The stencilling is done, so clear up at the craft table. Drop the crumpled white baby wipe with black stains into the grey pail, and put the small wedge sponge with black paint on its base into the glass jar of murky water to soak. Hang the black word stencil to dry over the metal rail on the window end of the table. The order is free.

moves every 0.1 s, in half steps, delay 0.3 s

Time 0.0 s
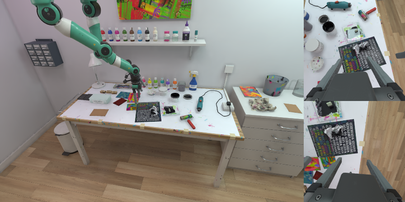C533 R467664509500600500479500402080e426560494 L476664555547588490479500402080e393585573

hold
R497514495501498496500e482520491 L487496503
R491534485501492488500e452550480 L467492506
R476554471501486480500e405586460 L441484512
R459558459501482471500 L424476516
R443544448502480468500 L415468518499500498500
R429520445501478465500 L413462517
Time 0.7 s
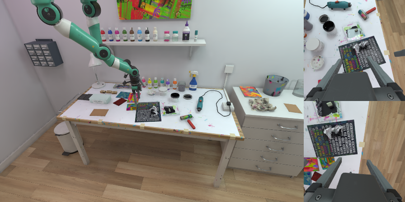C533 R466669507506600501483502401080e419567491 L472662556547588490479500402080e388584574

R422494443499478465500 L416458516
R415470446496480466500 L418452516
R420456451497484470500 L426452516500500498500
R436452461498488477500 L439456513
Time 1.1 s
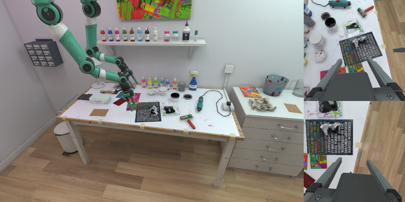C533 R454674498524597503497504400080e390583480 L457656559548587490479500402080e371581577

R459460473498492483500 L458468510
R481476487
L493494502
hold
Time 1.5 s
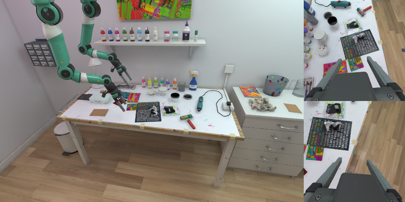C533 R442667491538592504505502400080e365584472 L445648562548587490479500402080e359576580

hold
hold
B500499501
B501498506
B503495513
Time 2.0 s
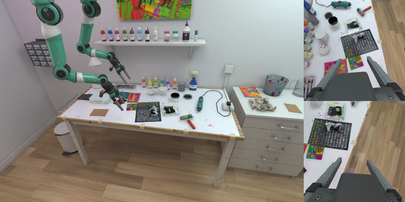C533 R441665490540592504506502400080e363584472 L444647562548587490479500402080e358575580

B505492522
B507489530
B509487537
B511484544
B513481551
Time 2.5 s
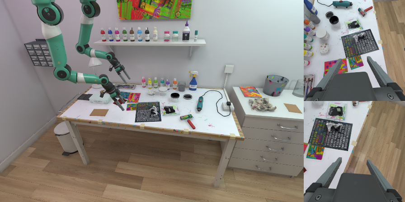C533 R443665490540592506510502401080e367584467 L444647562549587492484500401080e356575575

B514479558
B515477564
B517476569
B519474574
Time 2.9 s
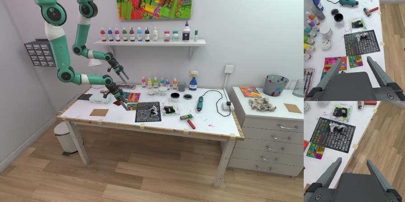C533 R450665491539592511523502403080e379584458 L441647562550587498496500400080e353575563

B520472579
B520471583
B521470585
B522470587
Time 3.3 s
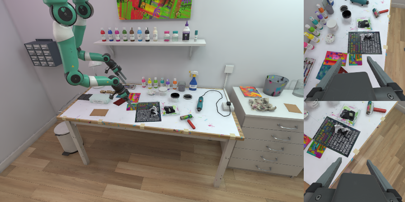C533 R461665493536592518542502409080e398584447 L438647561549587508516500401080e351575544

B523469589
B523468591
B523468591
B523469590
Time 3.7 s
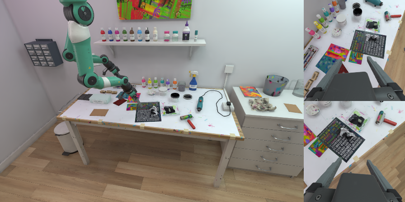C533 R472665499530592526562502422080e423584439 L434647560546587519539500408080e353575522

B522469588
B521470586
B521470584
B520472581
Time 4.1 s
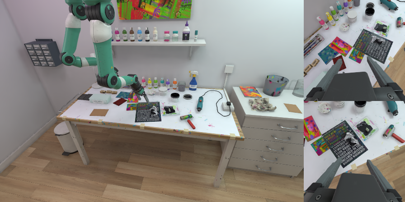C533 R483665508523592533580502440080e450584437 L430647557539587530561500421080e362575500

B519473577
B518475572
B517476567
B515478561
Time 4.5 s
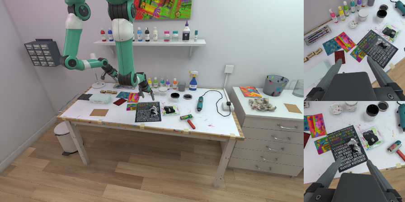C533 R490665518514592537592502460080e474584441 L428647554531587539578500437080e374575483

B513480555
B511483548
B510485542
B508488534
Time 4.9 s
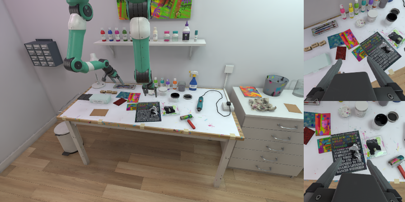C533 R494665528507592539597502478080e491584449 L426647551524587544588500453080e385575472

B506490526
B504493518
B502496511
hold
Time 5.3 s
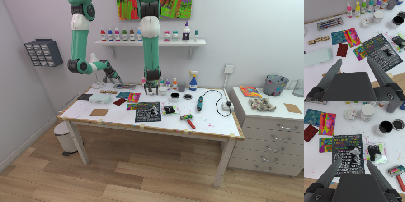C533 R495665534503592540599502489080e501584454 L425647549519587546593500463080e393575466

hold
hold
hold
R500502500 L500502500
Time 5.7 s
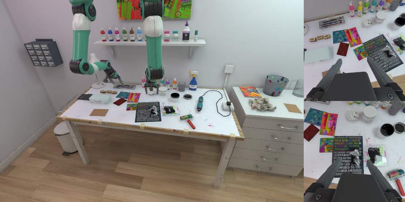C533 R495665535502592540600502492080e502584455 L425647548517587546594500465080e394575465

R500512500e500512500 L500512500e500512500
R500528500e500530500 L500528500e500530500
R500546500e500546500 L500546500e500546500
R500560500e499552504 L500560500e501554502
R500562500e499552504 L500562500e501554502
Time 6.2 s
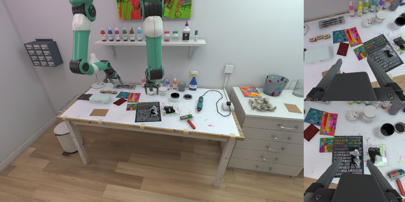C533 R495667535502592540600502491080e502586455 L425649548517587546594500465080e394577465

R500560500e499552504 L500560500e501552502
R500552500e500552500 L500552500e500552500
R500552500e500552500 L500552500e500552500
R500550500e500552500 L500550500e500552500
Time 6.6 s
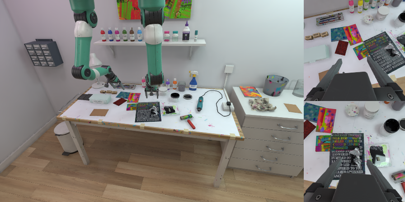C533 R495678535502592540600502491080e502595456 L425660548517587546594500465080e395586466

R500552500e500552500 L500552500e500552500
R500550500e500552500 L500550500e500552500
R500544500e500552498 L500546500e499550498
R500532500e501546494 L500532500e499544498
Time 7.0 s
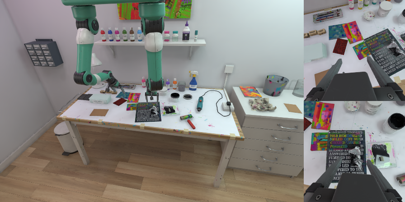C533 R495687535502592540600502491080e502604456 L425669548517587546594500465080e395595466

R500518500
hold
L500502500
hold
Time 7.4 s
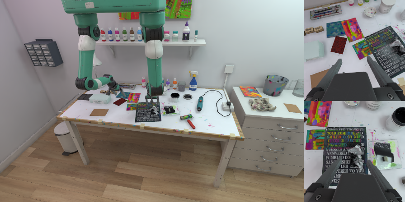C533 R495693535502592540600502492080e502612455 L425675548517587547594500465080e394603465

hold
hold
R504520501496496499500
R507544504494492499500
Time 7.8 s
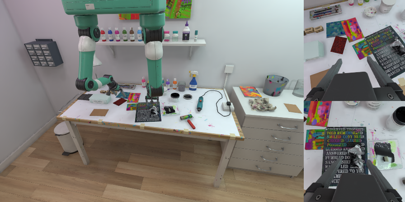C533 R495694535502592540600502491080e502612455 L425676549517587546594500465080e395603465

R510572509490486498500
R511586513490486498500
R509580515492490498500
R506566516
R503546513498498500500
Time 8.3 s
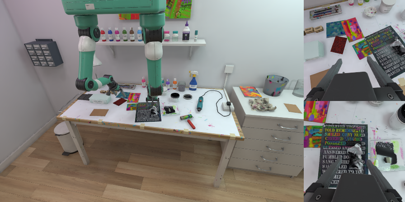C533 R497702536500593537600501497080e501613463 L425676548517587547594500465080e394603465

R499532510
R499518506
hold
R500502500
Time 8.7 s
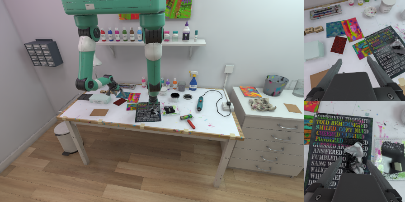C533 R498713538500594534600500500080e500612474 L425676549517587547594500465080e394603465

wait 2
R500500500500500500460
R500500500500500500460
R500500500500500500460
R500500500500500500460
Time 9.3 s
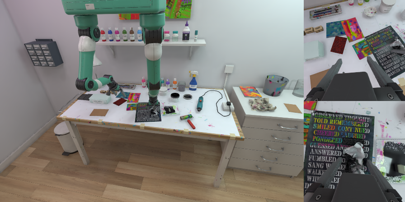C533 R497715539500594534600500500080e500612476 L425676548517587546594500465080e395603465

R500500500500500500460
R500500500500500500490
R500500500500500500490
R500500500500500500491
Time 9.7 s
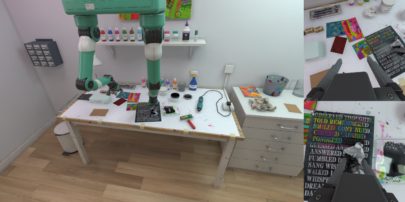C533 R497715539500594534600500500040e500612476 L425676548517587546594500465080e395603465

R500500500500500500490
R500500500500500500468
hold
hold
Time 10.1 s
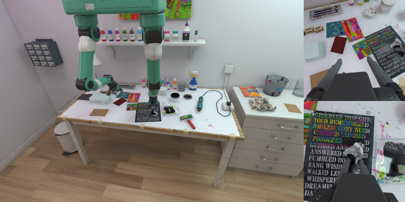C533 R497715539500594534600500500025e500612476 L425676548517587546594500465080e395603465

hold
hold
R500486500
R502462499
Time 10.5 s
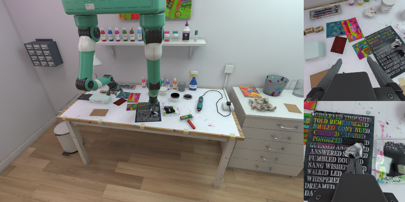C533 R497715539500594534600500500003e500612476 L425676548517587546594500465080e395603465

R511434499
R523412498502502500500
R537406499506510501500
R549418500512522501500
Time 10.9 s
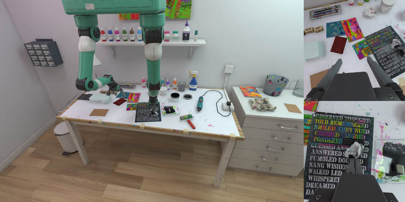C533 R498711539500594534600500500003e501613471 L425676549517587546594500465080e395603465

R560432499516532500500
R573438498518538501500
R583438496521538499500
R591438498521538499500
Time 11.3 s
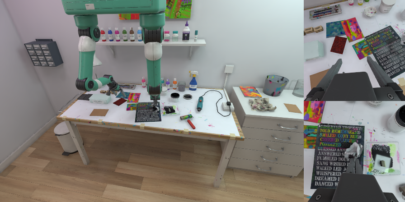C533 R504696539502593538600501493003e500612459 L425676548517587546594500465080e395603465

R585444499519536497500
R570454499515530498500
R548468498509520498500
R525484498504510499500
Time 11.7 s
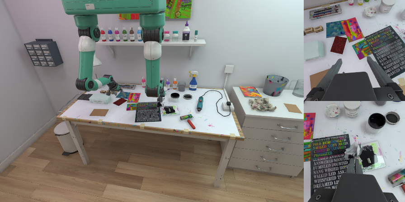C533 R518685538511587547596504471003e497612453 L425676548517587546594500465080e395603465

hold
hold
hold
hold
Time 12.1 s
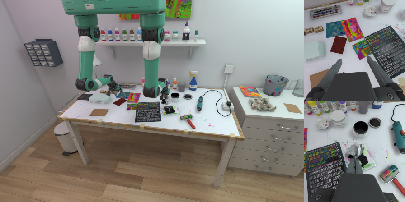C533 R526680538517585550592505461003e496611452 L425676549517587546594500465080e395603465

hold
R500498500 L500498500
R500490500e500492500 L500490500e500492500
R500476500e500478500 L500476500e500478500
R500460500e500462500 L500460500e500460500
R500446500e500450498 L500446500e499450498
R500438500e500446498 L500438500e499446498
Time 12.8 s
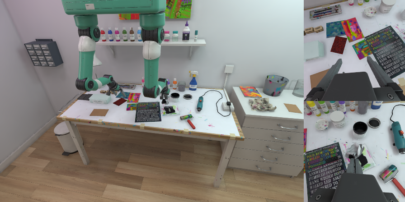C533 R526679538517585550592505461003e496610451 L425675548517587546594500465080e394602465

R500438500e500446498 L500438500e499446498
R500444500e500448498 L500444500e500448500
R500448500e500448500 L500448500e500448500
R500450500e500448500 L500450500e500448500
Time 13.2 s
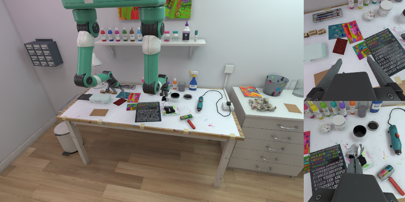C533 R526669538517585550592505461003e496601451 L425665548517587547594500465080e394593465

R500448500e500448500 L500448500e500448500
R500450500e500448500 L500450500e500448500
R500450500e500448500 L500450500e500448500
R500448500e500448500 L500448500e500448500
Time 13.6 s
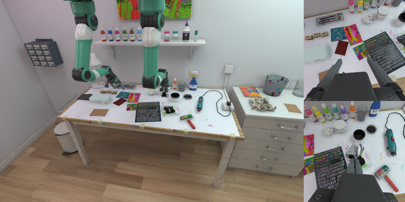C533 R526660538517585550592505461003e496592451 L425656548517587546594500465080e394584465

R500450500e500448500 L500450500e500448500
R500458500e501448502 L500458500e501450502
R500474500e501460502 L500474500e501460502
L500488500
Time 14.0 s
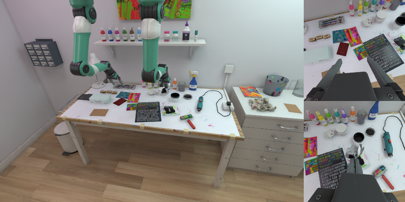C533 R526651538517585550592505461003e496583451 L425647548517587546594500465080e394575465

hold
hold
hold
hold
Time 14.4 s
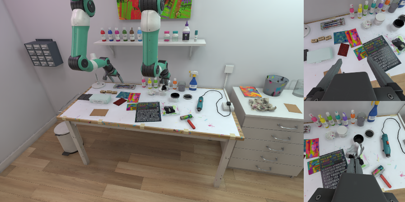C533 R526646538517585550592505461003e496578452 L425642548517587546594500465080e395570465

hold
B501498500
B503494501
B505489501
R502498500 B507484501
B509480502
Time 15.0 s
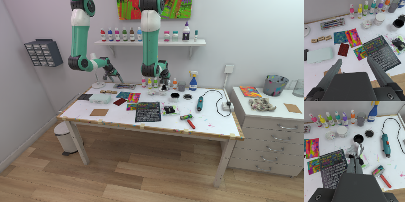C533 R527646538517585550592505461003e497578452 L426642548517587546594500465080e395570465

B511475503
B513471503
B515466503
B517462503
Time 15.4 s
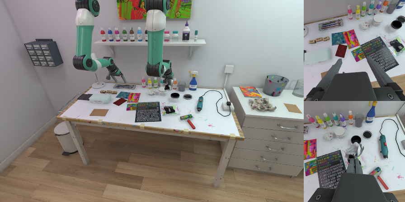C533 R535646539517585551592505461003e505578452 L434642549517587547594500466080e404570466

B519457504
B520453504
B522450504
B524447505
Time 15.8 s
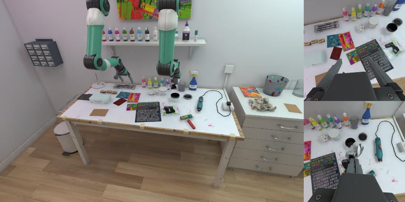C533 R551646541517585551592505462003e522578454 L449642550517587547594500467080e420570466

B525444505
B526440506
B528437505
B529435506
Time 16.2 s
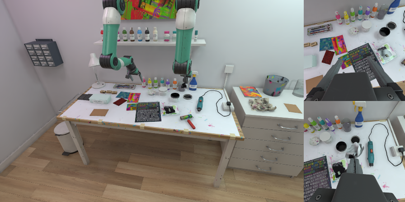C533 R573646544516585551593505463003e545578456 L472642551516587547595500468080e444570467

B530433506
B531431506
B532430506
B532429507
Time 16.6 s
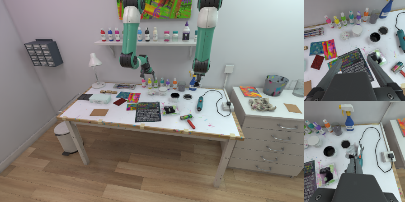C533 R601646547515585551593505465003e574578460 L499642553515587547595500470080e472570469

B532427507
B533426507
B533426506
B533426507
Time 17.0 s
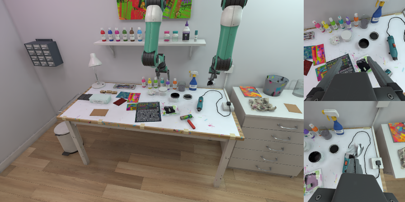C533 R631646552514585551594505466003e606578464 L529642556514587547596500471080e504570472

B533426507
B533427507
B532428506
B532430506
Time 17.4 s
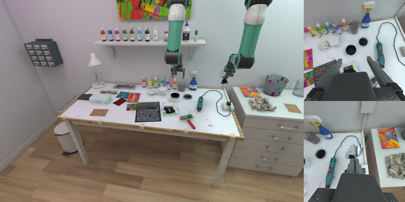C533 R663646558513585552595505468003e639578469 L561642560513587548596500473080e537570475

B531431506
B530433506
B529434506
B528437506
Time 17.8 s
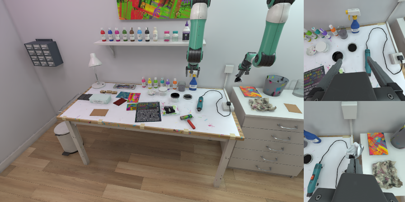C533 R692646564512585552595505470003e671578475 L591642565513587548597500475080e569570479

B527440506
B526443505
B524446505
B522449504
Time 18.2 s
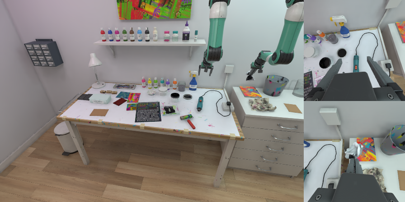C533 R719646570511585552596505471003e699578481 L617642568512587548597500477080e597570482

B521453504
B519457504
B517461504
B515466503
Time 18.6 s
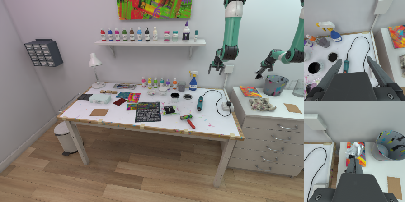C533 R741646575511585552596505473003e722578485 L639642572511587548597500478080e619570486

B514470502
B512474502
B509479502
B507484502
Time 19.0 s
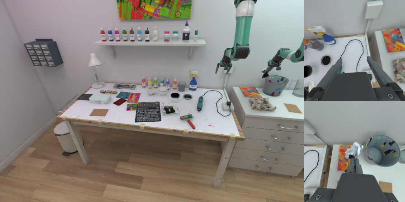C533 R756646579510585552596505473003e737578489 L654642575511587548598500479080e635570488

B505489501
B503493501
hold
hold
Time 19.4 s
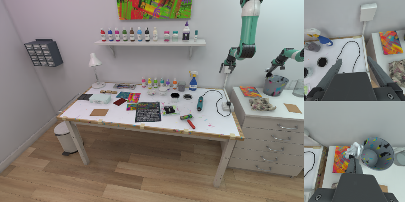C533 R763646580510585552596505474003e745578491 L661642576510587548598500479080e643570490

hold
hold
hold
hold
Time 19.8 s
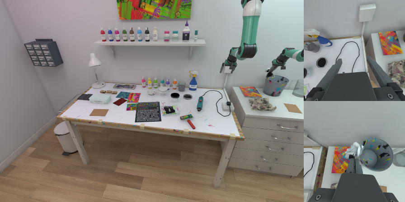C533 R764646581510585552596505474003e746578491 L662642576510587548598500479080e644570490

hold
R526506504500508500500
R553512511498516501500
R588518518496528501500
R606524523493534502500
R612532522491538502500
R604544520486536505500
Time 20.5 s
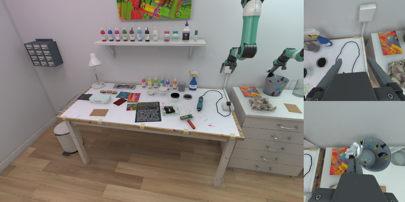C533 R771648582513585551594505467003e746579495 L662642576510587548598500479080e644570490

R578564518478526507500
R552580513470514511500
R528582511475504510500
R515572508
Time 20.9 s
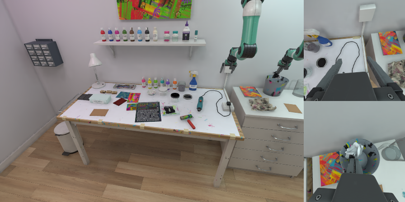C533 R789655586520589541585505448003e751579510 L662642576510587548598500479080e644570490

R505556505495500503500
R501540504
R500522502
R500510500
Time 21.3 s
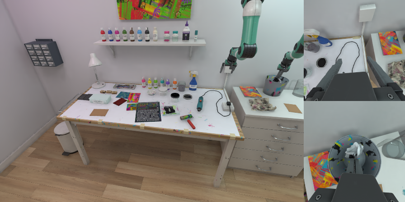C533 R793669588516594530584503446003e759576525 L662642576510587549598500479080e644570490

hold
hold
hold
hold
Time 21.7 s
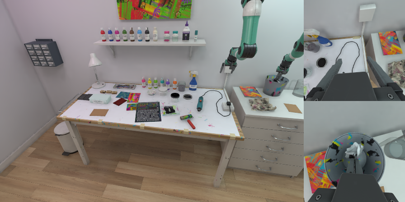C533 R793671588516594530584503446003e761575527 L662642576510587548598500479080e644570490

R500500500500500500540
R500500500500500500540
R500500500500500500540
R500500500500500500538
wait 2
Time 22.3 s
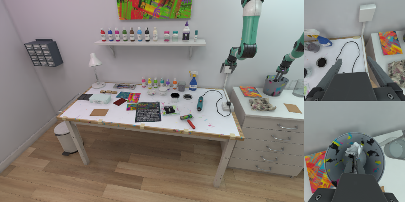C533 R793671588516594530584503446027e761575527 L662642576510587548598500479080e644570490

hold
hold
R498488500 L496504501500498500500
R497464495 L488510505498494501500
R494438490505500497500 L479518509496488501500
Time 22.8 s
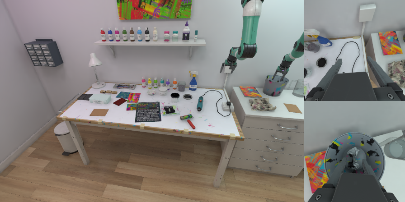C533 R793671588516594530584503446050e761575527 L662642576510587548598500479080e644570490

R493418488515500491500 L470526511496484501500
R479412478524498487500 L464530512494480500500
R462416462526492488500 L460532511494480500500
R442430444521486489500 L460530511493480502500
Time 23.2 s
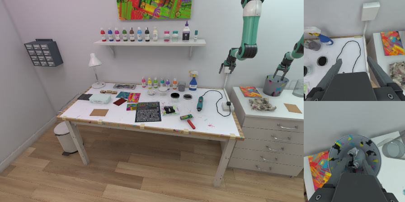C533 R792663587518593533584503446050e756578518 L659645578507588547599500485080e646571491

R428448432512482493500 L459532508493480502500
R418464424507480496500 L459530508494478500500
R415472421502478499500 L457530508494478500500
R413474418500478500500 L457528506494478500500
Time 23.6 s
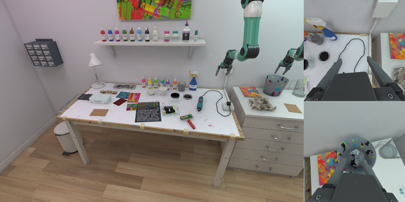C533 R784650578521586546588504452050e745579498 L652650579501590544600500497080e651573495

R413474420498476501500 L456528503494480500500
R420476426497480503500 L460524502494482499500
R435482438497482503500 L467520500494484499500
R457488458498488501500 L479512501
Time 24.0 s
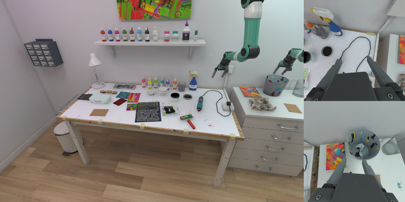C533 R769645564516586548593503464050e740574480 L645656581496591541599500510080e655575500

R476494480 L490506499498494501500
hold
hold
hold
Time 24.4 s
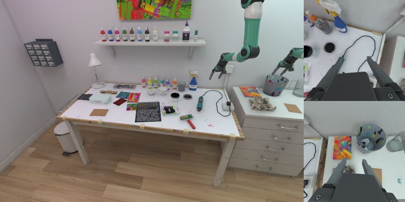C533 R760642556511587548596504472050e741570469 L640658581493592538599500517080e656576503

hold
B497503500
B492510500
B486518500
B480525500
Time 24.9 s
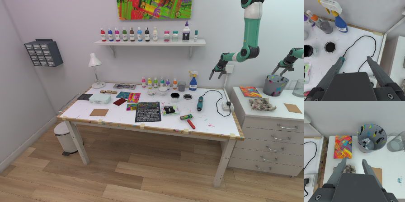C533 R760642556511587548596504472050e741570469 L640658581493592538598500518080e656576503

B475532500
B469538500
B465544501
B461549501
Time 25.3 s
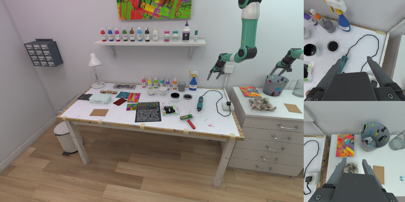C533 R751642551511587548596504472050e731570464 L632658576493592538598501518080e645576498

B458553500
B456556500
B454558500
R500500500 B453559501
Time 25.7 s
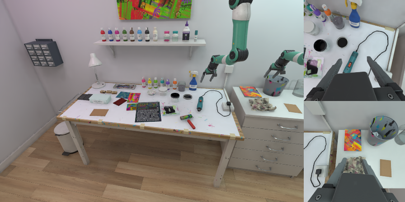C533 R730642541510587548596504472050e709570453 L611658566493592538598501518080e624576487

B453559500
B454557500
B456555500
B458553501
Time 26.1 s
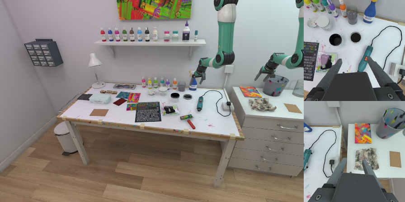C533 R703642528510587548596504472050e682570440 L584658552493592538598501518080e597576473

B461549501
B465544500
B469538500
B474532500
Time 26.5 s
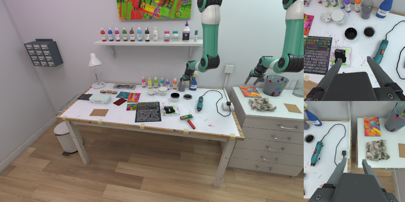C533 R678642515510587548596504472050e657570427 L558658540493592538598501518080e572576461

B480526500
B486519500
B492511500
hold
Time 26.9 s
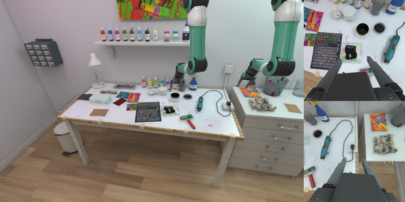C533 R661642506510587548596504472050e642570419 L541658531493592538598501518080e556576453

hold
hold
hold
hold
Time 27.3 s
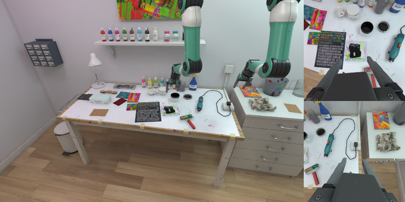C533 R656642504511587548596504472050e639570418 L537658529493592538598500518080e553576452

R500502500 L500502500
R500510500e500510500 L500510500e500510500
R500524500e500526500 L500524500e500526500
R500542500e500542500 L500542500e500542500
R500556500e500550502 L500556500e500550502
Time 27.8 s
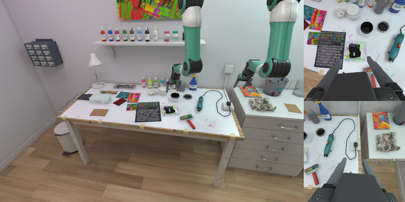C533 R656642504511587548596504472050e639570418 L537659529493592538598500518080e553576452

R500562500e501552502 L500562500e499552504
R500558500e500552502 L500558500e500552502
R500556500e500552500 L500554500e500552502
R500552500e500552500 L500552500e500552500
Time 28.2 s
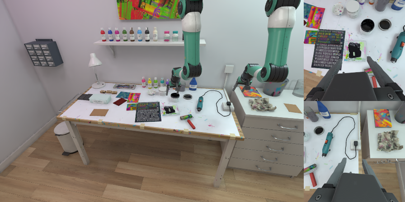C533 R656651504510587548596504472050e639578418 L537668529493592538598500518080e553584452

R500550500e500552500 L500550500e500552500
R500550500e500552500 L500552500e500552500
R500550500e500552500 L500550500e500552500
R500552500e500552500 L500552500e500552500
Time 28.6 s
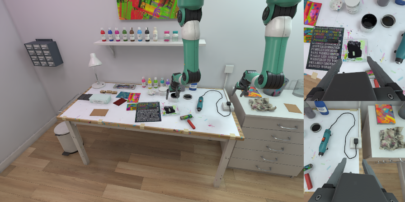C533 R656661504511587548596504472050e639587418 L537677529493592538598500518080e553593452

R500552500e500552500 L500550500e500552500
R500546500e500550498 L500546500e500550498
R500534500e499546496 L500534500e501546494
R500518500 L500518500
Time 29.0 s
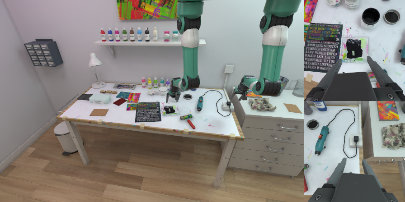C533 R656670504511587548596504472050e639596418 L537686529493592538598500518080e553602452

hold
hold
L500502500
hold
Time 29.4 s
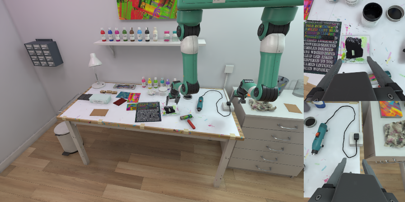C533 R656674504511587548596504472050e639602418 L537690529493592538598500518080e553608452

hold
L494522507498500500460
L488544514496500499500
R500500500 L482572522494500499500
L481586526492500498500
L483582525
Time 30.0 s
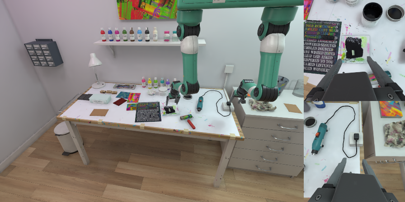C533 R656674504511587548596504472050e639602418 L536693529493592537598500518080e553609454

L488568522
L494548515
L498536510
L499520506
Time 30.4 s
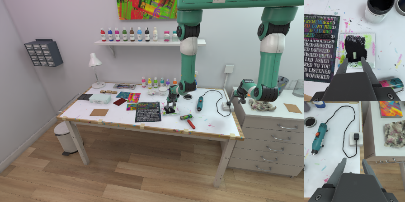C533 R656674504510587548596504472050e639602418 L533706534494594534598500518040e550611468

hold
hold
hold
L500500502500500500460
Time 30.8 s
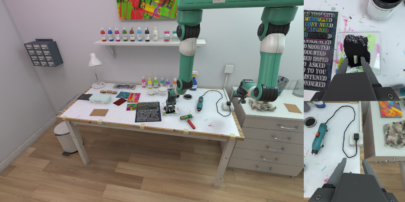C533 R656674504510587548596504472050e639602418 L533712536494594534598500518040e549612473

hold
hold
hold
hold
hold
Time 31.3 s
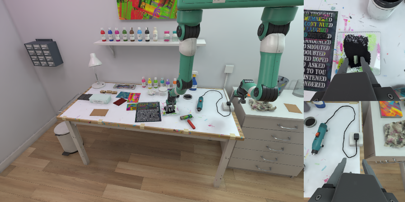C533 R656674504511587548596504472050e639602418 L533712536494594534598500518023e549612473

L500496498
L502474499
L504448501
L515420506500502500500
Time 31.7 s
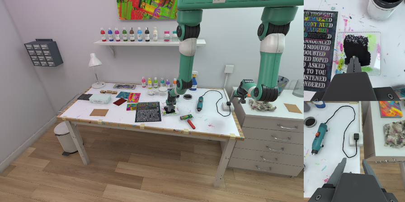C533 R656674504511587548596504472050e639602418 L533712536494594534598500518001e549612473

L527406509502506500500
L538412514507518504500
L545426518511528505500
L554440522515536506500
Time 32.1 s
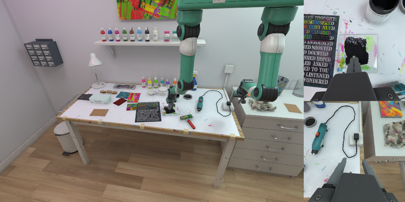C533 R656674504511587548596504472050e639602418 L534703536494594534599500517001e550611465

L564442524517540506500
L570444524519540507500
L570444526519538505500
L563452522516532502500
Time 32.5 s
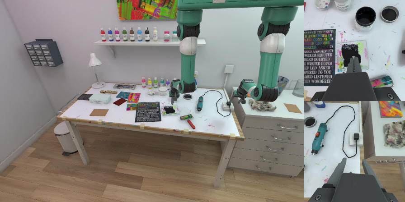C533 R656674504511587548596504472050e639602418 L542690539497591541600503501001e549610458

L549462519512524501500
L529478509506514501500
L514492503504508501500
hold
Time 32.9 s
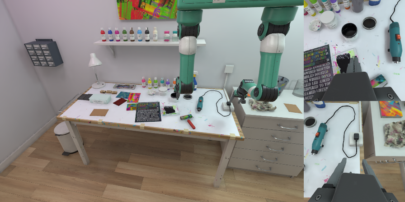C533 R656674504511587548596504472050e639602418 L554680544504587550598507480001e546609455

hold
hold
B501500500
B506499500
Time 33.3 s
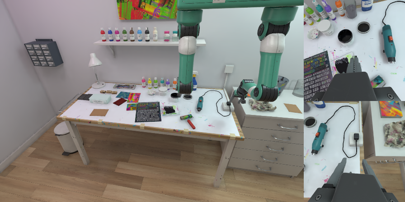C533 R656674504511587548596504472050e639602418 L556679544506585552597508475001e546609454

B517499500
B530498500
B543498499
B553497499
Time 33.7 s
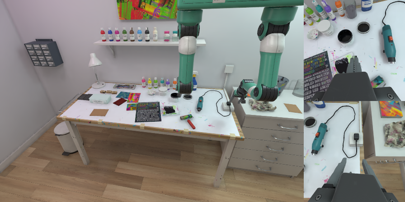C533 R657674506511587548596504472050e639602420 L557679546506585552597508475001e547609457

B561497499
B566497499
L500500502 B569497499
B570496499
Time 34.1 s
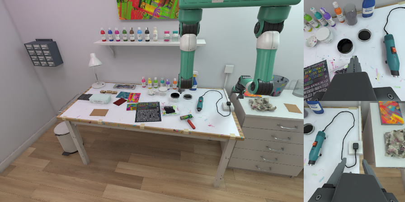C533 R662674526511587548596504472050e644602439 L562679566506585552597508475001e552609476

B567496499
B562497499
B554498500
B545498500
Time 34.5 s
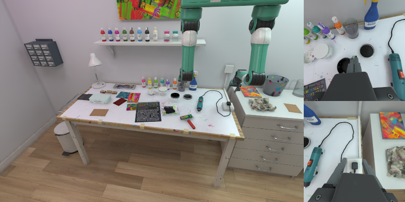C533 R670674553511587548596504472050e652602466 L570679594506585552596508475001e559609503

B534498500
B521499499
B509500500
hold
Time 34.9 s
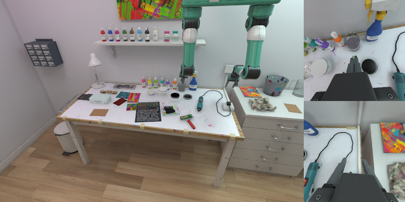C533 R675674572511587548596504472050e656602485 L575679612506585552596508475001e564609522

hold
hold
hold
L501500504
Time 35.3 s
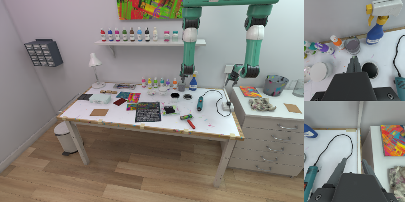C533 R675674573511587548596504472050e657602487 L575679614506585552596508475001e564609524

L502502523
L504506550
L505514580500498500500
L505524596498496500500
L506546592487498501500
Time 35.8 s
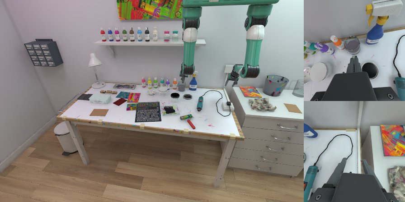C533 R675674573511587548596504472050e657602487 L575679616506585552596508475001e565610527

L506566574479498503500
L505570547472500503500
L502560523475500502500
L500544508481500501500
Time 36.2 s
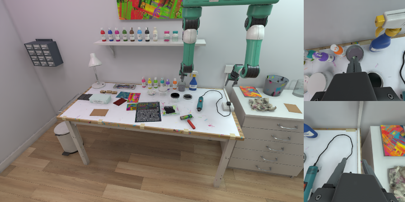C533 R675674573511587548596504472050e657602487 L576685632506587549597507476001e567611547

L500530502487500501500
hold
L500506498496500501500
hold
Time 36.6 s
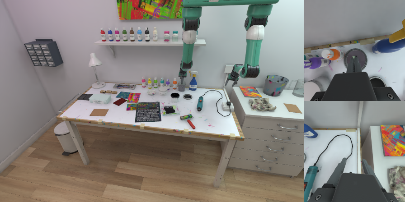C533 R675674574511587548596504472050e657602487 L577695636504593536597505475001e568610561

hold
L500500500
L500500500500500500523
hold
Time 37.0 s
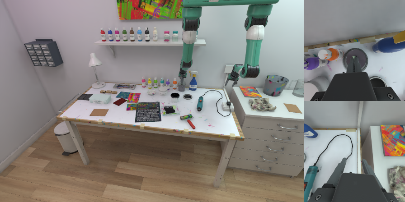C533 R675674573511587548596504472050e657602487 L577696636504594534597505475001e568609562

hold
hold
L500496500502500500500
L499482498508500500500
L500460492519500499500
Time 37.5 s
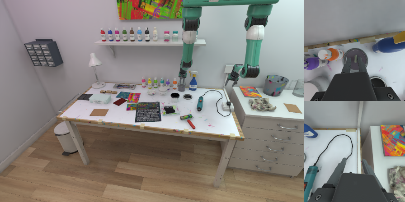C533 R675674573511587548596504472050e657602487 L577696636504594534597505475024e568609562

L507430481530502497500
L514412470534504496500
L518424469528516503500
L517448473520528511500
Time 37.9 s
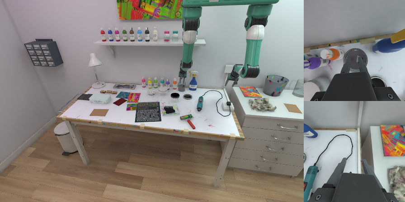C533 R675674574511587548596504472050e657602487 L577692636504592540597506475024e568611553

L518470480512536517500
L518476478510538519500
L521478474510540519500
L524480471510540519500
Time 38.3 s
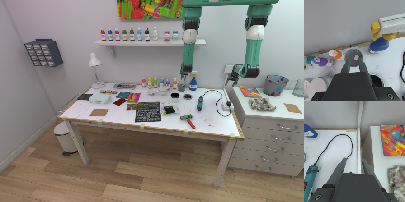C533 R675674573511587548596504472050e657602487 L580680631507585553593513466024e566611539

L526480469508540518500
L528480470508540517500
L529480468508540517500
L529480468510540517500
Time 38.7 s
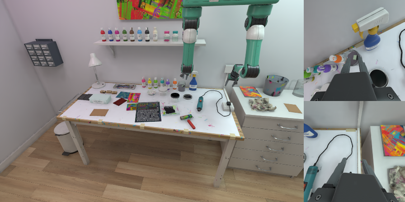C533 R675674573511587548596504472050e657602487 L583676626510583556580526447024e564611533

L529480468510540519500
L529480468508540517500
L529480468508540517500
L528482470508538517500
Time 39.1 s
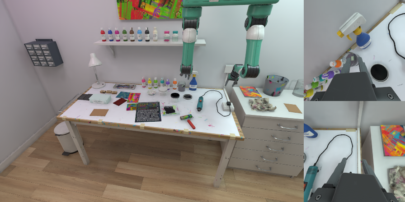C533 R675674573511587548596504472050e657602487 L588672620515581557562537431024e561610528

L523484473509532515500
L519488480506526510500
L511492488505516505500
hold
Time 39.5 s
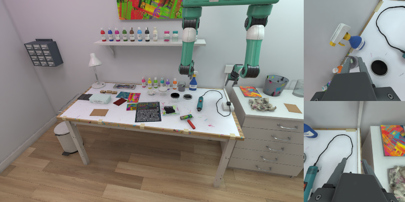C533 R675674573511587548596504472050e657602487 L593669615520580557540547421024e558608524

hold
hold
B499500500
B496502502
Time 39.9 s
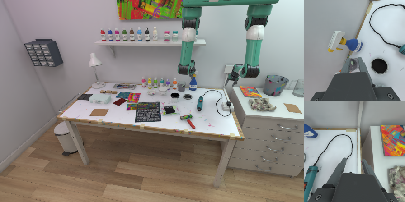C533 R675674573511587548596504472050e657602487 L595668613522579557530550419024e557608523

B491506504
B484512507
B477516510
B470521514
B464525517
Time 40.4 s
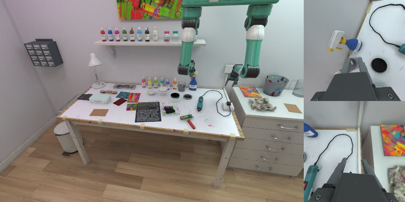C533 R673674572510587548596504472050e655602485 L593668611522579557531550419024e554608520

B459529519
B454532521
B449534523
B444537525
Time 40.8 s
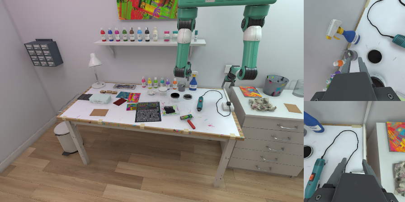C533 R660674564508587548597504476050e644602475 L578668600519579558534550421024e543608505

B441539527
B439541528
B438542529
B437543529
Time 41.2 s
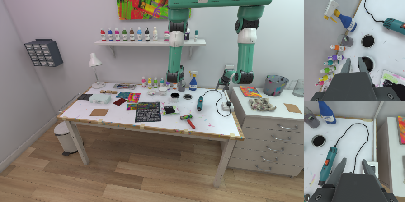C533 R640674549505587549598504483050e630602459 L556668579516579559540550423024e526608482

B436543529
B436543528
B438541528
B441540527
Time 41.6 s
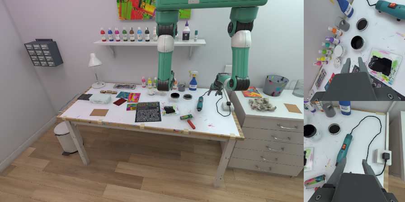C533 R617674530501587549599504491050e614602439 L531668553511579560546550426024e509608453

B444538526
L500500500 B447536524
B451533522
B457529520
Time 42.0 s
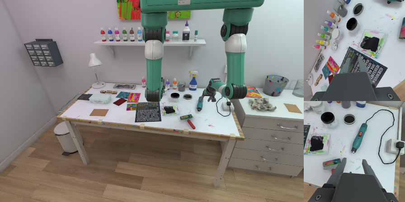C533 R596674509498587549600504498050e600602418 L508668525506579561551550430024e495608425

B463526517
B468522515
B474518512
B481513509
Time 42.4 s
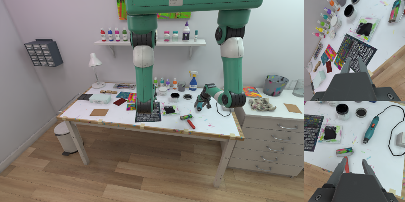C533 R581674491494587549600504505050e591602402 L492668502502579561555550433024e486608403

B489508505
B495503502
hold
hold
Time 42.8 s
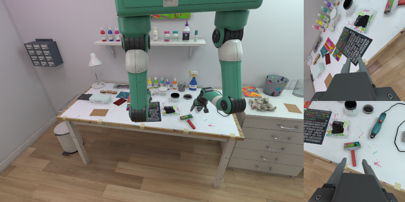C533 R574674482493587549600504508050e588602395 L485668490500579561557550435024e482608392

hold
hold
hold
R500504500 L500504500
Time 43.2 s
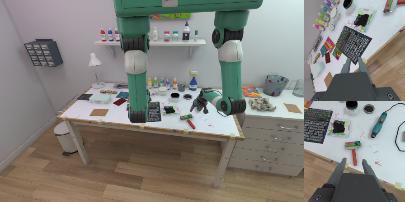C533 R574674482493587549600504508050e588602395 L485668490500579561558550435024e482608392

R500516500e500516500 L500516500e500516500
R500534500e500534500 L500534500e500534500
R500554500e500550500 L500552500e500550500
R500564500e500554502 L500562500e500554502
R500560500e500554502 L500562500e500552502
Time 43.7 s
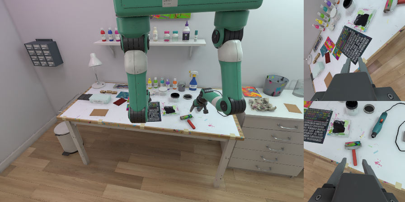C533 R574676482493587549600504508050e588604395 L485669490500579561558550435024e482610392

R500554500e500552500 L500556500e500552500
R500550500e500552500 L500550500e500552500
R500542500e500550498 L500542500e500552498
R500528500e501538496 L500528500e500540498
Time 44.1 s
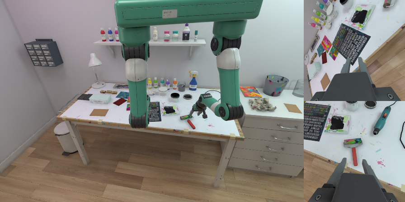C533 R574686482493587549600504508050e587614395 L485680490500579561558550435024e482619392

hold
hold
R500500500 L500500500
hold
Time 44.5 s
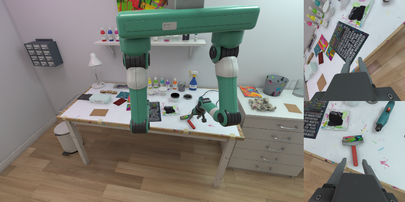C533 R574693482493587549600504508050e588621394 L485686490500579561558550435024e482627392

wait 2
L499512520500508506540
L499526545499516512540
L497542576499526520540
L497550592498530524540
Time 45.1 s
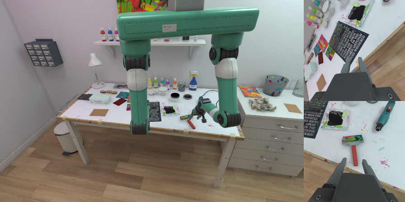C533 R574693482493587549600504508050e588621394 L485687490500579561557550435024e482627393

L497556600499534527500
L497558602499536529500
L497558602499536529500
L497556600499536529500
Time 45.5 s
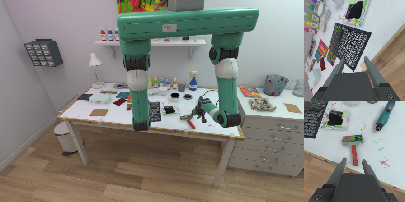C533 R574693482493587549600504508050e588621394 L484694503500579561541555427075e483630409

L497548586500530525500
L497538567499524518500
L499526543499516512500
L499516529498510508500
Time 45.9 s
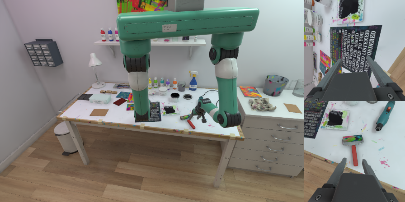C533 R574693482493587549600504508050e588621394 L484704521500580560514560421079e483629430

L500508515
L499504506500502502500
L500502500
hold
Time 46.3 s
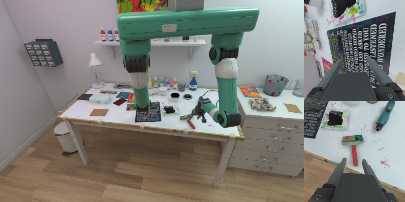C533 R574693482493587549600504508050e588621394 L484709529500580560501560420079e483626440

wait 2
L500502500
hold
L500502500
L500502494
L501502482
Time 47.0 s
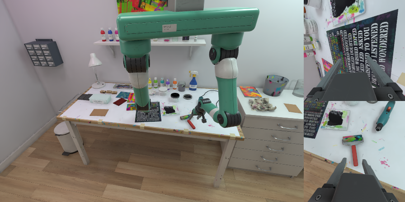C533 R574693482493587549600504508050e588621394 L484709529500580560501560420079e483626441

L502504461
L501504438
L501504422
L501504414
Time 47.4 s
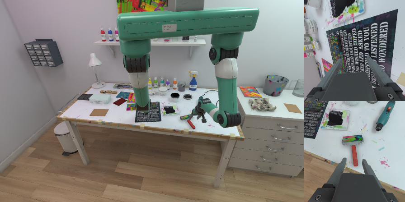C533 R574693482493587549600504508050e588621394 L484709528500580560501560420079e483627438

L502504412
L502504412
L502504420
L502504436
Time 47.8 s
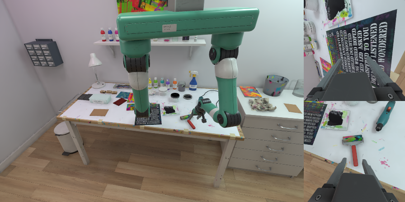C533 R573693482493587549600504508050e588621394 L484709515500580560501560420079e483630422

L500504459
L501504478
L501504490
hold
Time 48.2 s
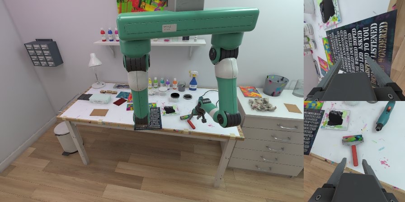C533 R573693482493587549600504508050e588621394 L484709502500580560501560420079e483630411

hold
L500490498
L500478492
L501474465
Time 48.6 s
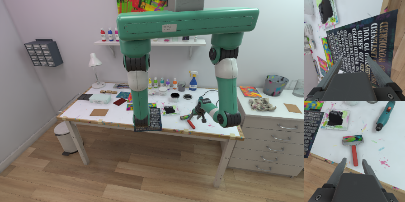C533 R573693482493587549600504508050e588621394 L484709501500580560501560420079e483630410

L502480435
L503494406
L503508400
L501526416
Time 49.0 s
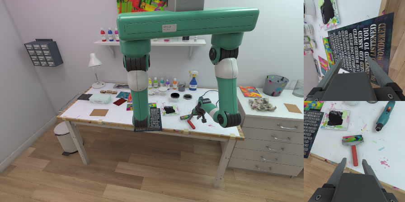C533 R574693482493587549600504508050e588621394 L484706496500580560501560420079e482629404

L501542440
L501552480
L499550512
L498540531
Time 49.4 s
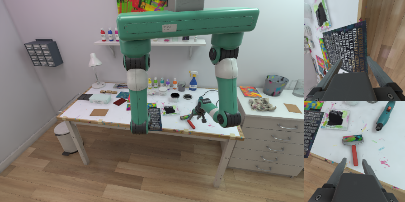C533 R574693481493587548600504508050e588621394 L484709480500580560501560420079e481627392

L499530529
L500518516
hold
hold
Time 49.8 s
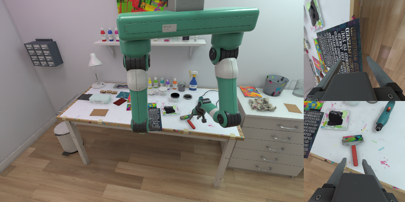C533 R574693482493587549600504508050e588621394 L484717483500580560501560420079e482628399

hold
L500500500500500502460
L500500500500500502460
L500500500500500500460
L500500500500500500460
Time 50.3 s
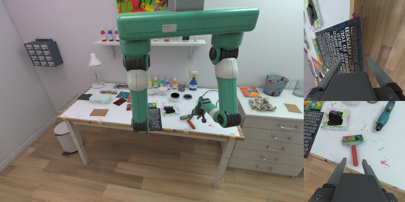C533 R574693482493587549600504508050e588621394 L484718484500580560501560420079e482629400

L500500500500500500460
L500500500500500500460
hold
hold
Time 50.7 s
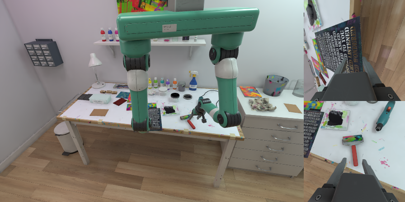C533 R574693482493587549600504508050e588621394 L484718484499580560501560420039e482629400

hold
hold
L500498500
L500484502
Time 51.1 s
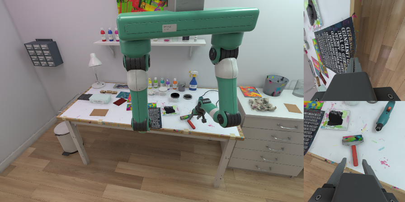C533 R574693482493587549600504508050e588621394 L484718484499580560501560420002e482629400

L501464504
L501436511
L502412517
L499392527
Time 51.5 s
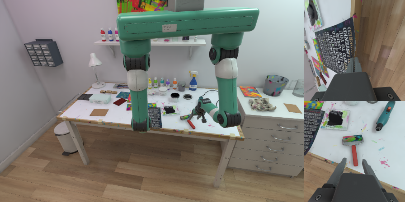C533 R574693482493587549600504508050e588621394 L484715484499580560501560420002e482628399

L499382535502500500500
L499376545512500501500
L497374553520500501500
L497374559527500501500
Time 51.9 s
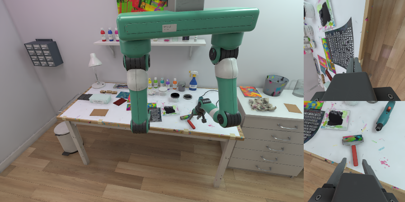C533 R574693482493587549600504508050e588621394 L484698488499580560501560420002e482627394

L496376565529500501500
L496376567531500500500
L495376569533500500500
L496376567535500501500
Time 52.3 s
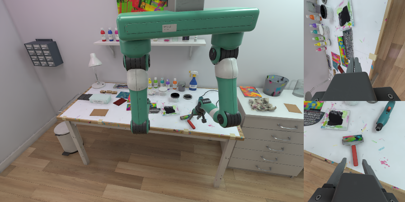C533 R574693482493587549600504508050e588621394 L484676498499572570500570428002e482627394

L496378565535500501500
L497386559533500500500
L497402551529500501500
L498424541523500500500
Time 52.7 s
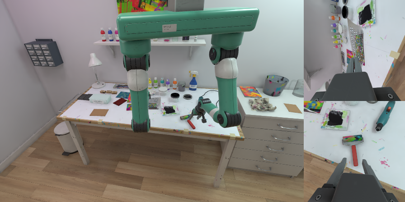C533 R574693482493587549600504508050e588621394 L483654510499557582500582443002e482628399

L498444531516500500500
L498468516
hold
L500496502
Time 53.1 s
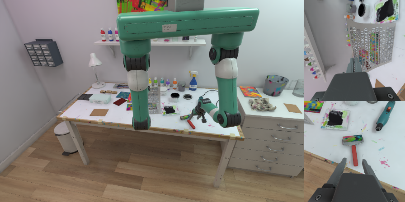C533 R574693482493587549600504508050e588621394 L483640517499544590500590456002e483629404

hold
hold
hold
hold
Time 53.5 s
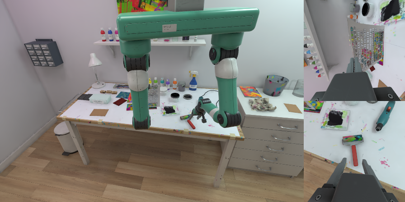C533 R574693482493587549600504508050e588621394 L482638518499543590500590457002e483630405

hold
hold
hold
hold
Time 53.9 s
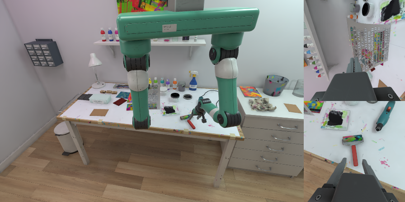C533 R574693482493587549600504508050e588621394 L483638518499543590500590457002e483630405

hold
B499503498
B497507496
B495513493
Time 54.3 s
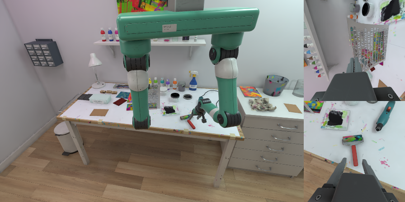C533 R574693482493587549600504508050e588621394 L483638518499543590500590457002e483630405

L499500498 B494518490
B492523486
B490528483
B489533480
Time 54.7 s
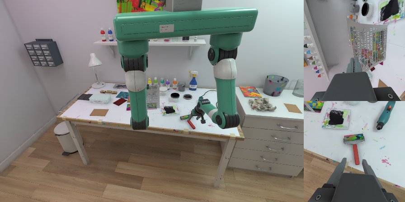C533 R571693479494587549600504506050e583621391 L480638517500543590499590457002e478630403

B487538478
B486543476
B484547473
B483551470
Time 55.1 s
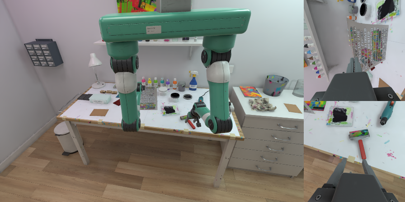C533 R561693470496587549600504501050e569621382 L473638514505543590497590457002e465630400

B482554468
B481558466
B480562464
B479565462
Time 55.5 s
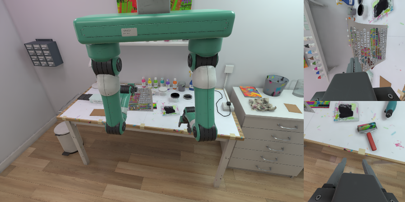C533 R546693458500587549600504493050e547621370 L462638508512543590494590458002e445630396

B478567461
B477570460
B477572458
B476574457
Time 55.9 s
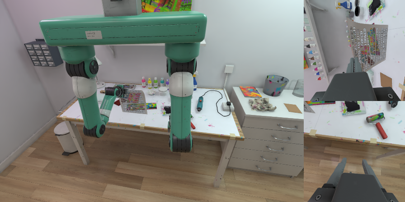C533 R525693445505587549598504482050e517621357 L447638503522543588489590459002e418630393

B476575456
B476576456
B476577455
B475577455
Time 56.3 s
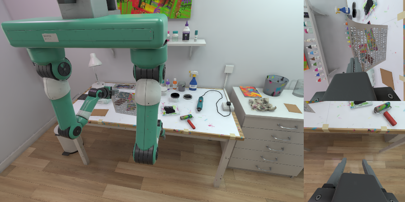C533 R500693432511587548596504471050e481621346 L429638500532543585484590460002e387630394

B475576456
B476576456
B476575456
B476574457
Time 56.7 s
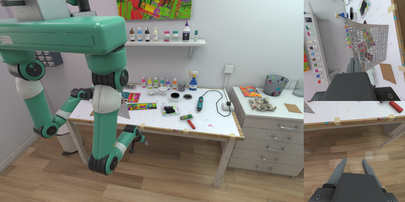C533 R472693422517587546591504459050e442621339 L410638498542543580479590462002e355630398

B477572458
B477571459
B478569460
B479566462
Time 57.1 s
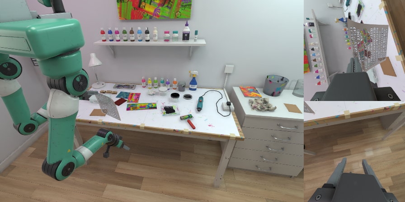C533 R444693416523587544585504448050e404621337 L391638499552543574475590465002e325630406

B480562464
B480559465
B481555467
B483552470
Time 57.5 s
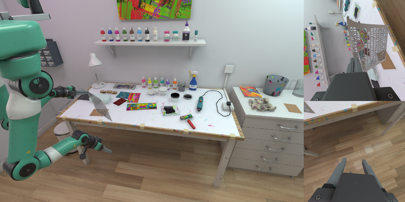C533 R418693414527587541579504439050e370621339 L375638502560543568471590468002e299630417

B484548473
B485544475
B487539477
B489534479
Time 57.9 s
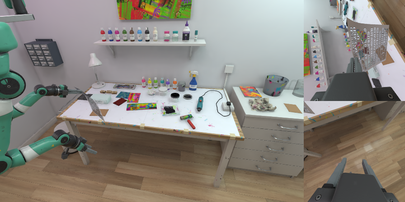C533 R397693414531587538574504433050e343621344 L362638505565543563469590471002e279630427

B490529482
B491524486
B493519489
B495514492
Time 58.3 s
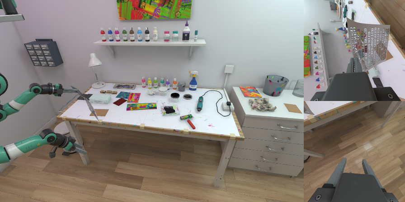C533 R383693415533587537569504428050e325621348 L354638508569543558467590473002e266630435

B497509495
B498504498
B499503498
B498507496
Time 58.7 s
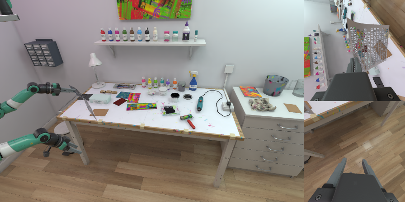C533 R377693415534587536568504426050e318621350 L350638509570543557466590474002e261630439

B496513493
B493518489
B491523486
B490528483
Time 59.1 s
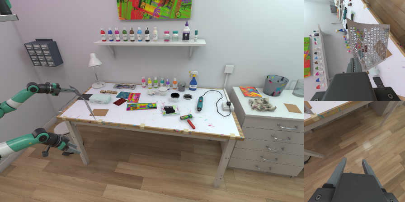C533 R375693416534587535567504426050e314621351 L349638510571543556466590474002e258630441

B489533481
B487538478
B485543475
B484547472
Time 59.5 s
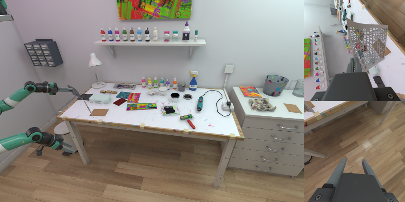C533 R365693417536587534564504423050e301621356 L343638513573543553465590475002e249630447

B483551470
B482555468
B481558465
B480562463
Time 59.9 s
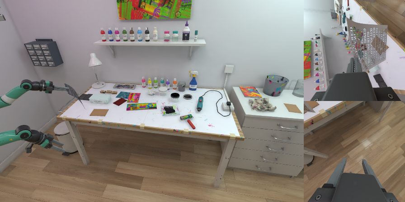C533 R347693421538587531558504418050e279621364 L333638518577543547463590478002e235630460

B479565462
B478568461
B477570459
B477572457
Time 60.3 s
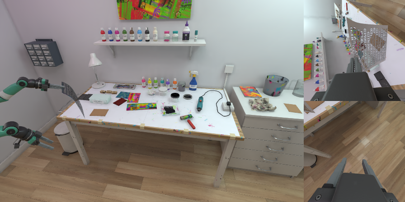C533 R325693428541587527549504413050e251621379 L320638526582543539461590482002e216630478

B476574456
B476575456
B476576456
B476576455
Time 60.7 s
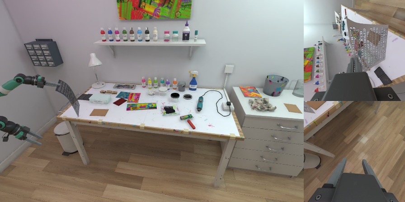C533 R299693439544587522538504408050e221621399 L306638537586543529459590487002e198630502

B475576455
B475576455
B476576455
B476575456
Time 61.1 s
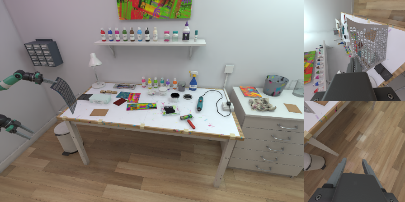C533 R274693454546587516526504404050e191621424 L293638550589543518458590492002e181630529

B476574457
B477572458
B478570459
B478567460
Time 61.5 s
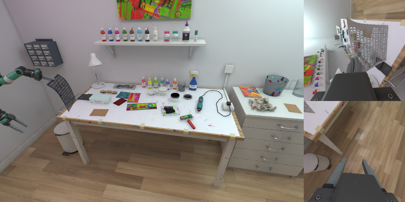C533 R251693472548587510514504401050e165621452 L282638565590543507457590497002e168630558

B479564462
B480561464
B481558466
B482554468
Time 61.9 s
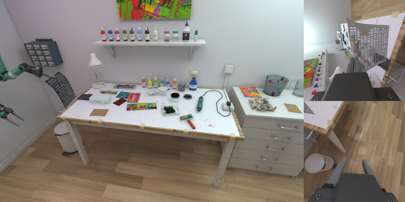C533 R232693491549587505503504400050e144621481 L273638580590543497457590502002e159630585

B483550471
B485545473
B486541476
B487536478
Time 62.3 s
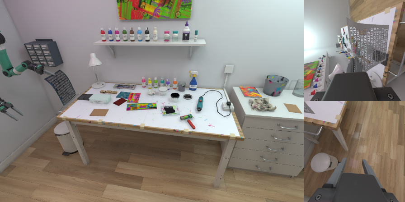C533 R218693507549587500494504400050e130621505 L267638592590543488458590506002e155630608

B489532481
B491527484
B493522487
B494516490
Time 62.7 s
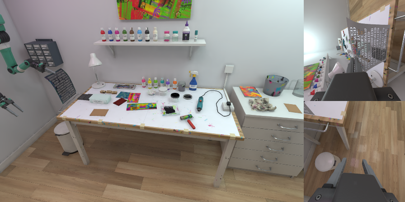C533 R210693519549587497487504401050e122621523 L264638601589543483458590509002e153630624

B496511493
B497506497
hold
hold
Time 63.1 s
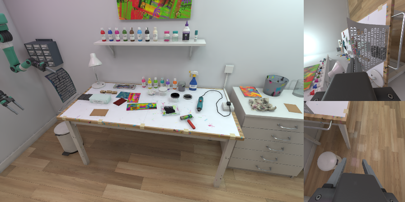C533 R206693525549587496484504401050e118621532 L263638605588543480458590510002e152630631

hold
hold
hold
hold
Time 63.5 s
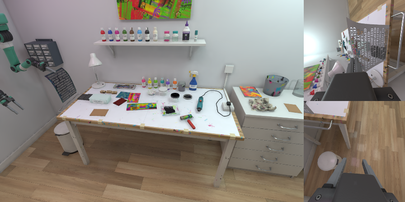C533 R206693525549587496484504401050e118621532 L263638605588543480459590510002e152629632

hold
hold
hold
hold
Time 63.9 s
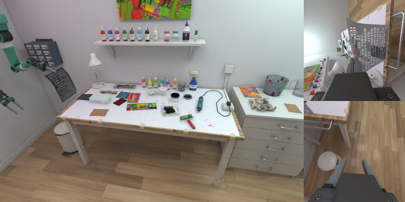C533 R206693525549587496484504401050e118621532 L263638605588543480459590510002e152630632

hold
hold
L497524503500498506500
L495550505503496513500
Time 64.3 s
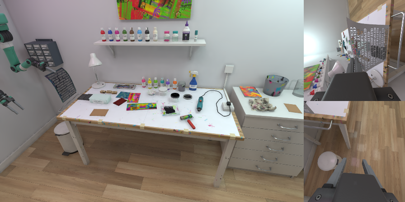C533 R206693525549587496484504401050e118621532 L263638605588543480459590510002e152630632

L495584505505496522500
L498604501506498526500
L502616500505500528500
L504618501505500528500
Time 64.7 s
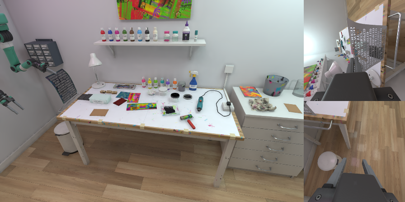C533 R206693525549587496484504401050e118621532 L262645606586548482453588510002e152630632

L498616501506500526500
L487614503506500524500
L467610506505500522500
L450604510504500517500
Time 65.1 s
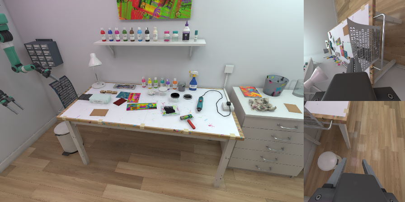C533 R206693525549587496484504401050e118621532 L263665606577562484439578513002e156630631

L437598513502500515500
L432594516503500513500
L432592516503500513500
L432592516503500513500
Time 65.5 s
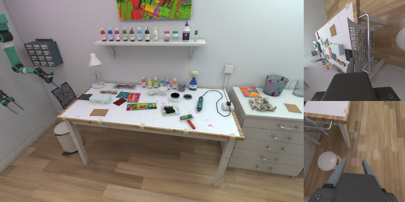C533 R206693525549587496484504401050e118621532 L256684608569571485431571514002e154630631

L433592514503500511500
L433594514503500511500
L437596511501500511500
L446596511501500511500
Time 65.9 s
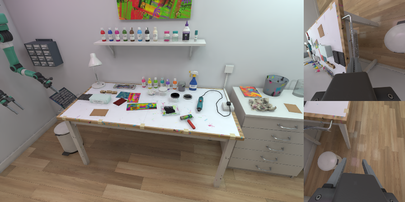C533 R206693525549587496484504401050e118621532 L244700610564576487426565515002e150629633

L461588509502500509500
L472574505502500507500
L483558504
L489542501501500504500
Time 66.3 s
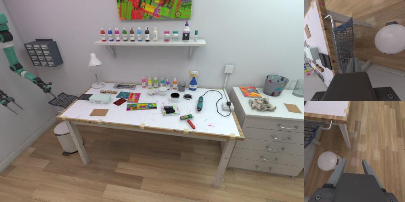C533 R206693525549587496484504401050e118621532 L234717612560579488422561516002e151629632

L493524502
hold
hold
L500500500
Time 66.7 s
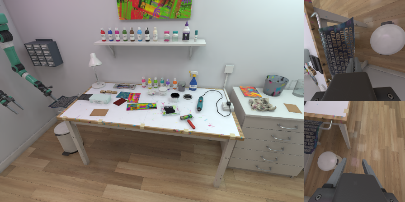C533 R206693525549587496484504401050e118621532 L231725613558581488421559517002e156630631

hold
L500500500500500500540
L500500500500500500540
L500500500500500500540
L500500500500500500540
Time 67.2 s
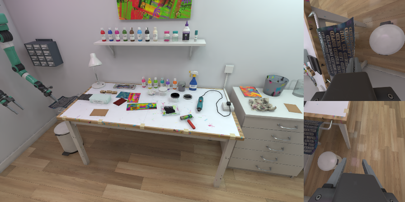C533 R206693525549587496484504401050e118621532 L231726613558581488421559517007e156630631

L500500500500500500534
hold
hold
hold
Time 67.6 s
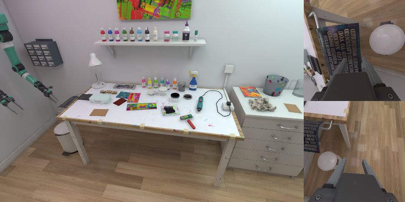C533 R206693525549587496484504401050e118621532 L231726613558581488421559517065e156630631

L498500500
L483502504
L463502507
L439500513
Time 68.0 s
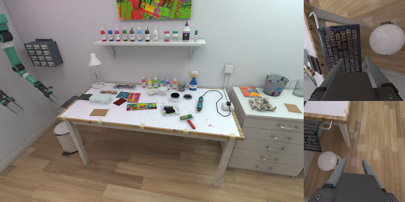C533 R206693525549587496484504401050e118621532 L231726613558581488421559517070e156630631

L428492515500500502500
L439466513502500507500
L456442510503500513500
L476420504504500517500
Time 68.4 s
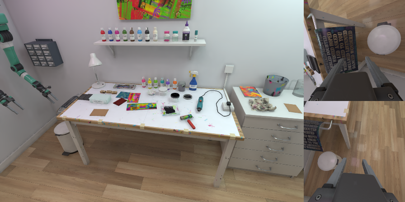C533 R206693525549587496484504401050e118621532 L223726615557581488421559517070e149629633

L485416500502500517500
L492426500502502515500
L494444500501502511500
L498468500
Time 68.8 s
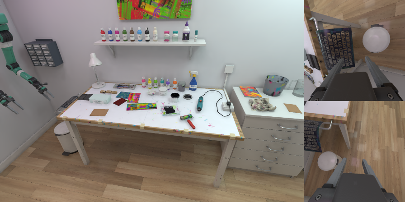C533 R206693526549587496484504401050e118621532 L216714616550586490416551517070e138626637

hold
hold
hold
hold
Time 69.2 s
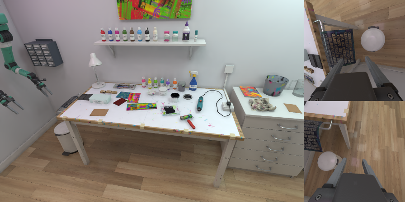C533 R206693525549587496484504401050e118621532 L216706616546588490414547519070e135625637

hold
hold
hold
hold
hold
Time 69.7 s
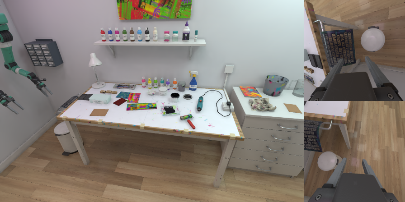C533 R206693525549587496484504401050e118621532 L216706616546588490414547518070e135625637

hold
hold
hold
hold
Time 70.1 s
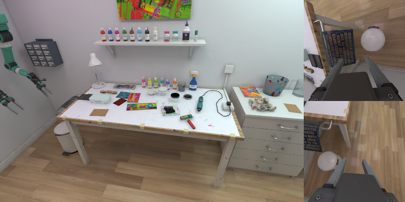C533 R206693525549587496484504401050e118621532 L216706616546588490414547518070e135625637

hold
hold
hold
hold
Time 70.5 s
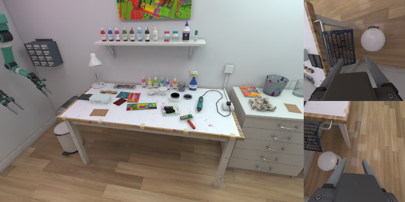C533 R206693525549587496484504401050e118621532 L216706616546588490414547518070e135625637

done
